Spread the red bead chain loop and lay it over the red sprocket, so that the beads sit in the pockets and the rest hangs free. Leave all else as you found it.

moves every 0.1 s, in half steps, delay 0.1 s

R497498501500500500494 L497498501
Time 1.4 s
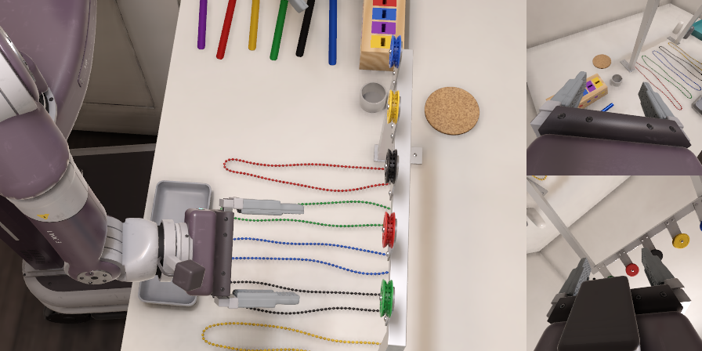C566 R501719316595530505508459591094e434635327 L514739427563550440427510432094e447649460

R498502510512504503500
R498510521529512508489
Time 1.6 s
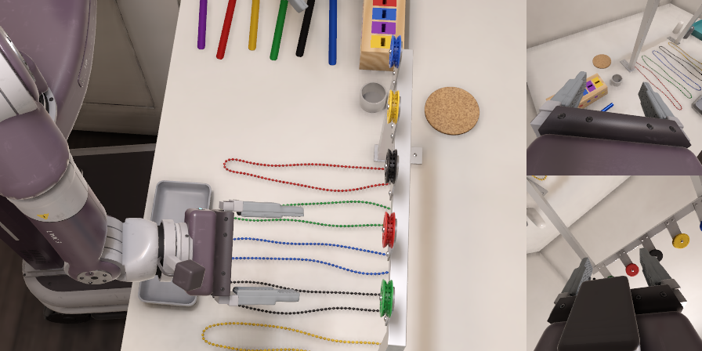C566 R501719317595530505509456589088e434635328 L514739427563550440427510432094e447649460

R498520538548520515500
R497530555565526520488
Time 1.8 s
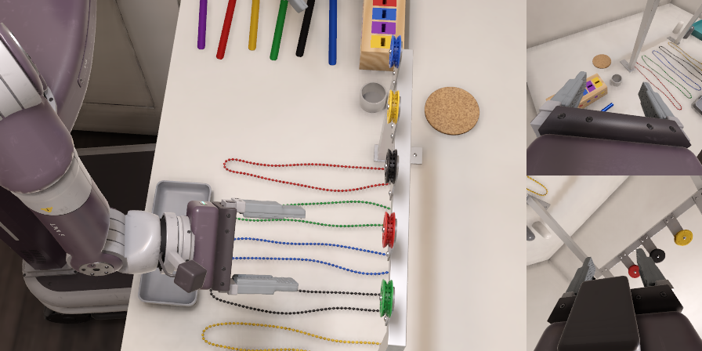C566 R501721321594534504518442580077e436634329 L514739427563550440427510432094e447649460

R496538569576530525500
R493546575579530528488
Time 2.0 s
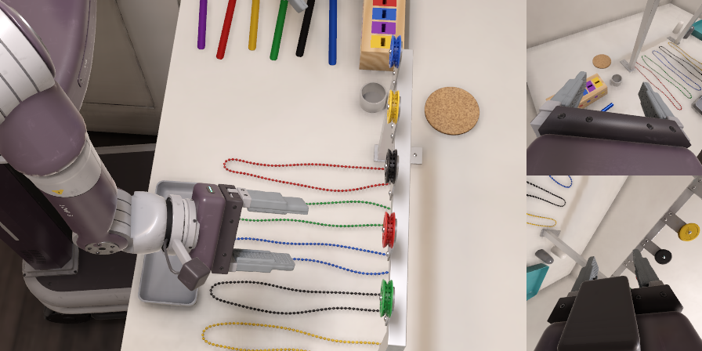C566 R501726328591542504532425557065e440633333 L514739427563550440427510432094e447649460

R492550579577530529500
R493554581575532533488
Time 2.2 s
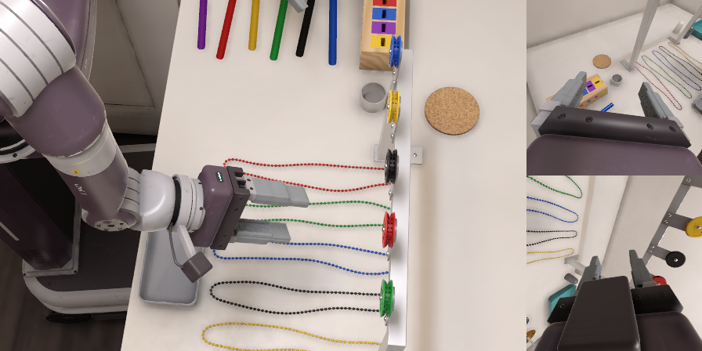C566 R500731336586550507546416530053e444634336 L514739427563550440427510432094e447649460

R495558582571536533500
R493562581566542533489
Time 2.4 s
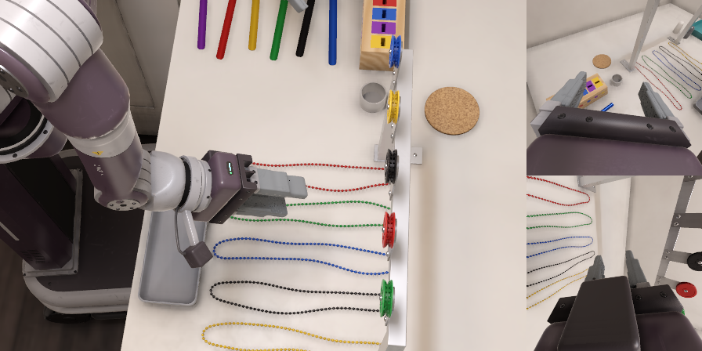C566 R500738345581558510558419500041e450635340 L514739427563550440427510432094e447649460

R492564579564548534500
R492562572559554535488
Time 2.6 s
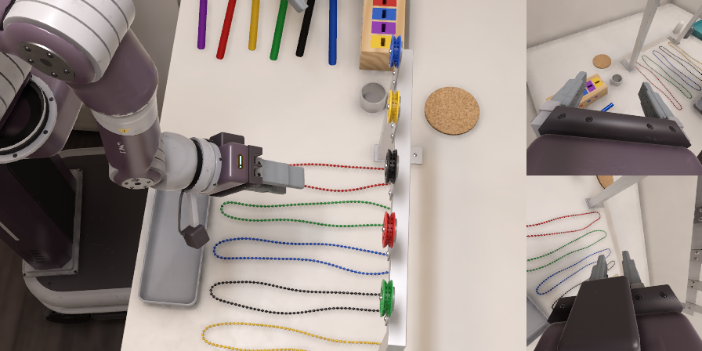C566 R499745353575566511565430471030e456638347 L514739427563550440427510432094e447649460

R492564568555558535500
R491566565551560534496
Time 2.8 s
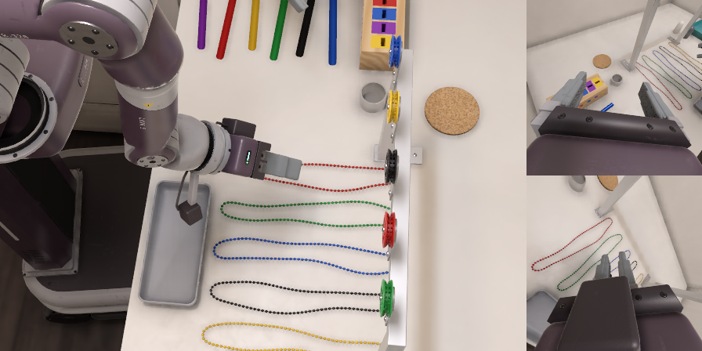C566 R498752361568573509564448443018e461641355 L514739427563550440427510432094e447649460

R490566561548566535500
R492566553545568533500
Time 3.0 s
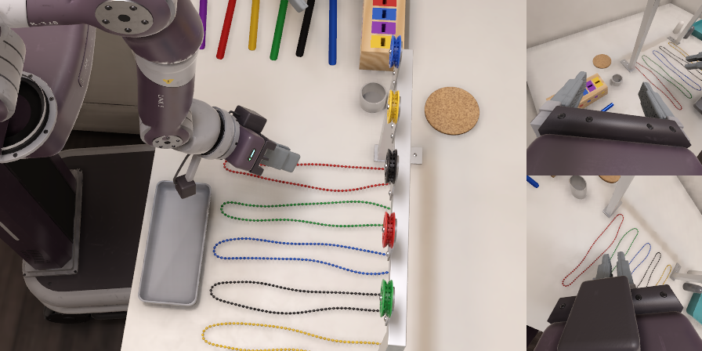C566 R498760367560580507552468421014e465644363 L514739427563550440427510432094e447649460

R492562542538568528500
R492554531531564525500
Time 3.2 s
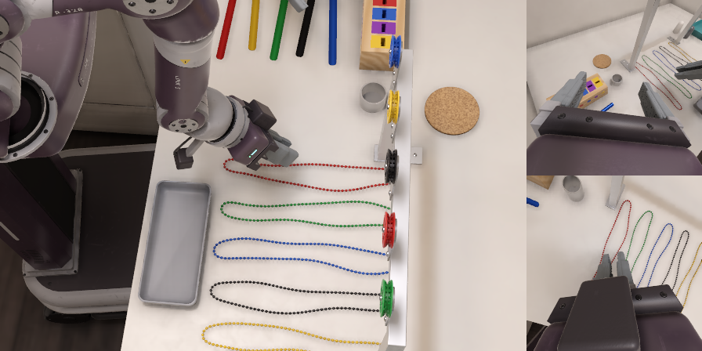C566 R497767372552585504532485407014e468649369 L514739428563550440427510432094e447649460

R493542523524554521500
R494530515518542514500
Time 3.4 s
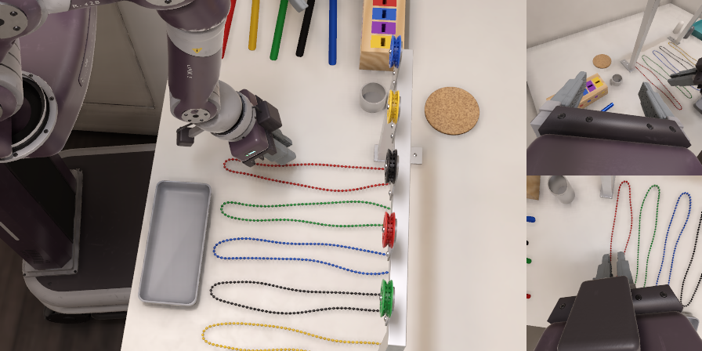C566 R496772375546589502513495401014e469651373 L514739428563550440427510432094e447649460

R495518507510524508500
R497506501503508503500
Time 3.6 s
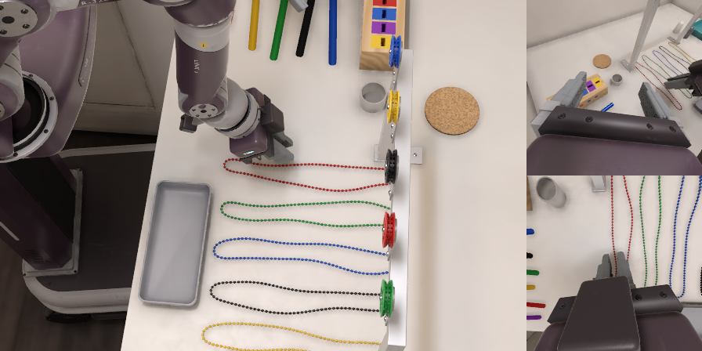C566 R496775375543590501502500400014e470653375 L514739428563550440427510432094e447649460

hold
R498498499500500500500
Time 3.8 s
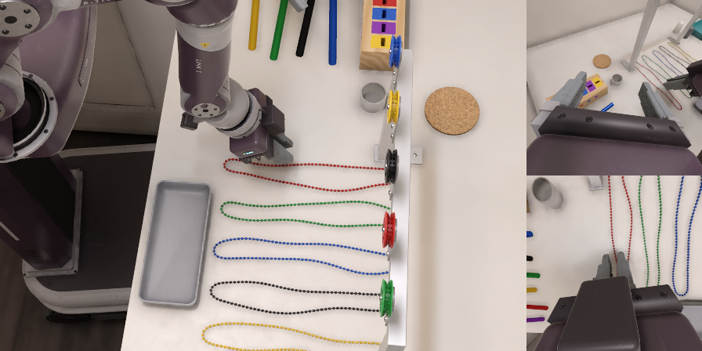C566 R496775375543590500501500400014e470653375 L514739427563550440427510432094e447649460

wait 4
R498496499
hold
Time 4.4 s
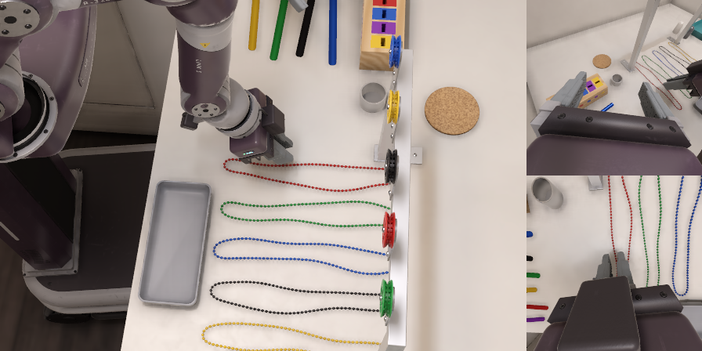C566 R496775375543590500501500400014e470653375 L514739427563550440427510432094e447649460

hold
R498500499
R498512499
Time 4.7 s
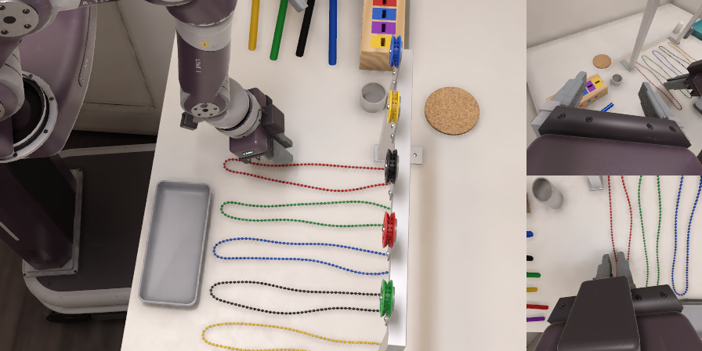C566 R496774375543590500501500400014e470653375 L514739427563550440427510432094e447649460

R500524500
R502534501
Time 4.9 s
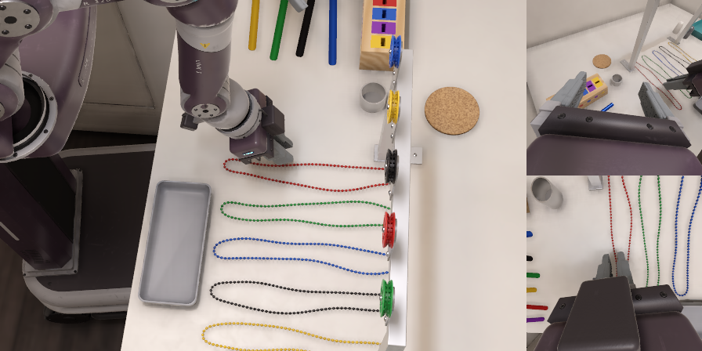C566 R496776375543590500501500400014e471656375 L514739427563550440427510432094e447649460

R502540501501500498500
R500534500
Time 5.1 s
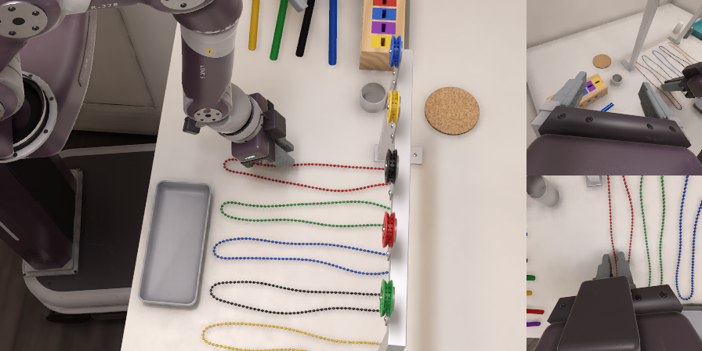C566 R497781376543590500501500400014e473660375 L514739427563550440427510432094e447649460

R498524499
R496514498
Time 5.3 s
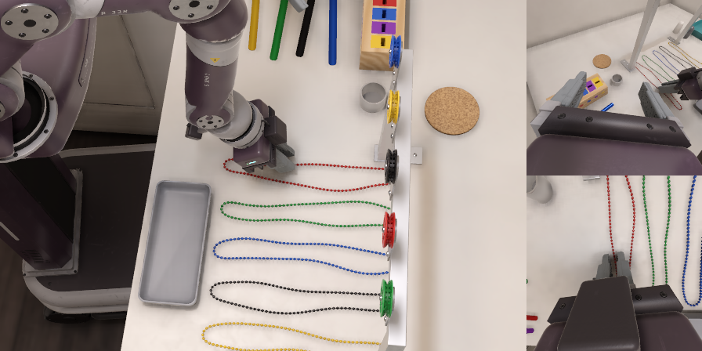C566 R497784376543590501501500400014e474663376 L514739427563550440427510432094e447649460

R497506501
R497502501
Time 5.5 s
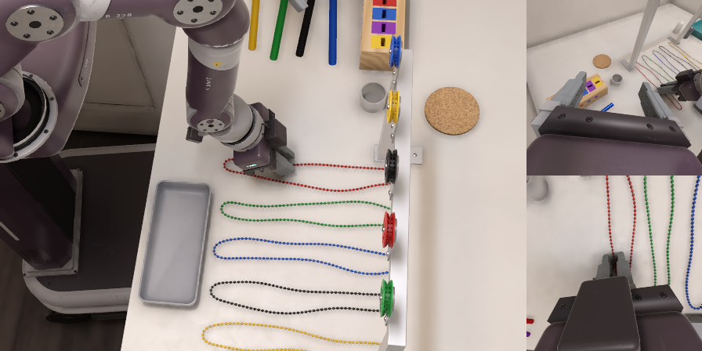C566 R496786375543590501501500400014e474664376 L514739427563550440427510432094e447649460

hold
hold
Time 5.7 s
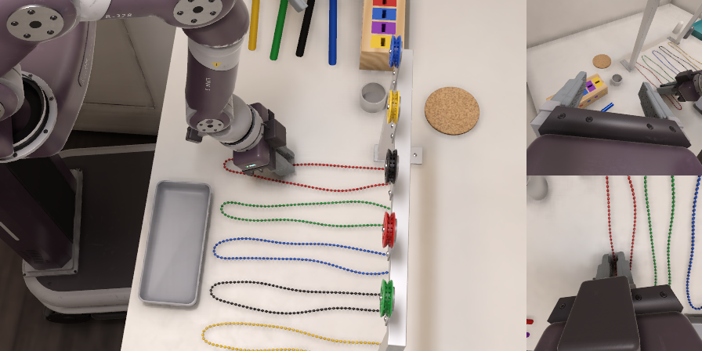C566 R496786376544590500501500400014e474664376 L514739427563550440427510432094e447649460

R498502499500500500486
hold
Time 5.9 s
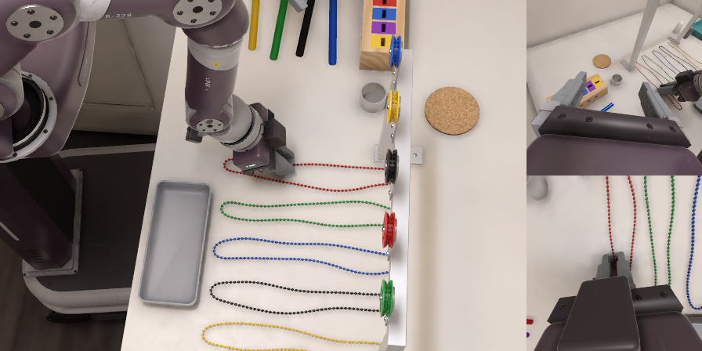C566 R496786376543590500501500400012e474664376 L514739427563550440427510432094e447649460

R500502500
hold
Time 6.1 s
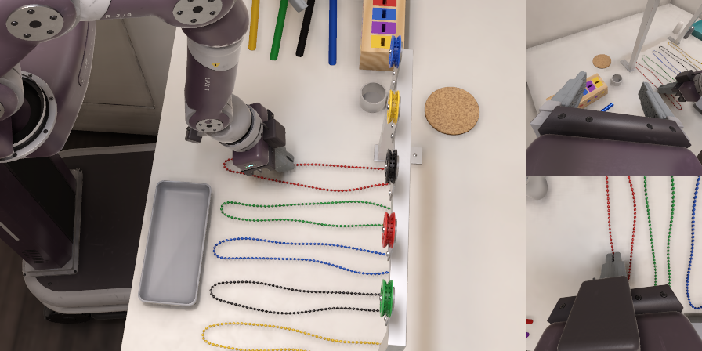C566 R496786375543590500501500400003e474664376 L514739427563550440427510432094e447649460

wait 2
R502496501
R503488499
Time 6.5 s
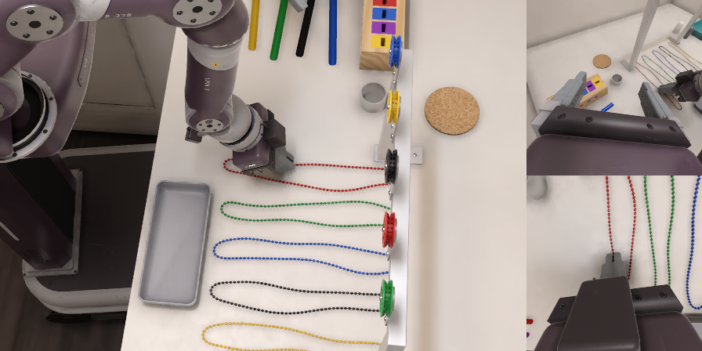C566 R496786376543590500501500400003e474664376 L514739427563550440427510432094e447649460

R503476499502500501500
R503464499
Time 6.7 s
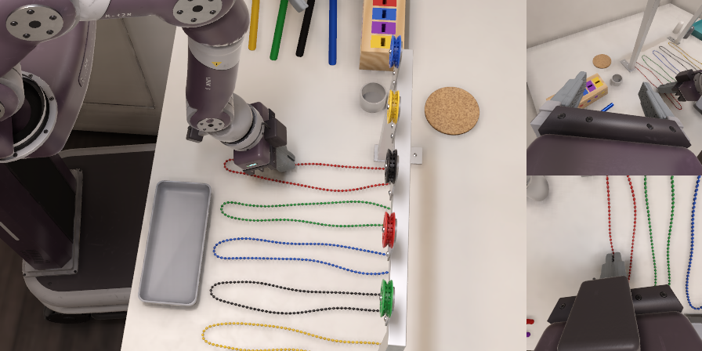C566 R497784375543590501501500400003e473662375 L514739428563550440427510432094e447649460

R505454498503500499500
R510444497504500500500
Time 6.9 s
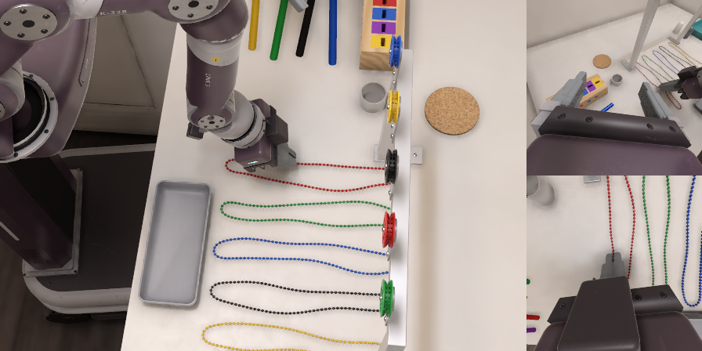C566 R497780375543590501501501400003e472657374 L514739427563550440427510432094e447649460

R510430497506498500500
R512420498506498500500
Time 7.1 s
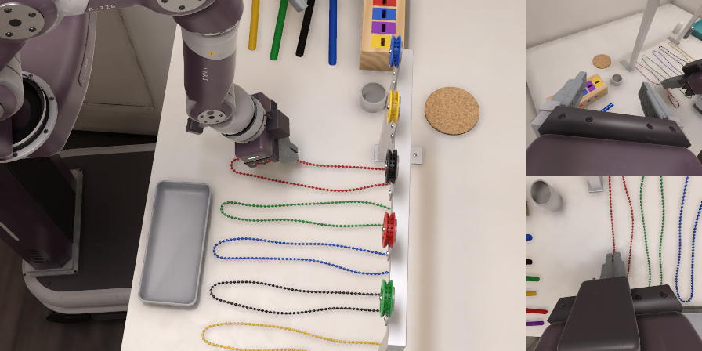C566 R499774375543590503501503400003e469650372 L514739427563550440427510432094e447649460

R514408497506500500500
R516400498
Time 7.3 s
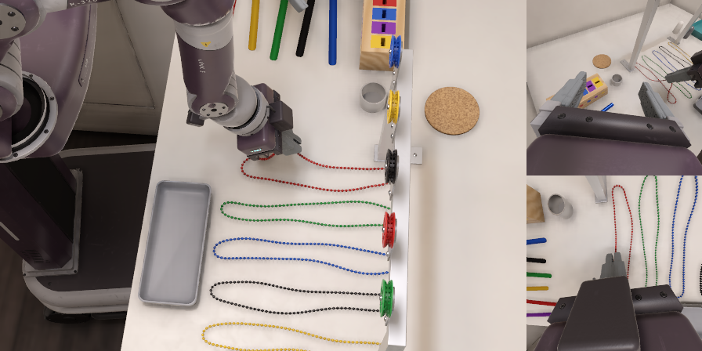C566 R500764375543590506502505400003e465641370 L514739427563550440427510432094e447649460

R519396497500502500500
R519394497500504500500
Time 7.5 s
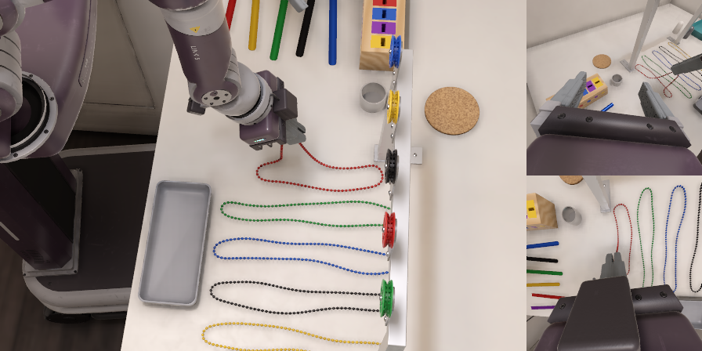C566 R502753375544590507502507400003e459632368 L514739427563550440427510432094e447649460

R519394497
R519394497501502498500
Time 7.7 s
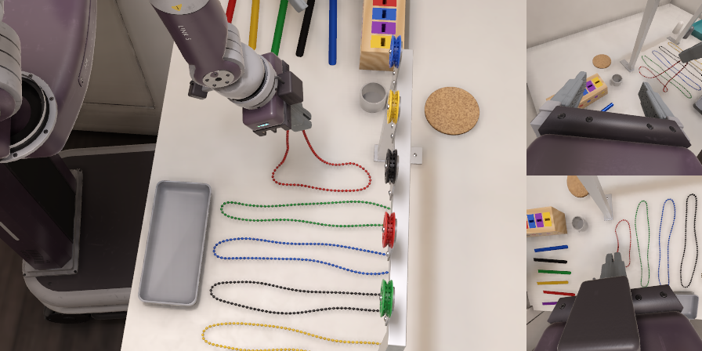C566 R504742375544590506500507400003e451624367 L514739427563550440427510432094e447649460

R518394499501502498500
R516394498500504500500
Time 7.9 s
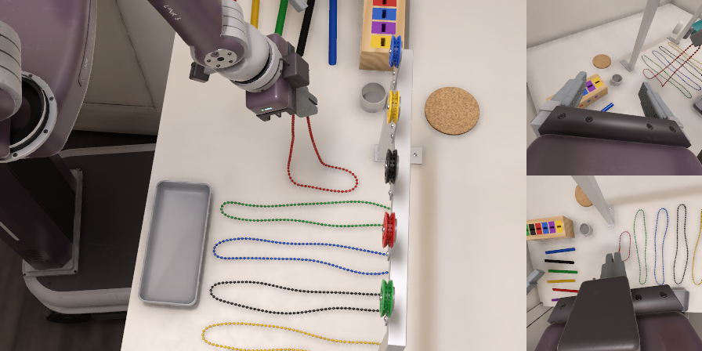C566 R506731374545589506500507400003e444618366 L514739427563550440427510432094e447649460

R517394496
R518396492500504500500
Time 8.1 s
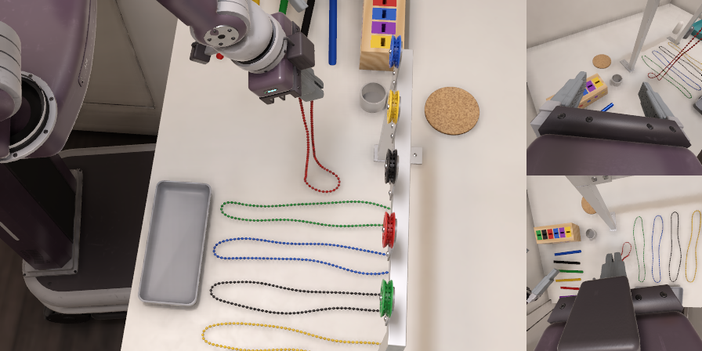C566 R508720374545589506498507400003e437613364 L514739427563550440427510432094e447649460

R517406485
R517414474498504499500
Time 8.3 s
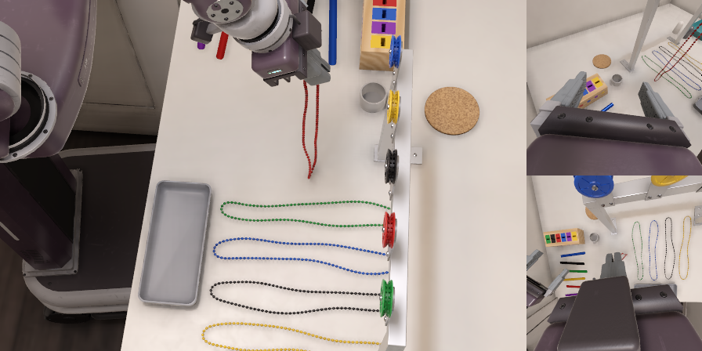C566 R510709373545589505497507400003e431610363 L514739427563550440427510432094e447649460

R515426463496504498500
R515436452494506498500
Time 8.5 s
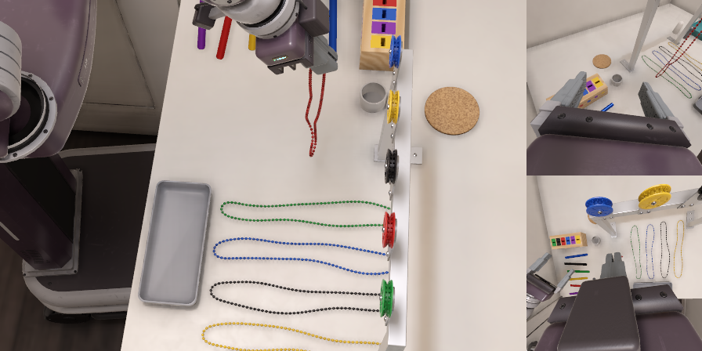C566 R512700370545589504496507400003e428609362 L514739427563550440427510432094e447649460

R513450441494506500500
R512462427492506499500
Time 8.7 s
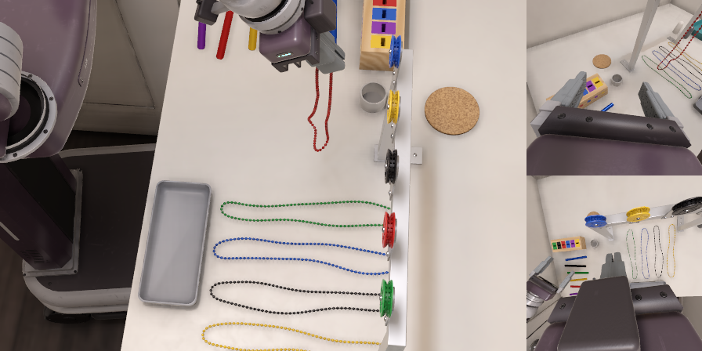C566 R513694365546589502494505400003e427608361 L514739427563550440427510432094e447649460

R510474416490506498500
R509484409489508500500
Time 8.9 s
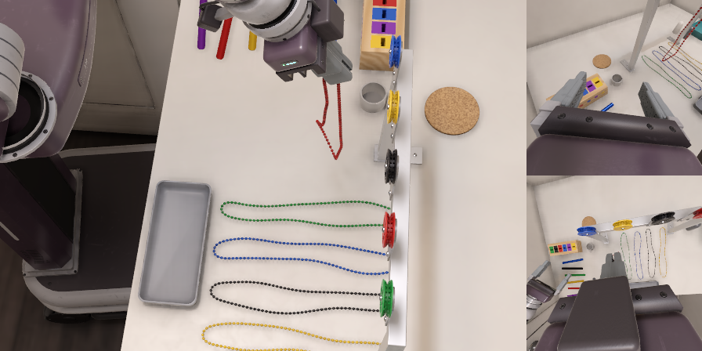C566 R515691357546589499493503400003e426608360 L514739427563550440427510432094e447649460

R506492410489508500500
R507498414489506500500
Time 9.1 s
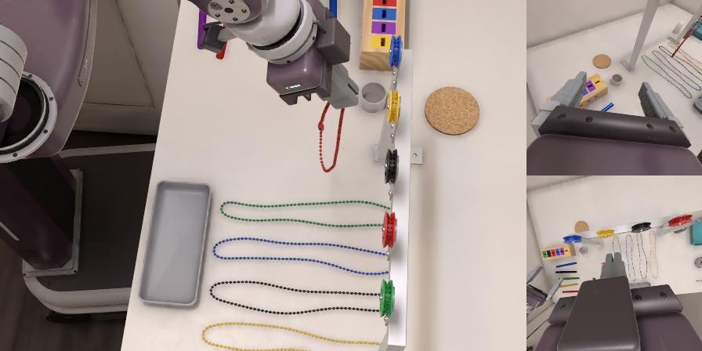C566 R516689347546589495490499401003e428608358 L514739427563550440427510432094e447649460

R505498424492506499500
R503498434492506499500
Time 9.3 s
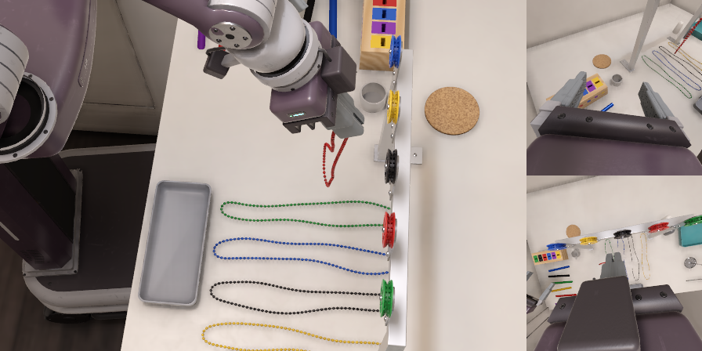C566 R517690340546589492489497401003e429608357 L514739427563550440427510432094e447649460

R502498447494504500500
R502498458494502500500
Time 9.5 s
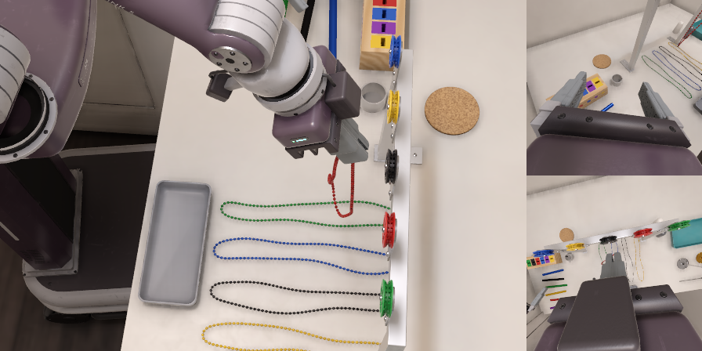C566 R517690332546588489487494401003e430609355 L514739427563550440427510432094e447649460

R501498472496502500500
R500500485
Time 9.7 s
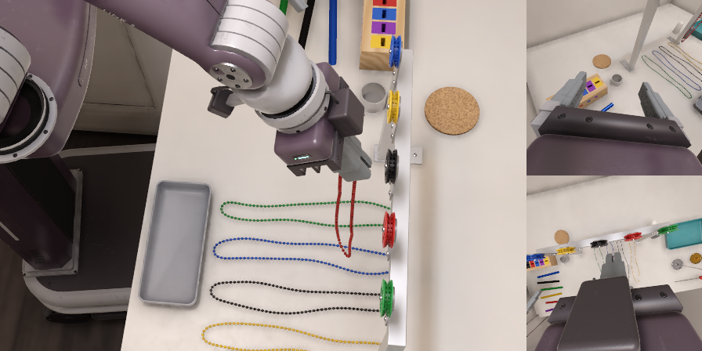C566 R518689328546588487486492401003e431609354 L514739427563550440427510432094e447649460

R499498493
hold
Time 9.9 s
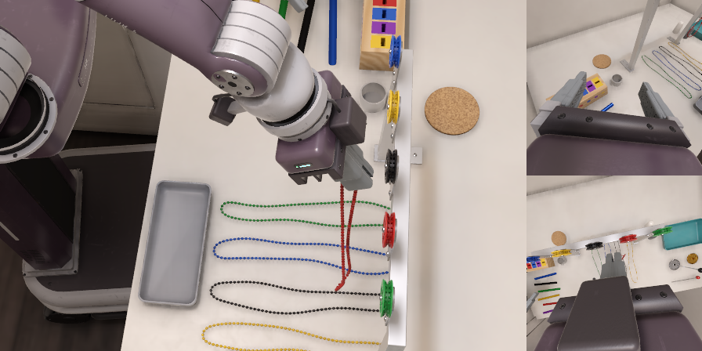C566 R518690327545588486486492401003e432609354 L514739427563550440427510432094e447649460

hold
hold
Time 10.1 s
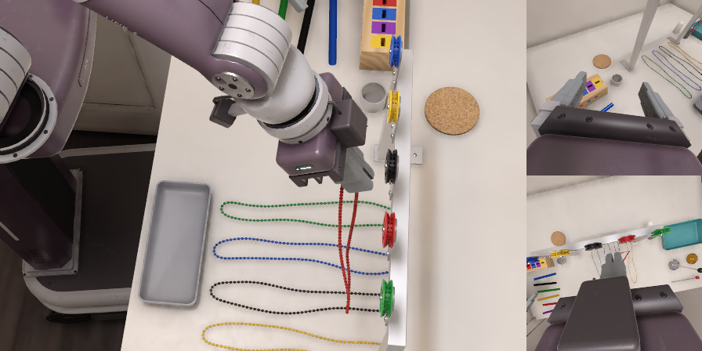C566 R518689326545588486486492401003e432609354 L514739427563550440427510432094e447649460

hold
hold
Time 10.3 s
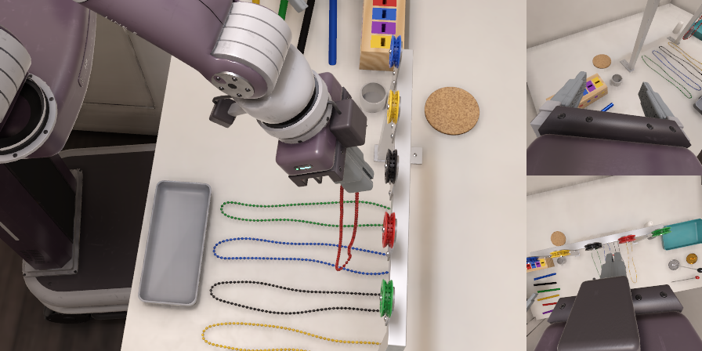C566 R518689326545588486486492401003e432609354 L514739427563550440427510432094e447649460

hold
R497500503
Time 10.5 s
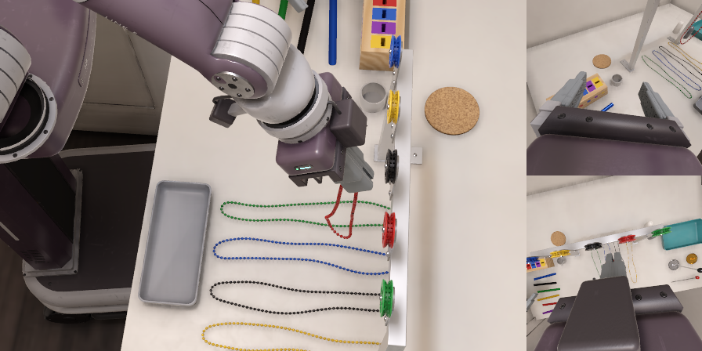C566 R518689326545588486486492401003e432609354 L514739427563550440427510432094e447649460

hold
R497498501
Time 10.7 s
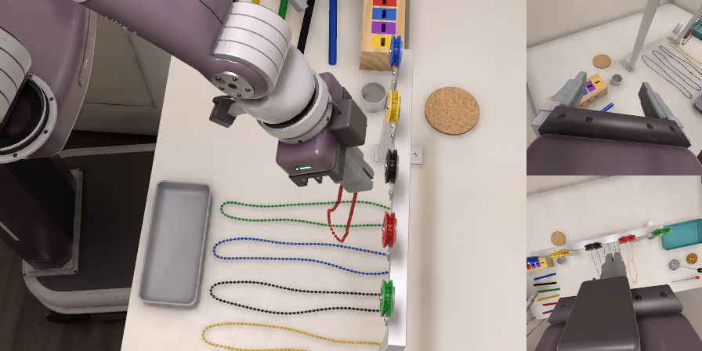C566 R518690326545588486486492401003e432609354 L514739427563550440427510432094e447649460

hold
hold
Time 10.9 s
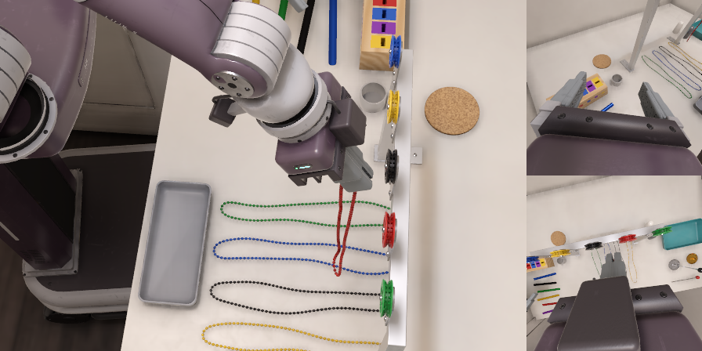C566 R518690326545588486486492401003e432609354 L514739427563550440427510432094e447649460

hold
hold
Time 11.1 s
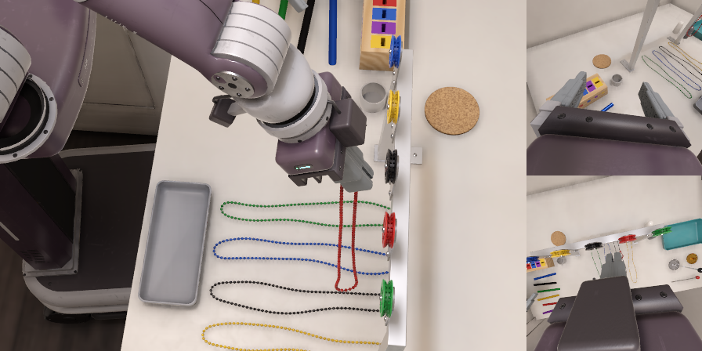C566 R518690326545588486486492401003e432609354 L514739427563550440427510432094e447649460

hold
hold
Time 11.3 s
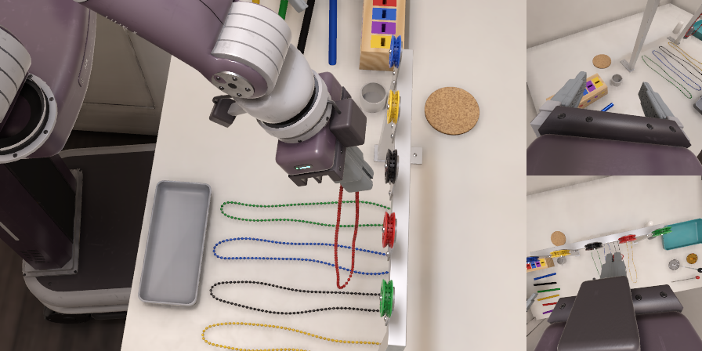C566 R518690326545588486486492401003e432609354 L514739427563550440427510432094e447649460

hold
hold
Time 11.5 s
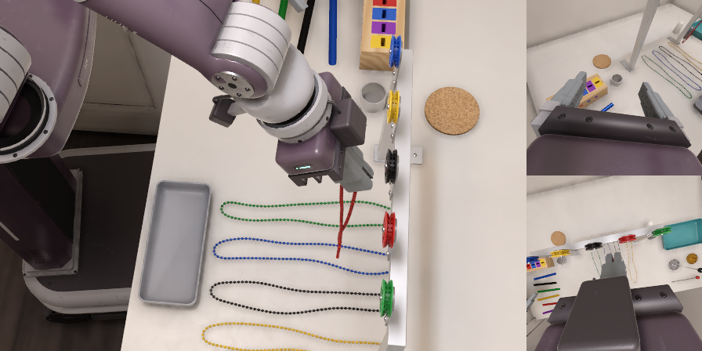C566 R518690326545588486486492401003e432609354 L514739427563550440427510432094e447649460

hold
hold
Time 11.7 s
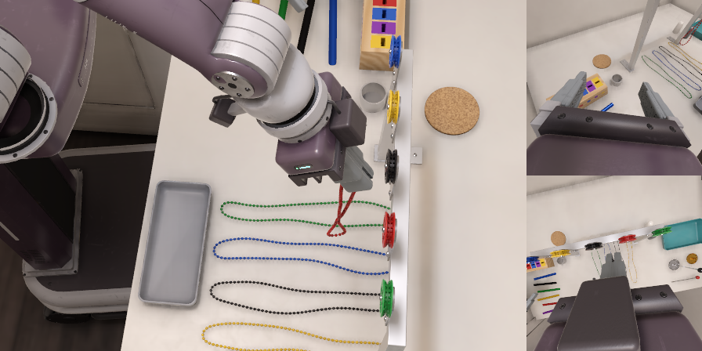C566 R518690326545588486486492401003e432609354 L514739427563550440427510432094e447649460

hold
hold
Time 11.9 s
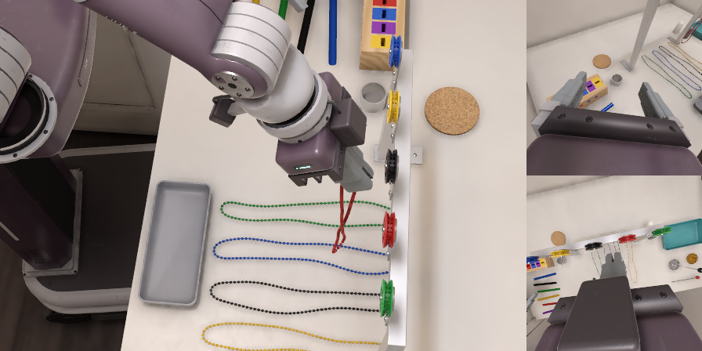C566 R518690326545588486486492401003e432609354 L514739427563550440427510432094e447649460

hold
hold
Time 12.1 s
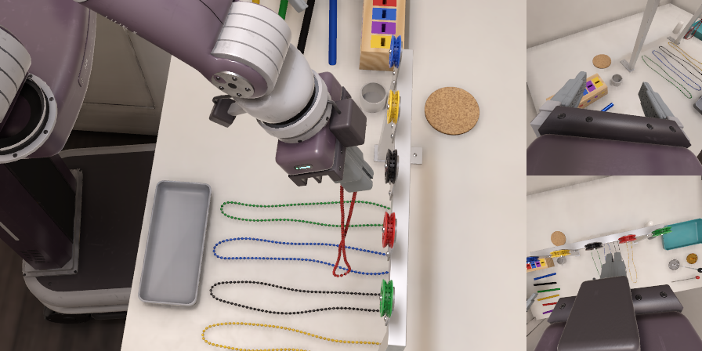C566 R518690326545588486486492401003e432609354 L514739427563550440427510432094e447649460

hold
hold
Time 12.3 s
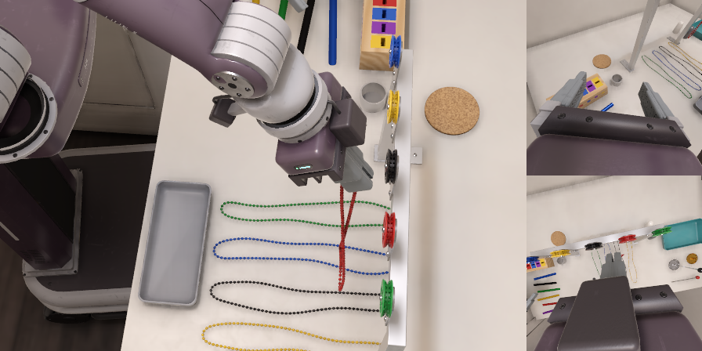C566 R518690326545588486486492401003e432609354 L514739427563550440427510432094e447649460

hold
hold
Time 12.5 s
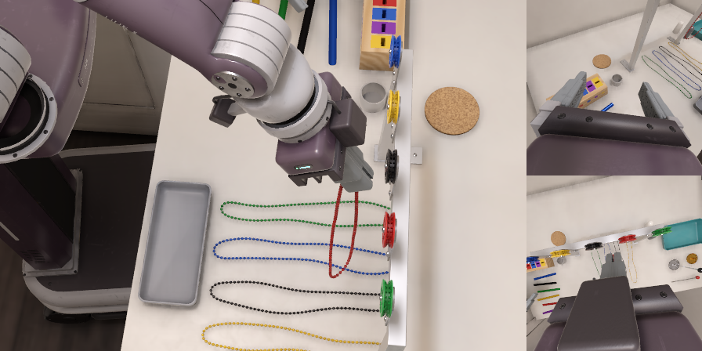C566 R518690326545588486486492401003e432609354 L514739427563550440427510432094e447649460

hold
hold
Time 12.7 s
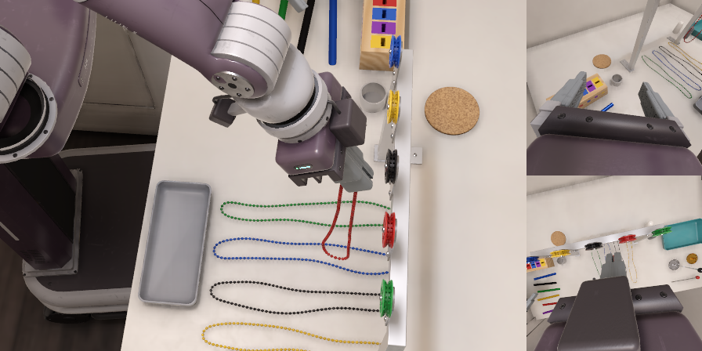C566 R518690326545588486486492401003e432609354 L514739427563550440427510432094e447649460

hold
hold
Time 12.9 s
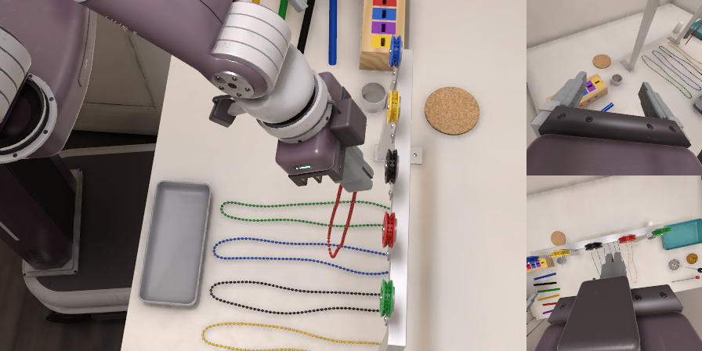C566 R518690326545588486486492401003e432609354 L514739427563550440427510432094e447649460

hold
hold
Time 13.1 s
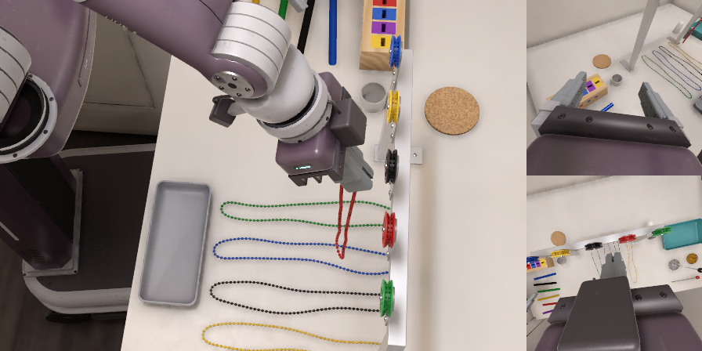C566 R518690326545588486486492401003e432609354 L514739427563550440427510432094e447649460

hold
hold
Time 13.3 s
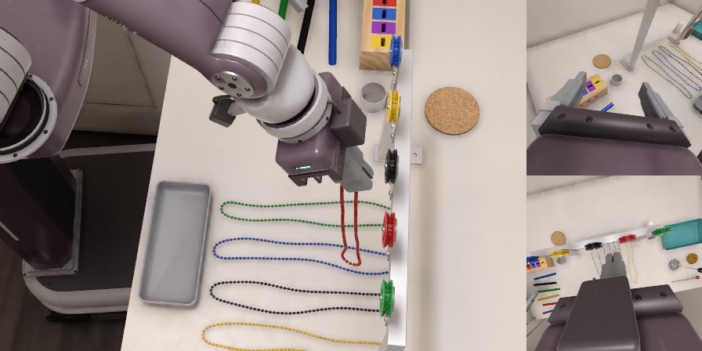C566 R518690326545588486486492401003e432609354 L514739427563550440427510432094e447649460

hold
hold
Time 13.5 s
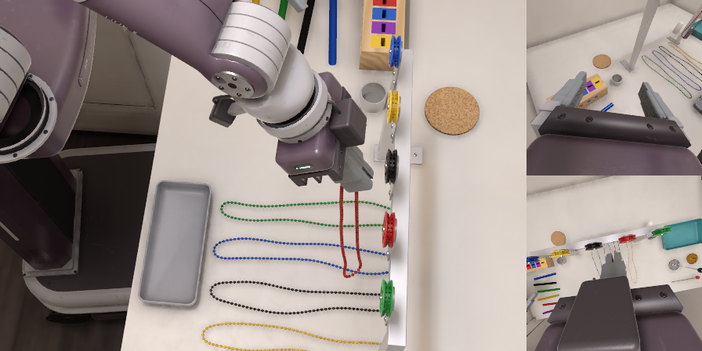C566 R518690326545588486486492401003e432609354 L514739427563550440427510432094e447649460

hold
hold
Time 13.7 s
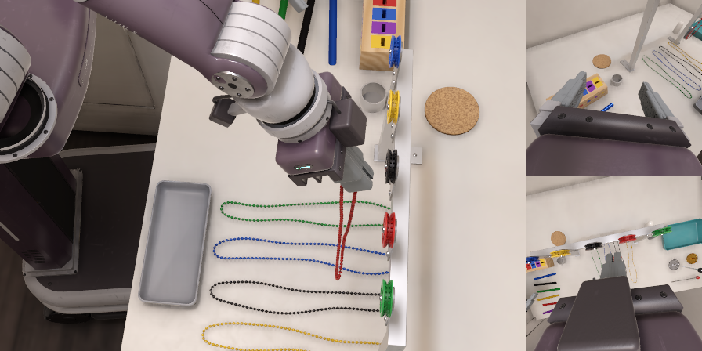C566 R518690326545588486486492401003e432609354 L514739427563550440427510432094e447649460

hold
hold
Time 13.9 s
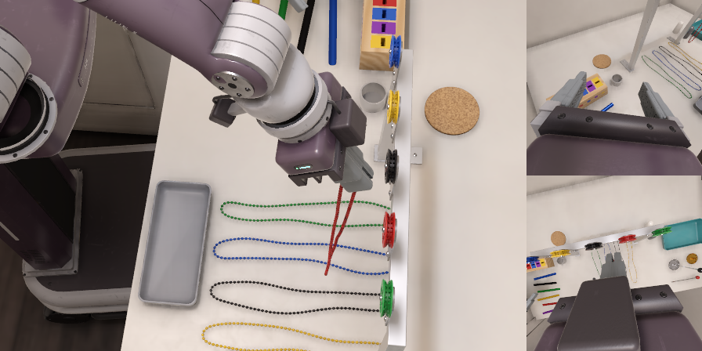C566 R518690326545588486486492401003e432609354 L514739427563550440427510432094e447649460

hold
hold
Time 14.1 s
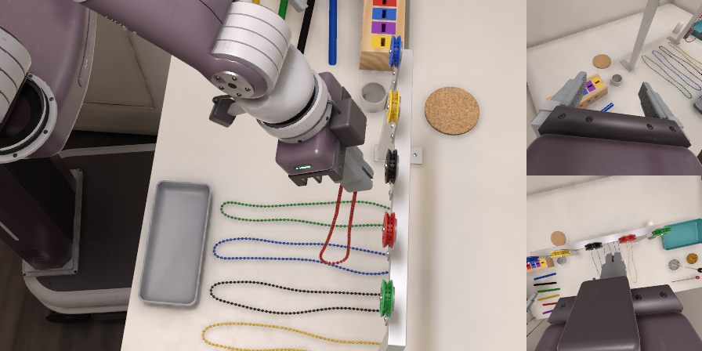C566 R518690326545588486486492401003e432609354 L514739427563550440427510432094e447649460

hold
hold
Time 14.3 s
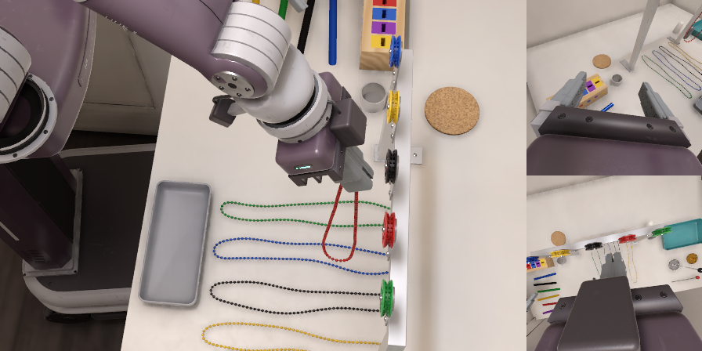C566 R518690326545588486486492401003e432609354 L514739427563550440427510432094e447649460

hold
hold
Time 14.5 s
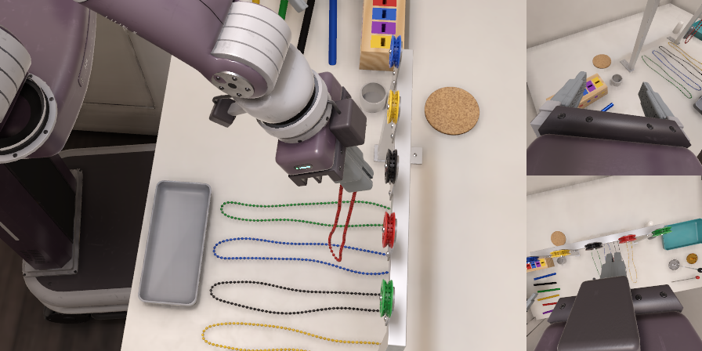C566 R518690326545588486486492401003e432609354 L514739427563550440427510432094e447649460

hold
hold
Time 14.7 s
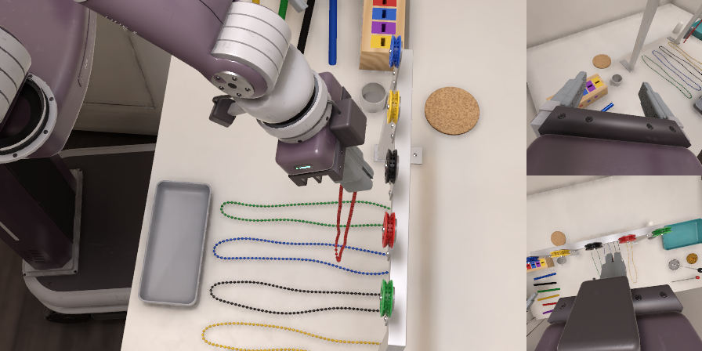C566 R518690326545588486486492401003e432609354 L514739427563550440427510432094e447649460

hold
hold
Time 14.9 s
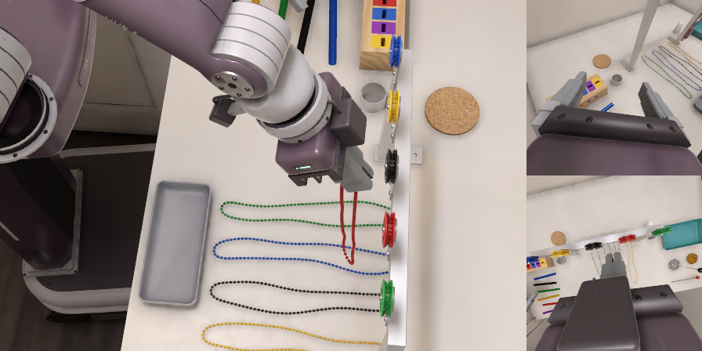C566 R518690326545588486486492401003e432609354 L514739427563550440427510432094e447649460

hold
hold
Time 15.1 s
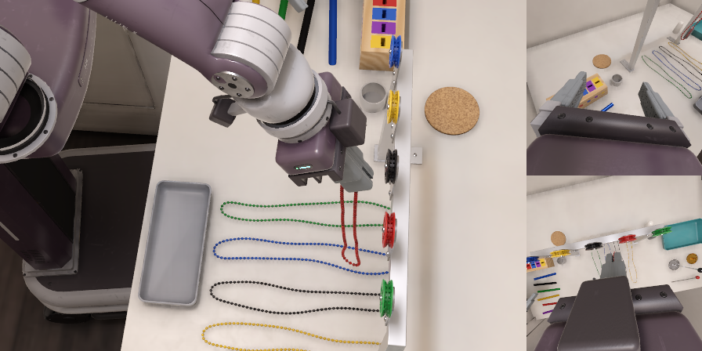C566 R518690326545588486486492401003e432609354 L514739427563550440427510432094e447649460

hold
hold
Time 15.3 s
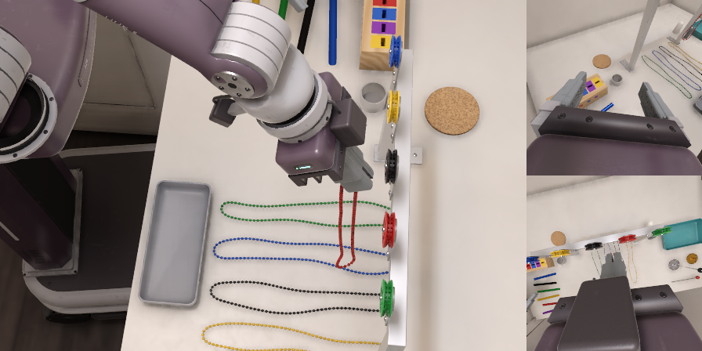C566 R518690326545588486486492401003e432609354 L514739427563550440427510432094e447649460

hold
hold
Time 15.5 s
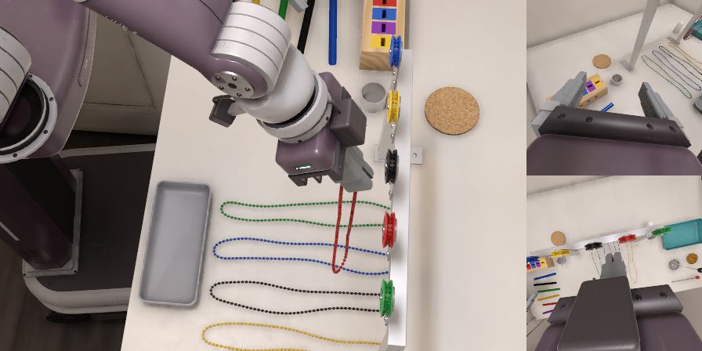C566 R518690326545588486486492401003e432609354 L514739427563550440427510432094e447649460

hold
hold
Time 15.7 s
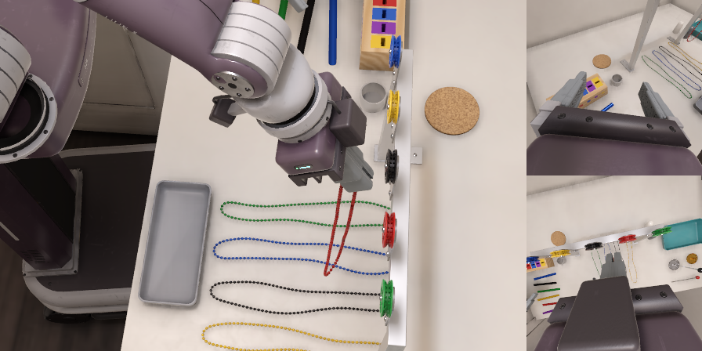C566 R518690326545588486486492401003e432609354 L514739427563550440427510432094e447649460

hold
hold
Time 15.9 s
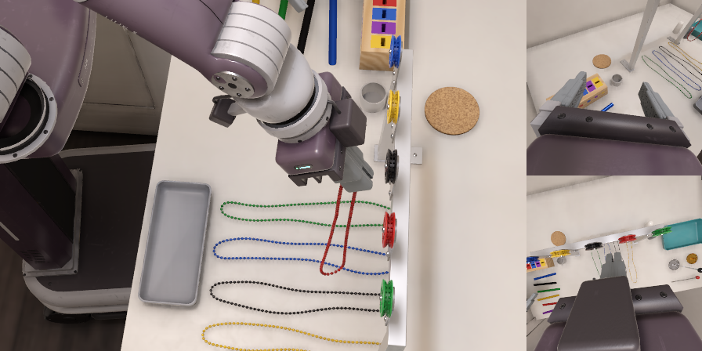C566 R518690326545588486486492401003e432609354 L514739427563550440427510432094e447649460

hold
hold
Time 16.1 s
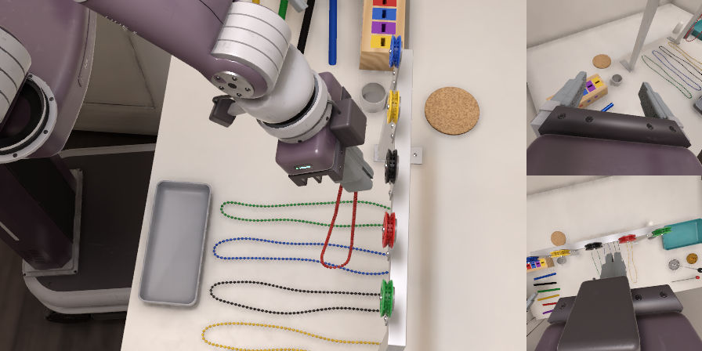C566 R518690326545588486486492401003e432609354 L514739427563550440427510432094e447649460

hold
hold
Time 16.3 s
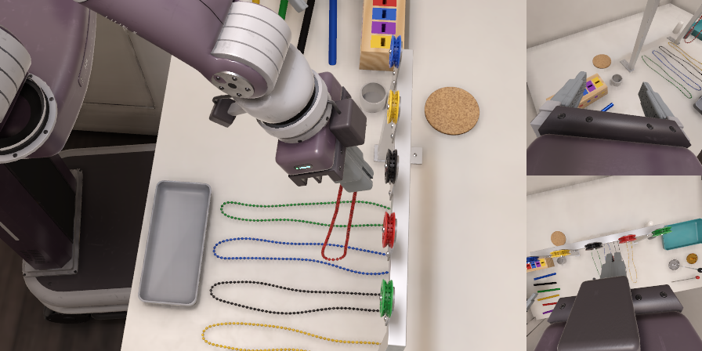C566 R518690326545588486486492401003e432609354 L514739427563550440427510432094e447649460

hold
hold
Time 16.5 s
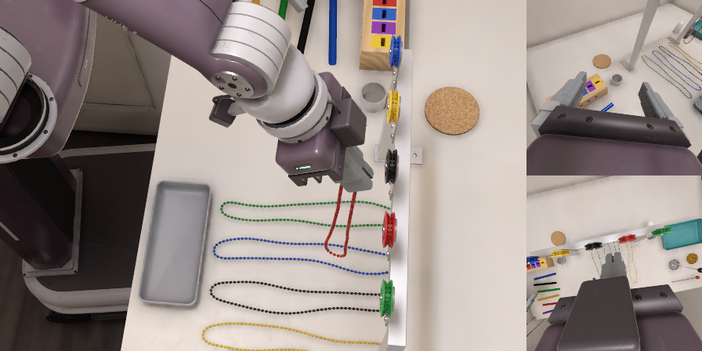C566 R518690326545588486486492401003e432609354 L514739427563550440427510432094e447649460

hold
hold
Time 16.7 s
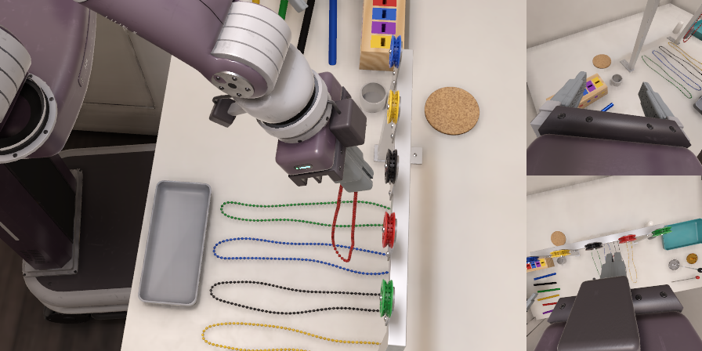C566 R518690326545588486486492401003e432609354 L514739427563550440427510432094e447649460

hold
hold
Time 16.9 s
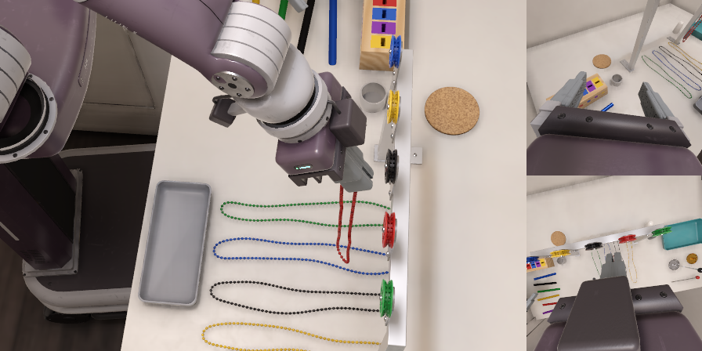C566 R518690326545588486486492401003e432609354 L514739427563550440427510432094e447649460

hold
hold
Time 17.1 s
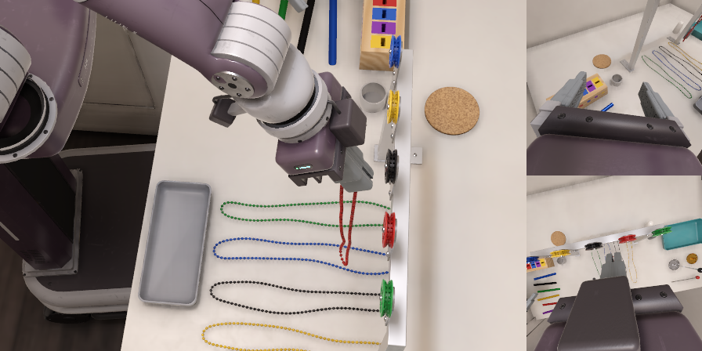C566 R518690326545588486486492401003e432609354 L514739427563550440427510432094e447649460

hold
hold
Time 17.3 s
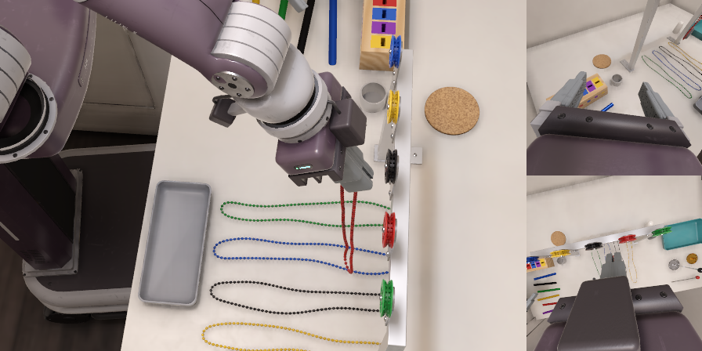C566 R518690326545588486486492401003e432609354 L514739427563550440427510432094e447649460

hold
hold
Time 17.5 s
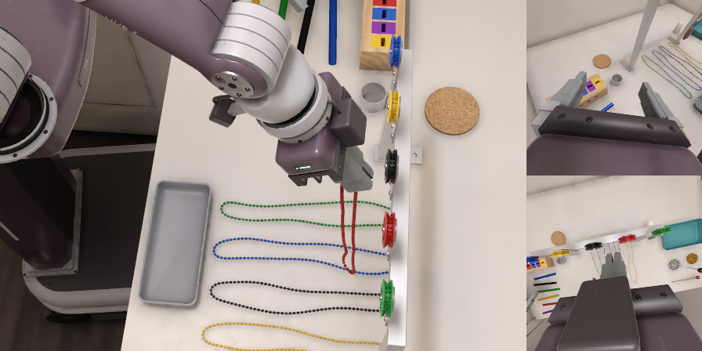C566 R518690326545588486486492401003e432609354 L514739427563550440427510432094e447649460

hold
hold
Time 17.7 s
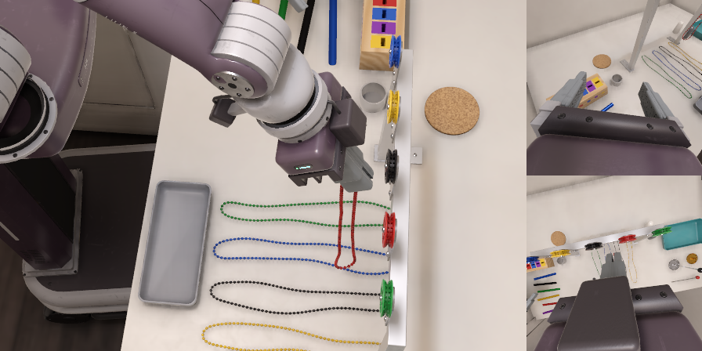C566 R518690326545588486486492401003e432609354 L514739427563550440427510432094e447649460

R507500499
R516502498
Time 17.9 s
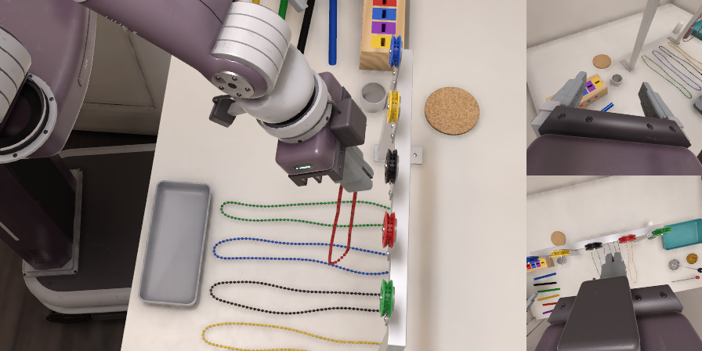C566 R518690326545588486486492401003e432609353 L514739427563550440427510432094e447649460

R519502497499500497500
R518502499
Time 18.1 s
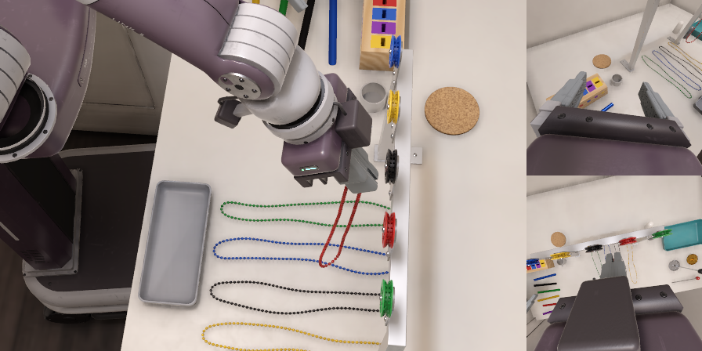C566 R520690326545588486486492401003e434610353 L514739427563550440427510432094e447649460

R516502498
R516502498 L497498501
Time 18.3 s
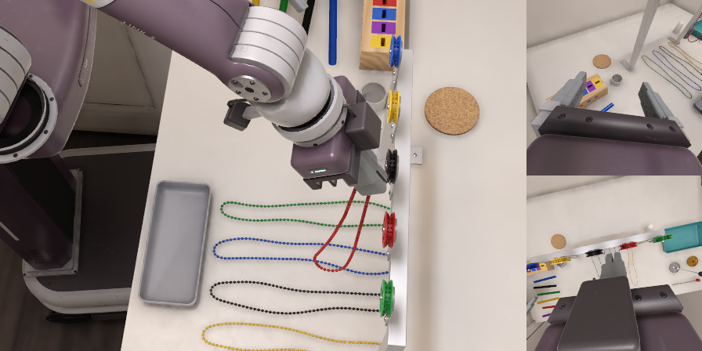C566 R522691326546588486485492401003e436611353 L514739427563550440427510432094e447649460

R518502499501500498500
R518502499
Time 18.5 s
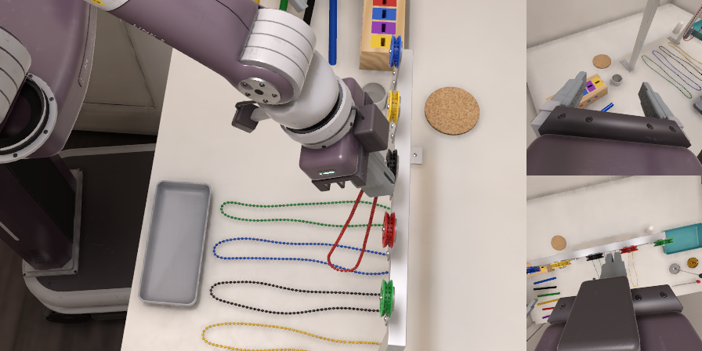C566 R524691325546588486485492401003e438611352 L514739427563550440427510432094e447649460

R513502494499500497500
R506500490496498498500
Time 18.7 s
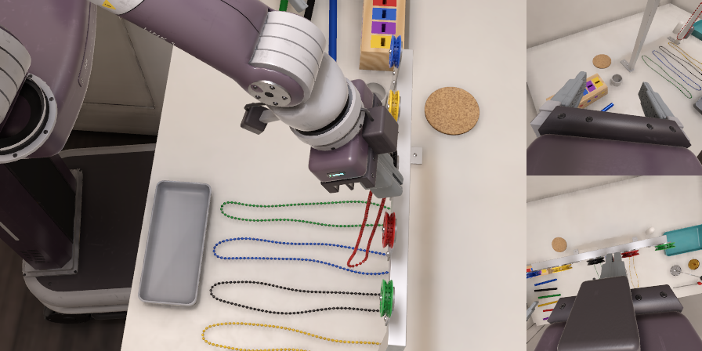C566 R527692325546588486485492401003e439612352 L514739427563550440427510432094e447649460

R500498485493490501500
R498498480488482504500
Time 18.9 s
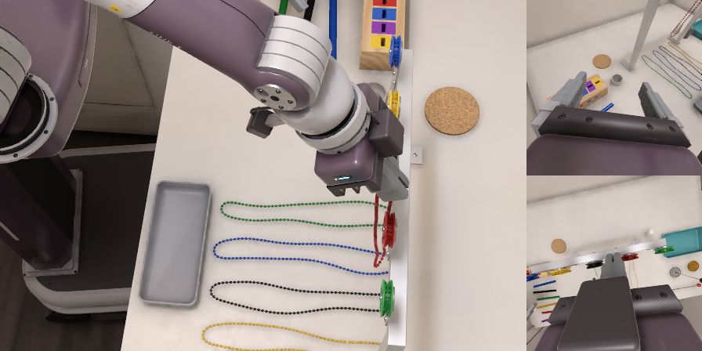C566 R527692324547587485487490401003e440612351 L514739427563550440427510432094e447649460

R495498476483476504500
R493498474481472505500
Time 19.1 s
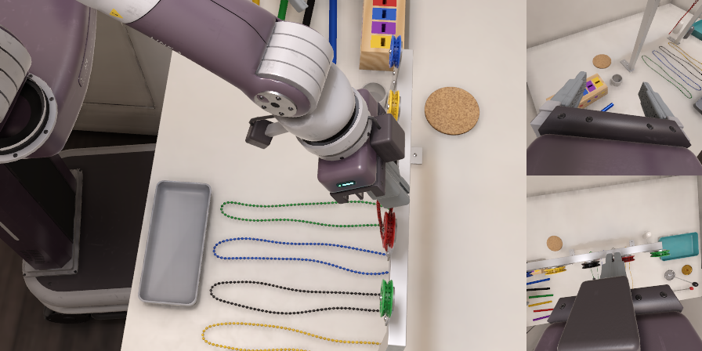C566 R527692322547587485493487401003e440613351 L514739427563550440427510432094e447649460

R493498474480470507500
R494498472478470506500
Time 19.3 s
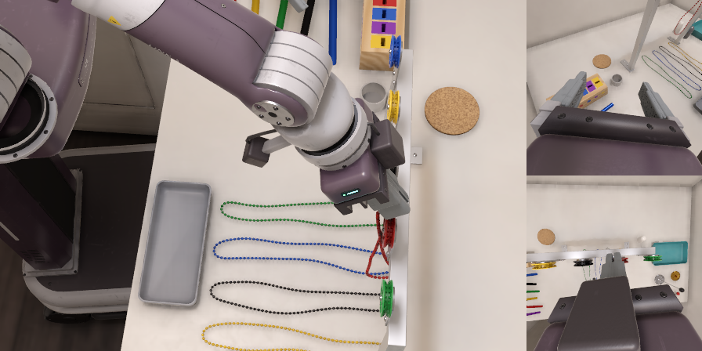C566 R527692318547587484507478403003e440613349 L514739427563550440427510432094e447649460

R495500474478470506500
R496502479480470507500
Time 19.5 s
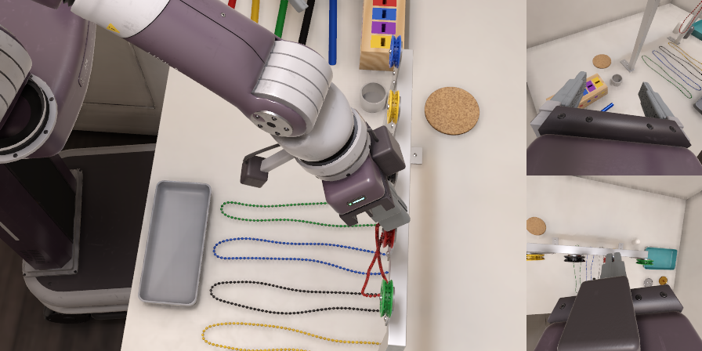C566 R527692316546587483515473405003e440613349 L514739427563550440427510432094e447649460

R495502485482470508500
R496502490482470508500
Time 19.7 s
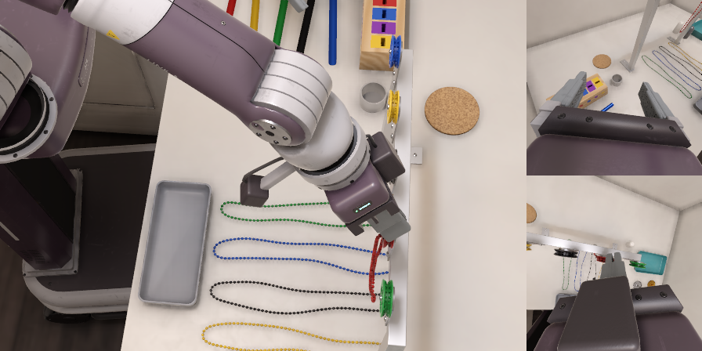C566 R526692313546587481530465411002e441613348 L514739427563550440427510432094e447649460

R499502493482470508500
R502502496483468506500
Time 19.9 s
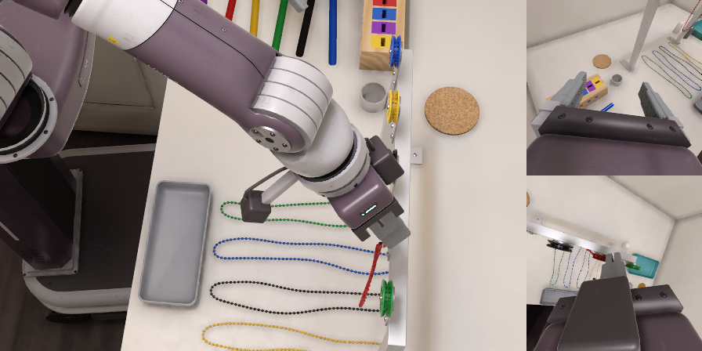C566 R526693312546587481541460418002e441614347 L514739427563550440427510432094e447649460

R502504501483468506500
R501504503483470506500
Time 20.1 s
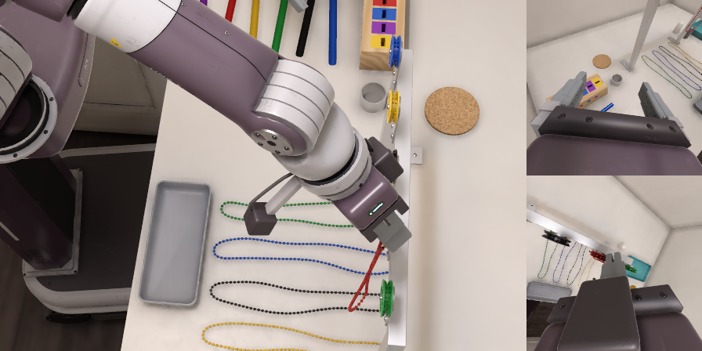C566 R527693312546587481552456426002e442614347 L514739427563550440427510432094e447649460

R500500504484470507500
R500498504487474506500
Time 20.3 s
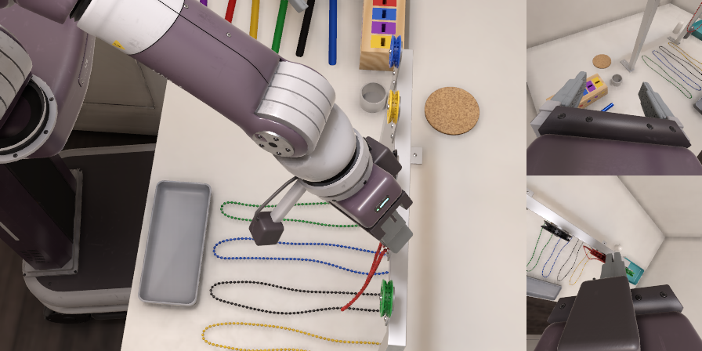C566 R527694312546587481561453436002e442614347 L514739427563550440427510432094e447649460

R498498504492484503500
hold
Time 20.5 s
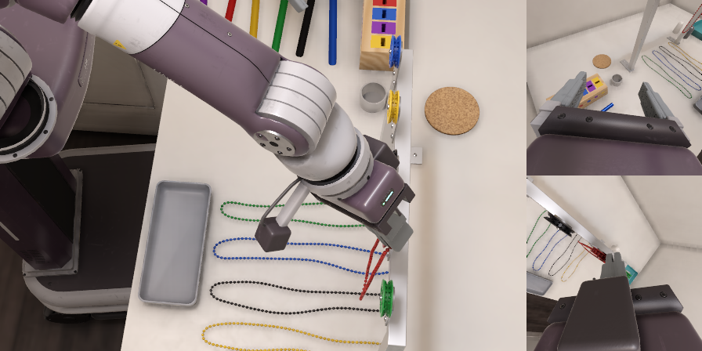C566 R527694312546587481567452444002e442614347 L514739427563550440427510432094e447649460

R497498501
hold
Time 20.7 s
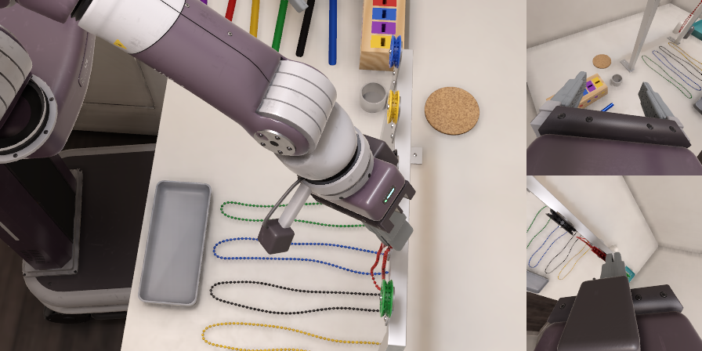C566 R527694312546587481568452445002e442614347 L514739427563550440427510432094e447649460

hold
hold
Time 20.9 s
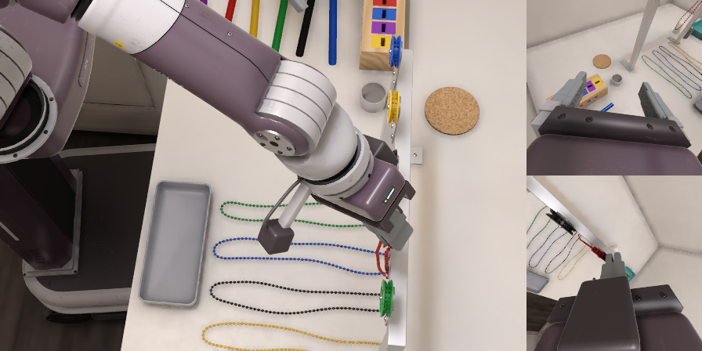C566 R527694312546587481568452444002e442614347 L514739427563550440427510432094e447649460

hold
hold
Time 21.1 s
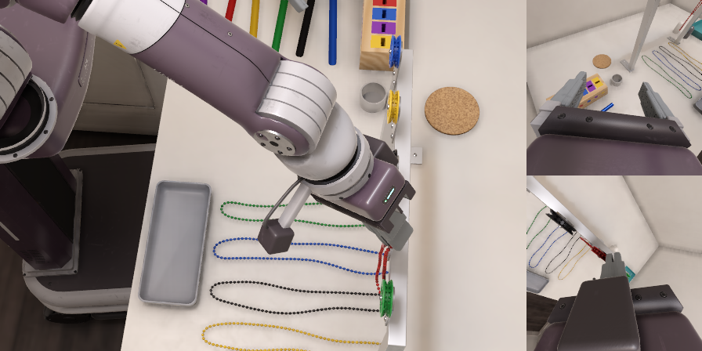C566 R527694312546587481568452444002e442614347 L514739427563550440427510432094e447649460

hold
hold
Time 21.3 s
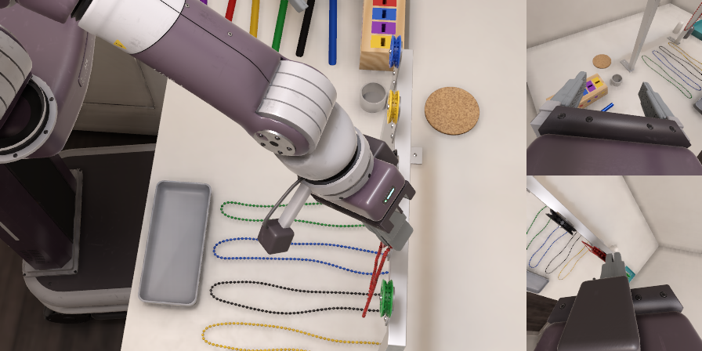C566 R527694312546587481568452444002e442614347 L514739427563550440427510432094e447649460

hold
hold
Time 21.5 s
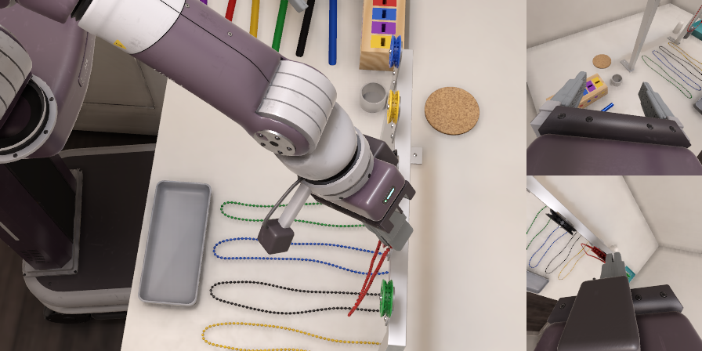C566 R527694312546587481568452444002e442614347 L514739427563550440427510432094e447649460

hold
hold
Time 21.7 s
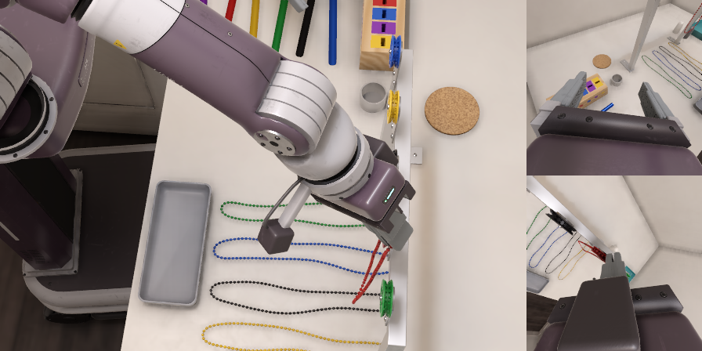C566 R527694312546587481568452444002e442614347 L514739427563550440427510432094e447649460

hold
hold
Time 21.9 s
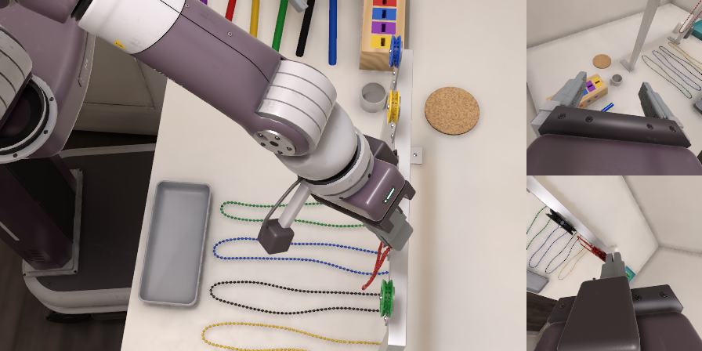C566 R527694312546587481568452444002e442614347 L514739427563550440427510432094e447649460

hold
hold
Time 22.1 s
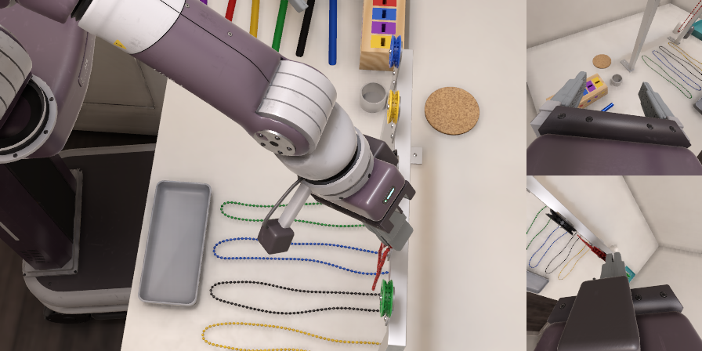C566 R527694312546587481568452444002e442614347 L514739427563550440427510432094e447649460

hold
hold
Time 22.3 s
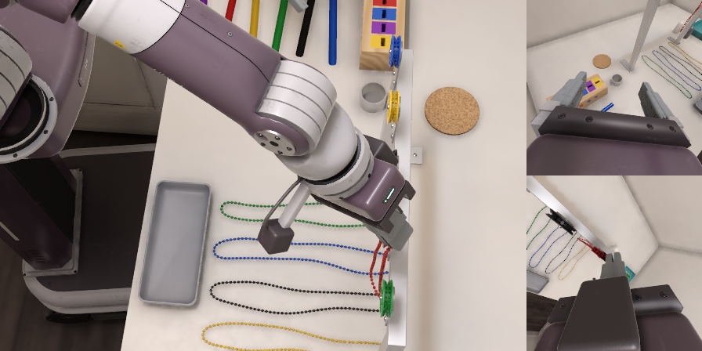C566 R527694312546587481568452444002e442614347 L514739427563550440427510432094e447649460

hold
hold
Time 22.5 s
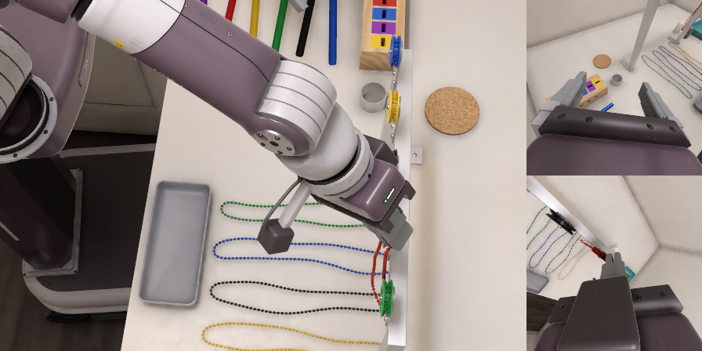C566 R527694312546587481568452444002e442614347 L514739427563550440427510432094e447649460

hold
hold
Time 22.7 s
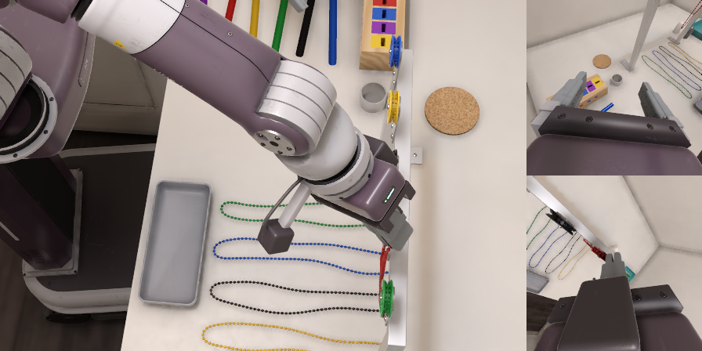C566 R527694312546587481568452444002e442614347 L514739427563550440427510432094e447649460

hold
hold
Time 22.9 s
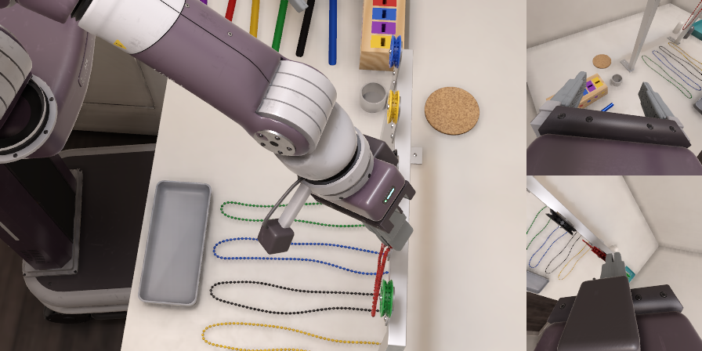C566 R527694312546587481568452444002e442614347 L514739427563550440427510432094e447649460

hold
hold
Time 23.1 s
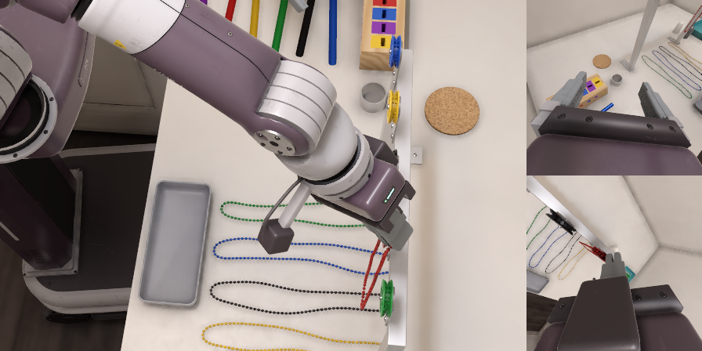C566 R527694312546587481568452444002e442614347 L514739427563550440427510432094e447649460

hold
hold
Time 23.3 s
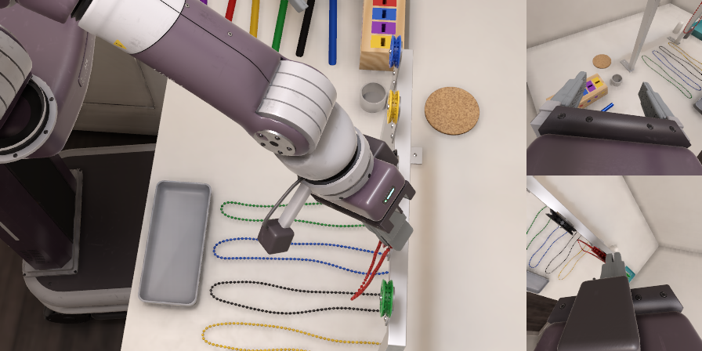C566 R527694312546587481568452444002e442614347 L514739427563550440427510432094e447649460

hold
hold
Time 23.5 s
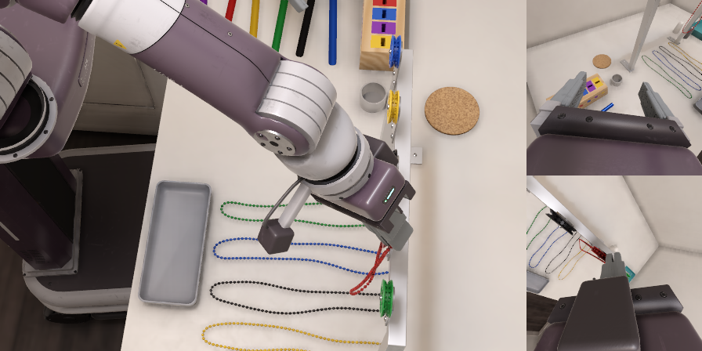C566 R527694312546587481568452444002e442614347 L514739427563550440427510432094e447649460

hold
hold
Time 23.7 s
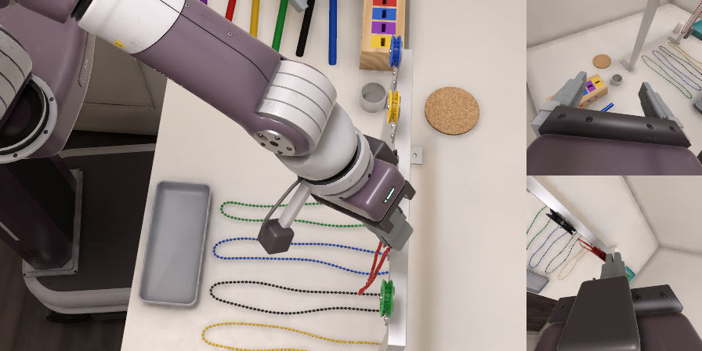C566 R527694312546587481568452444002e442614347 L514739427563550440427510432094e447649460

hold
hold
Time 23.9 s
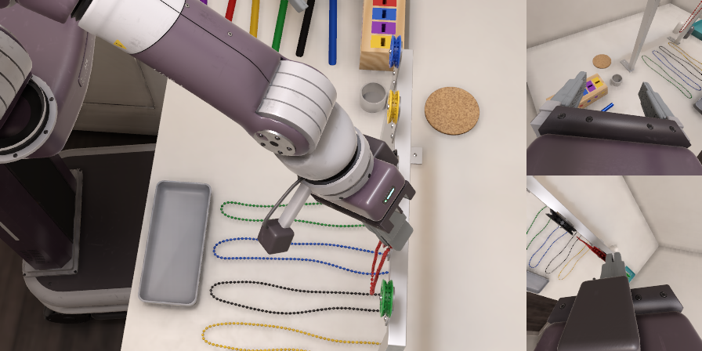C566 R527694312546587481568452444002e442614347 L514739427563550440427510432094e447649460

hold
hold
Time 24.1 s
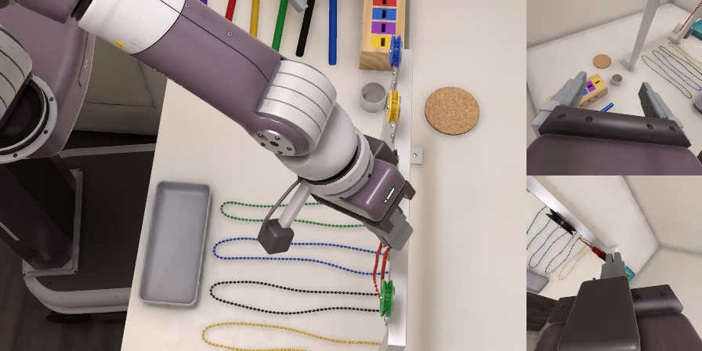C566 R527694312546587481568452444002e442614347 L514739427563550440427510432094e447649460

hold
hold
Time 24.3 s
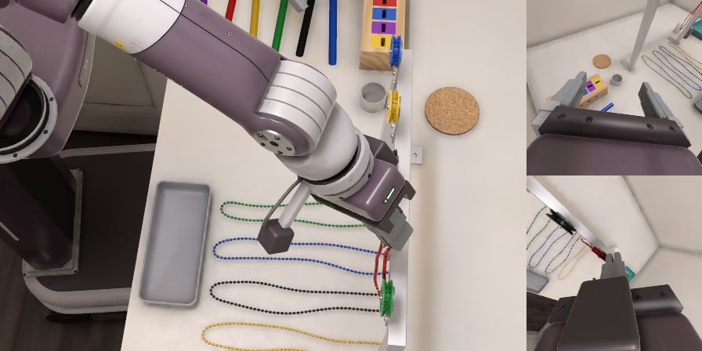C566 R527694312546587481568452444002e442614347 L514739427563550440427510432094e447649460

hold
hold
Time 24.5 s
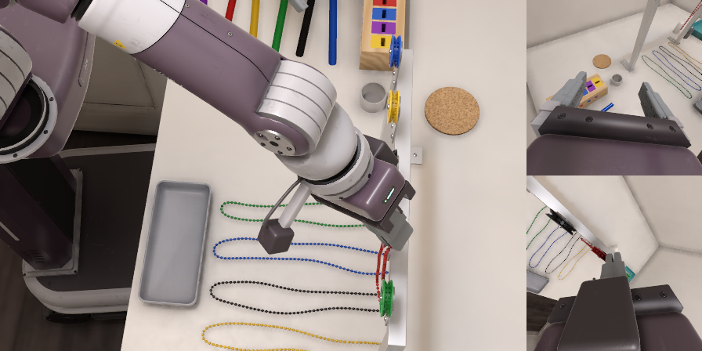C566 R527694312546587481568452444002e442614347 L514739427563550440427510432094e447649460

R497498501498500499513
hold
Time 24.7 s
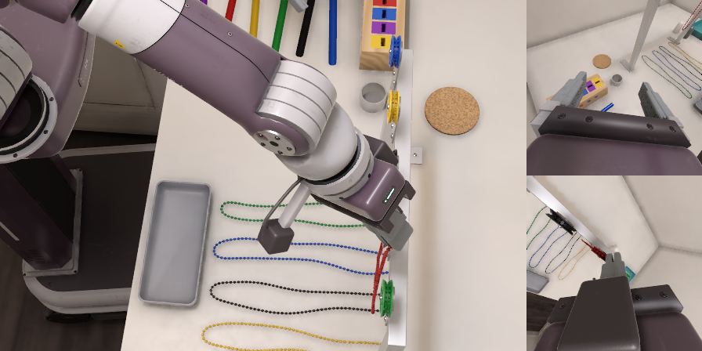C566 R527694312546587481568452444002e442614347 L514739427563550440427510432094e447649460

hold
hold
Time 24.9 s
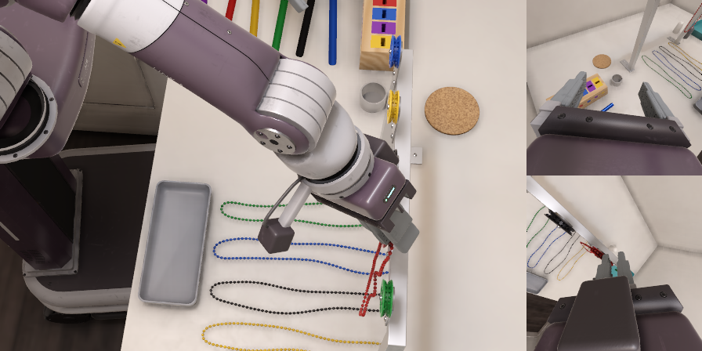C566 R527693312547586480567451445015e442614347 L514739427563550440427510432094e447649460

hold
R495498502
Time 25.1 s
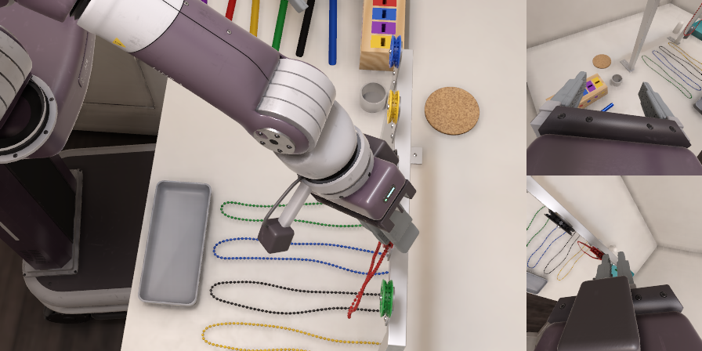C566 R527693312547586480567451445015e442614347 L514739427563550440427510432094e447649460

R494490504502498501518
R487476506
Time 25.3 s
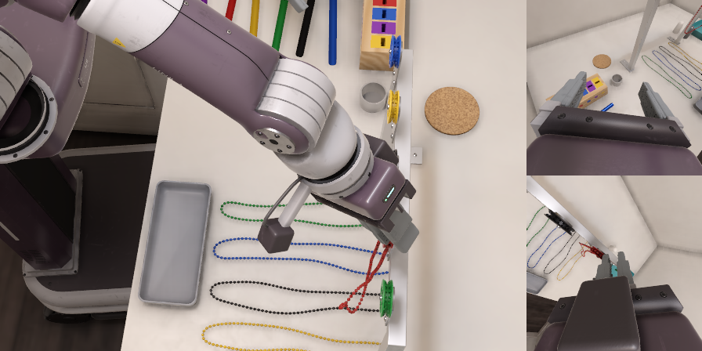C566 R527693312547586481568451445015e441614348 L514739427563550440427510432094e447649460

R477462508500500500540
R466456514500500500533
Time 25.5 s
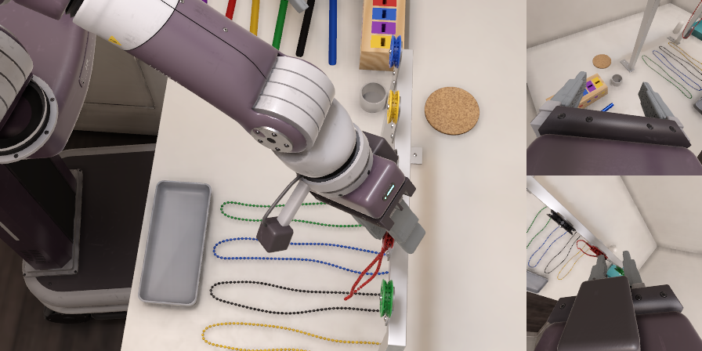C566 R526690313547586481568452445047e439612349 L514739427563550440427510432094e447649460

R455456521500500500537
R450464523
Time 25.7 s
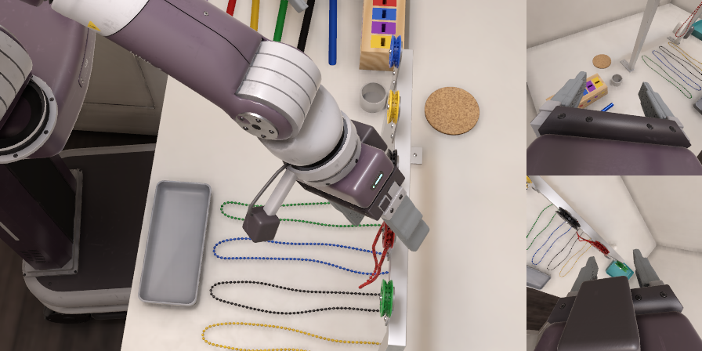C566 R522686314547586481568451445080e433610351 L514739427563550440427510432094e447649460

R451474521
R459484516
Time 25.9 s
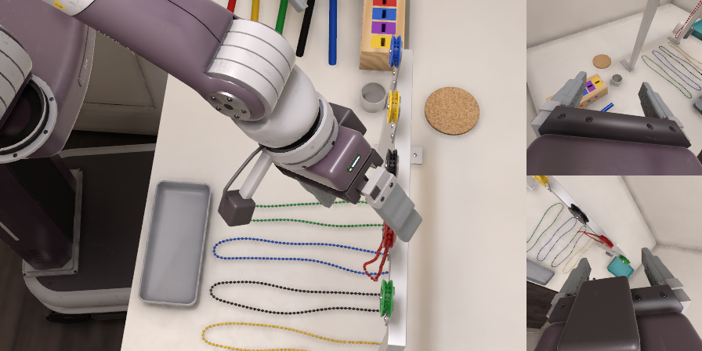C566 R517682317547586481568451445094e428608353 L514739427563550440427510432094e447649460

R472490510
R484494507
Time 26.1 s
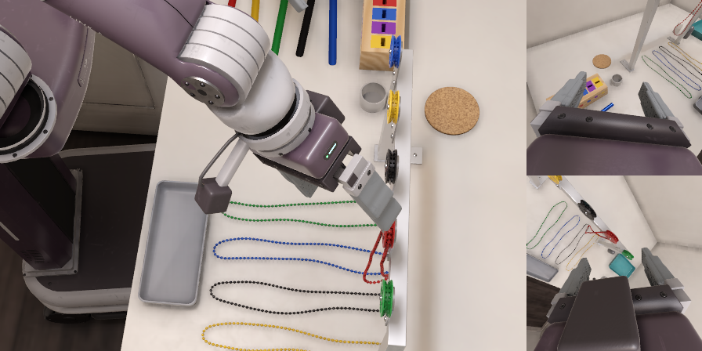C566 R513681318547586481568451445094e425607354 L514739427563550440427510432094e447649460

hold
hold
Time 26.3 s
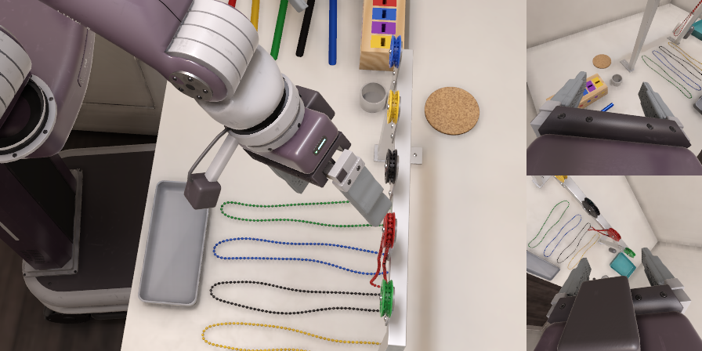C566 R512681319547586481568451445094e424607355 L514739427563550440427510432094e447649460

hold
hold
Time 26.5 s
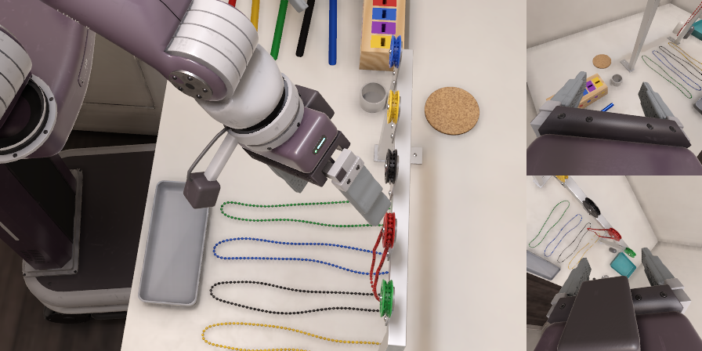C566 R512681319547586481568451445094e424607355 L514739427563550440427510432094e447649460

hold
hold
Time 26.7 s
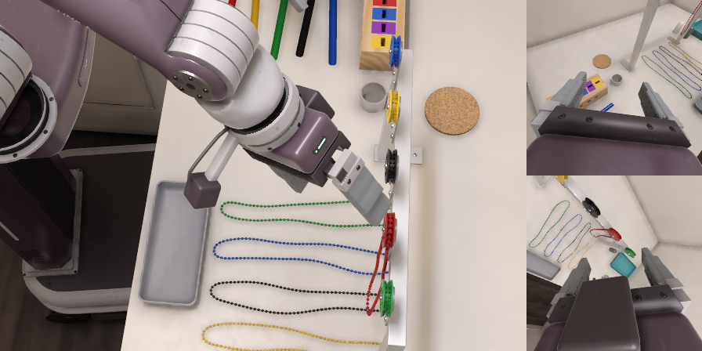C566 R512681319547586481568451445094e424607355 L514739427563550440427510432094e447649460

hold
hold
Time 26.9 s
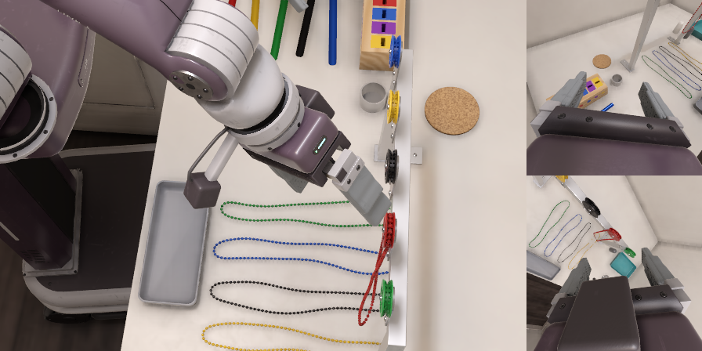C566 R512681319547586481568451445094e425607355 L514739427563550440427510432094e447649460

hold
hold
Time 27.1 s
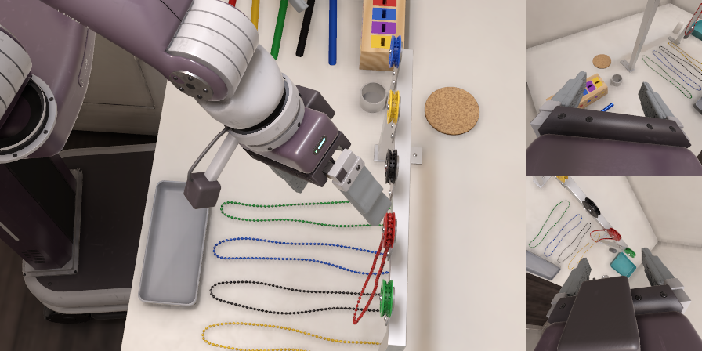C566 R512681319547586481568452445094e425607355 L514739427563550440427510432094e447649460

hold
hold
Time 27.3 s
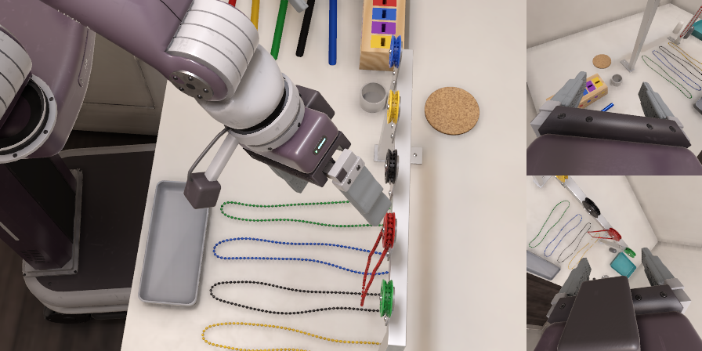C566 R512681319547586481568452445094e425607355 L514739427563550440427510432094e447649460

hold
hold
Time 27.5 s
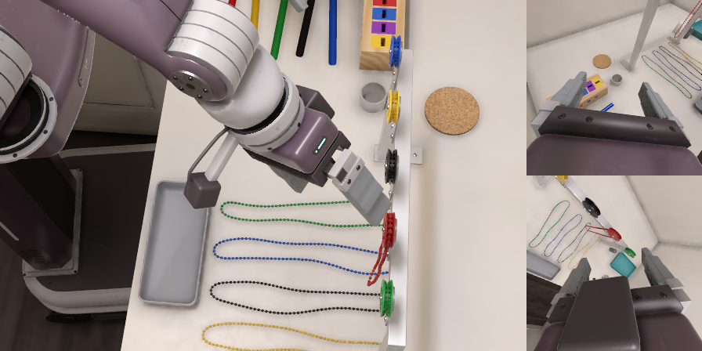C566 R512681319547586481568452445094e425607355 L514739427563550440427510432094e447649460

hold
hold
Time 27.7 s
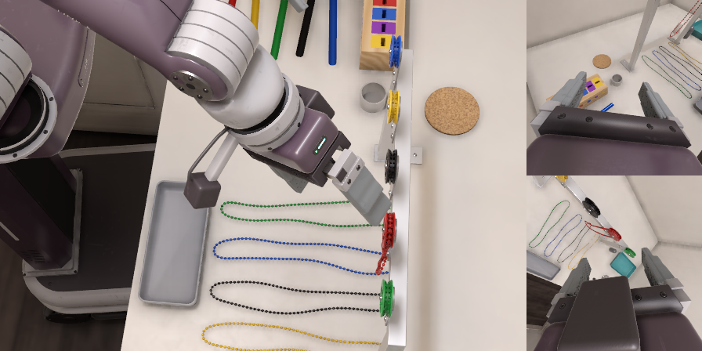C566 R512681319547586481568452445094e425607355 L514739427563550440427510432094e447649460

hold
hold
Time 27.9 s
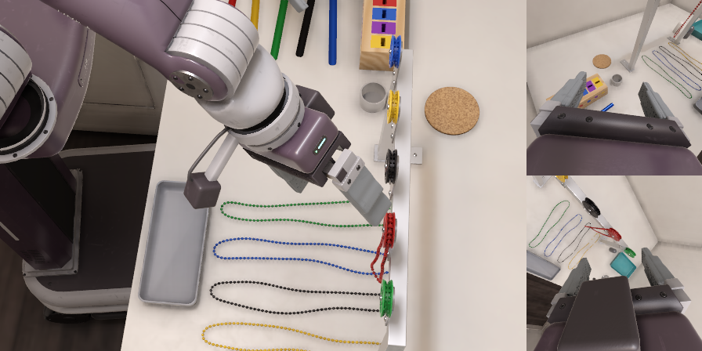C566 R512681319547586481568452445094e425607355 L514739427563550440427510432094e447649460

hold
hold
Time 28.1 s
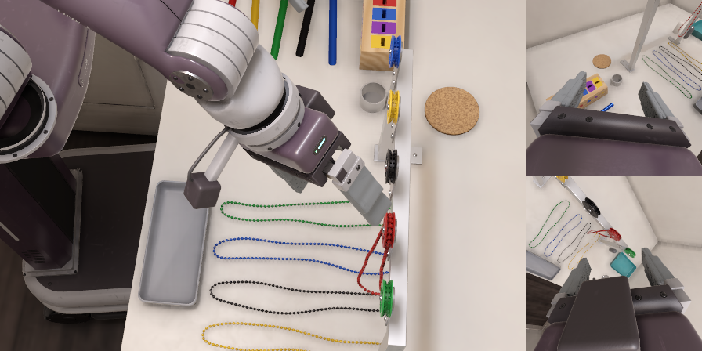C566 R512681319547586481568452445094e425607355 L514739427563550440427510432094e447649460

hold
hold
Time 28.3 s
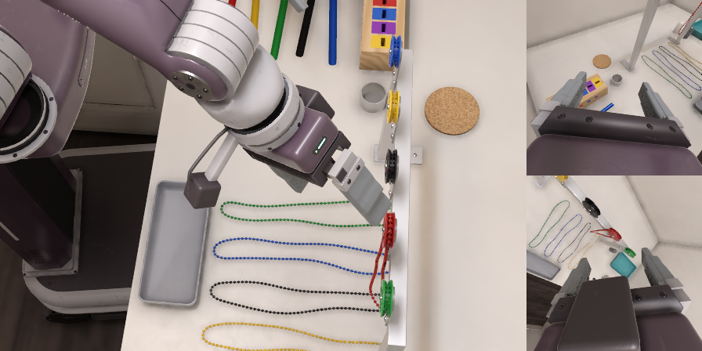C566 R512681319547586481568452445094e425607355 L514739427563550440427510432094e447649460

hold
hold
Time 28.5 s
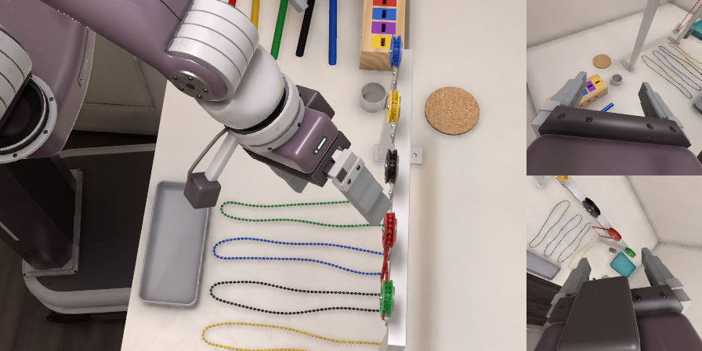C566 R512681319547586481568452445094e425607355 L514739427563550440427510432094e447649460

hold
hold
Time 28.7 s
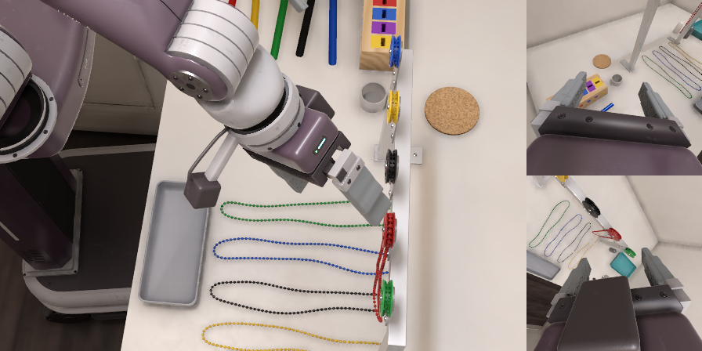C566 R512681319547586481568452445094e425607355 L514739427563550440427510432094e447649460

hold
hold
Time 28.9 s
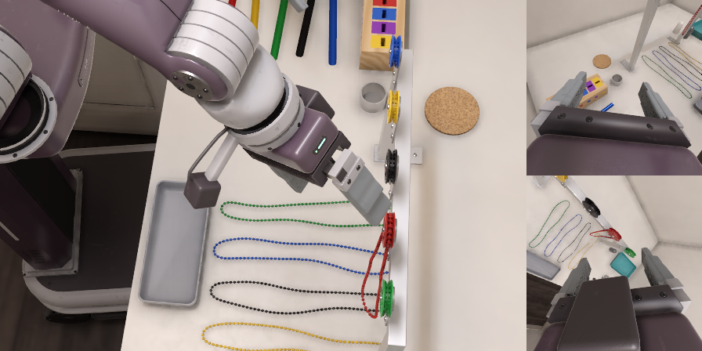C566 R512681319547586481568452445094e425607355 L514739427563550440427510432094e447649460

hold
hold
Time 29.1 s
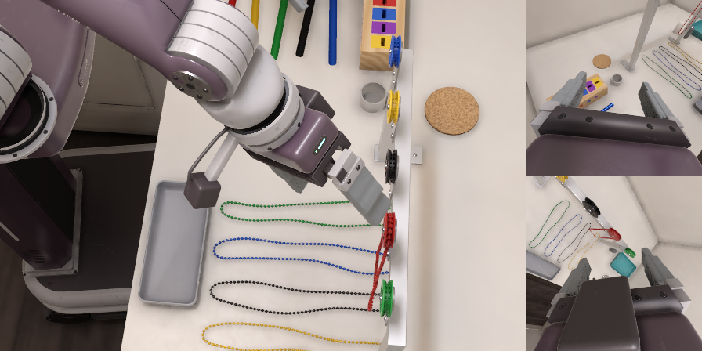C566 R512681319547586481568452445094e425607355 L514739427563550440427510432094e447649460

hold
hold
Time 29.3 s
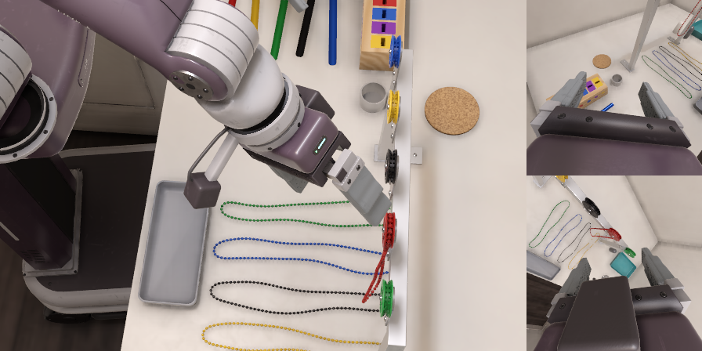C566 R512681319547586481568452445094e425607355 L514739427563550440427510432094e447649460

hold
hold
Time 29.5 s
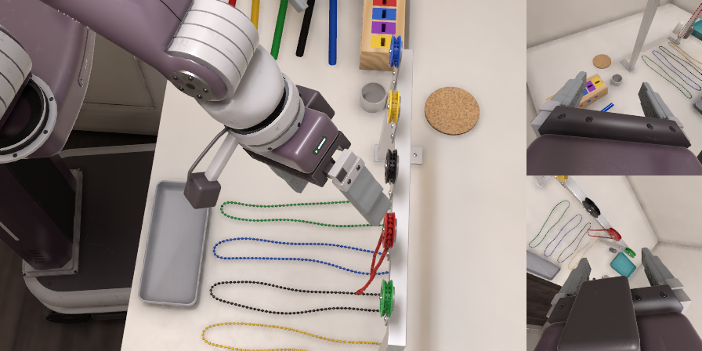C566 R512681319547586481568452445094e425607355 L514739427563550440427510432094e447649460

hold
hold
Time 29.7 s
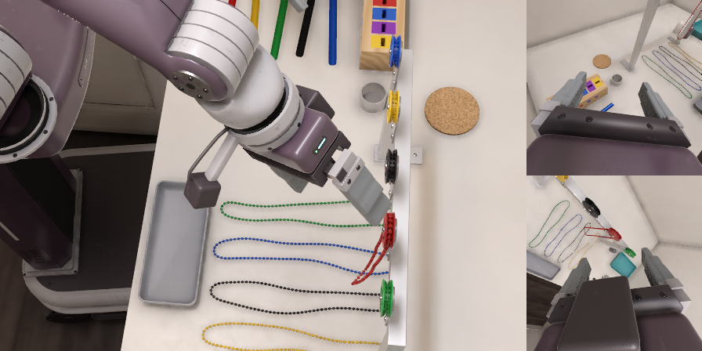C566 R512681319547586481568452445094e425607355 L514739427563550440427510432094e447649460

hold
hold
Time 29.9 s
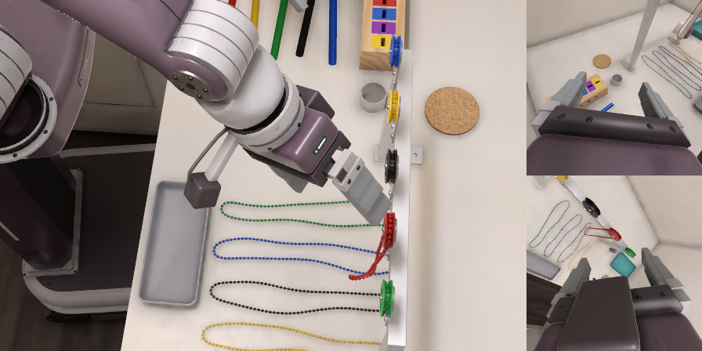C566 R512681319547586481568452445094e425607355 L514739427563550440427510432094e447649460

hold
hold
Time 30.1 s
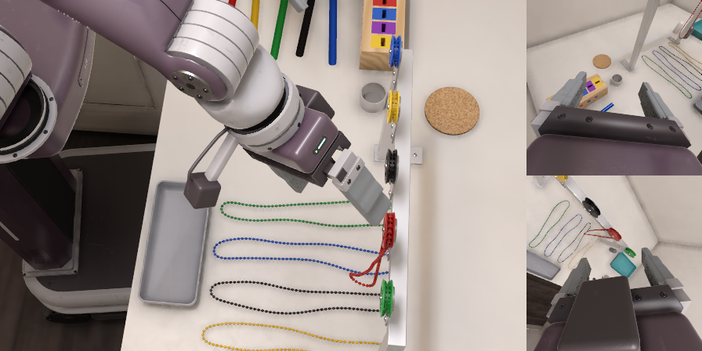C566 R512681319547586481568452445094e425607355 L514739427563550440427510432094e447649460

hold
hold
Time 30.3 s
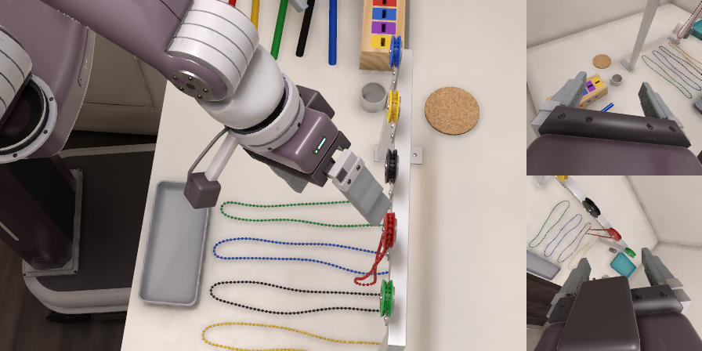C566 R512681319547586481568452445094e425607355 L514739427563550440427510432094e447649460

hold
hold
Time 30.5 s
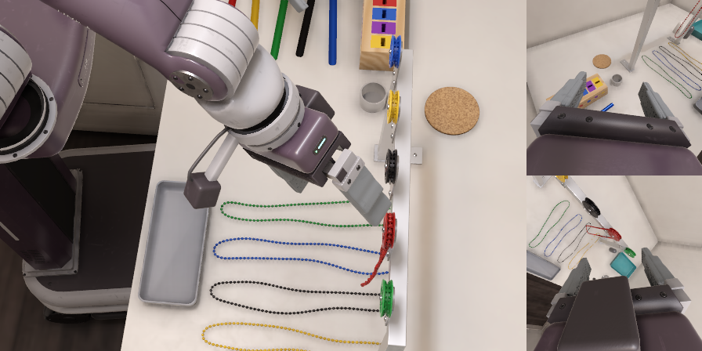C566 R512681319547586481568452445094e425607355 L514739427563550440427510432094e447649460

hold
hold
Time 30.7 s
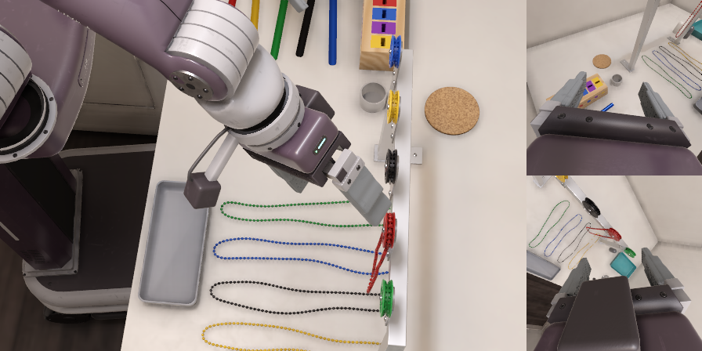C566 R512681319547586481568452445094e425607355 L514739427563550440427510432094e447649460

hold
hold
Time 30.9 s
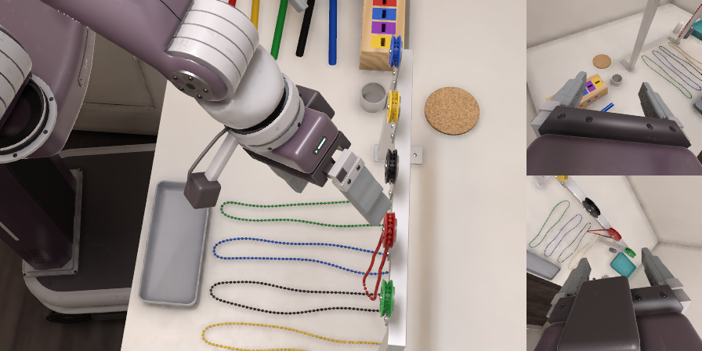C566 R512681319547586481568452445094e425607355 L514739427563550440427510432094e447649460

hold
hold
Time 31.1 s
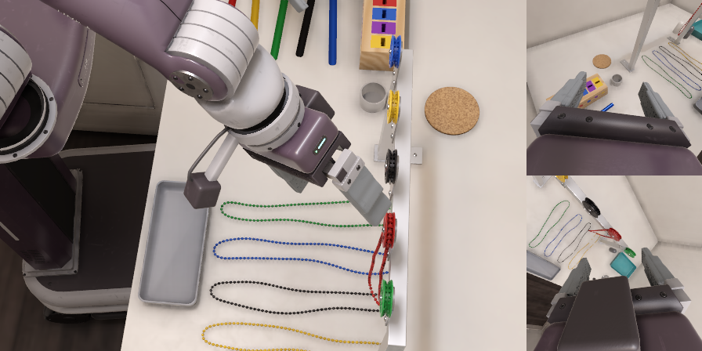C566 R512681319547586481568452445094e425607355 L514739427563550440427510432094e447649460

hold
hold
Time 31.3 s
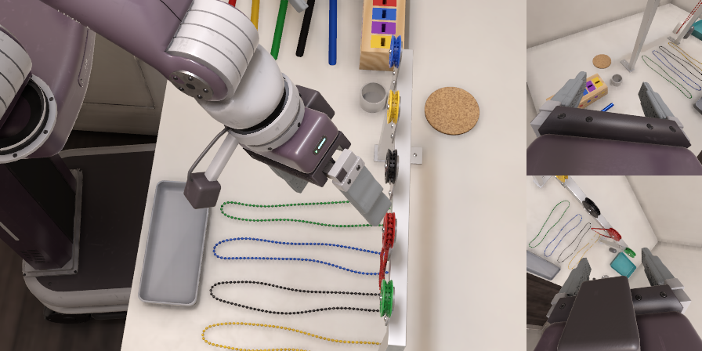C566 R512681319547586481568452445094e425607355 L514739427563550440427510432094e447649460

hold
hold
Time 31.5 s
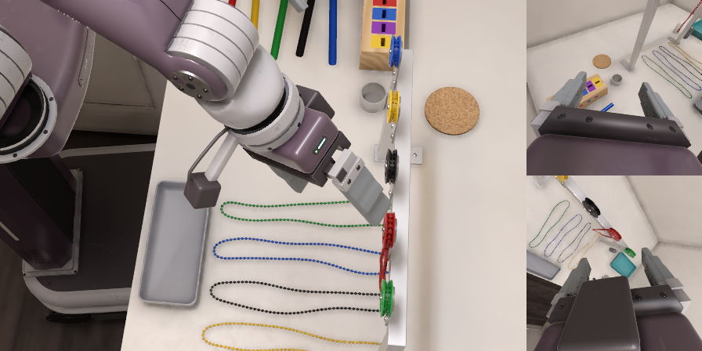C566 R512681319547586481568452445094e425607355 L514739427563550440427510432094e447649460

hold
hold
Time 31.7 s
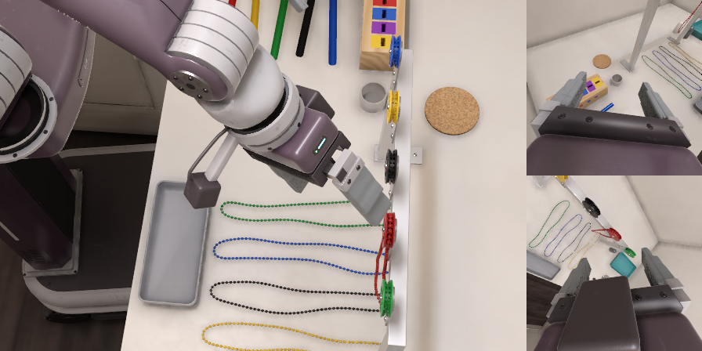C566 R512681319547586481568452445094e425607355 L514739427563550440427510432094e447649460

hold
hold
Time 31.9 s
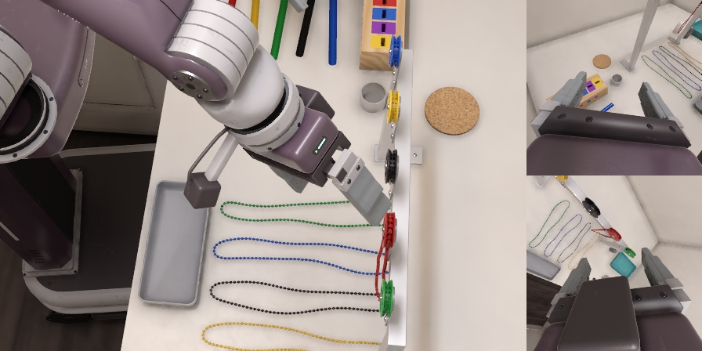C566 R512681319547586481568452445094e425607355 L514739427563550440427510432094e447649460

hold
hold
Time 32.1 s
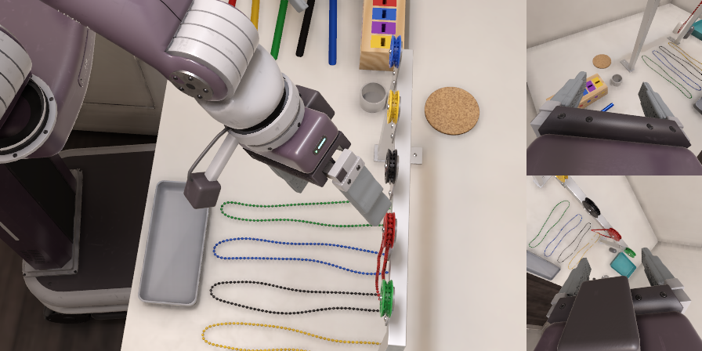C566 R512681319547586481568452445094e425607355 L514739427563550440427510432094e447649460

hold
hold
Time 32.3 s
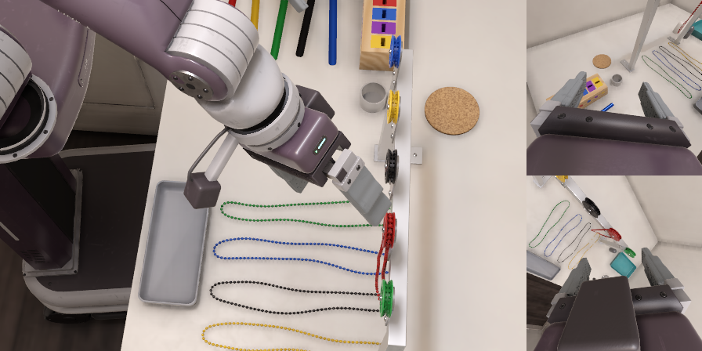C566 R512681319547586481568452445094e425607355 L514739427563550440427510432094e447649460

hold
hold
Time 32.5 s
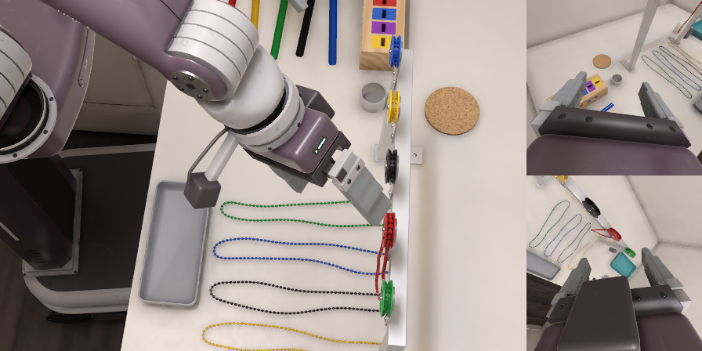C566 R512681319547586481568452445094e425607355 L514739427563550440427510432094e447649460

done
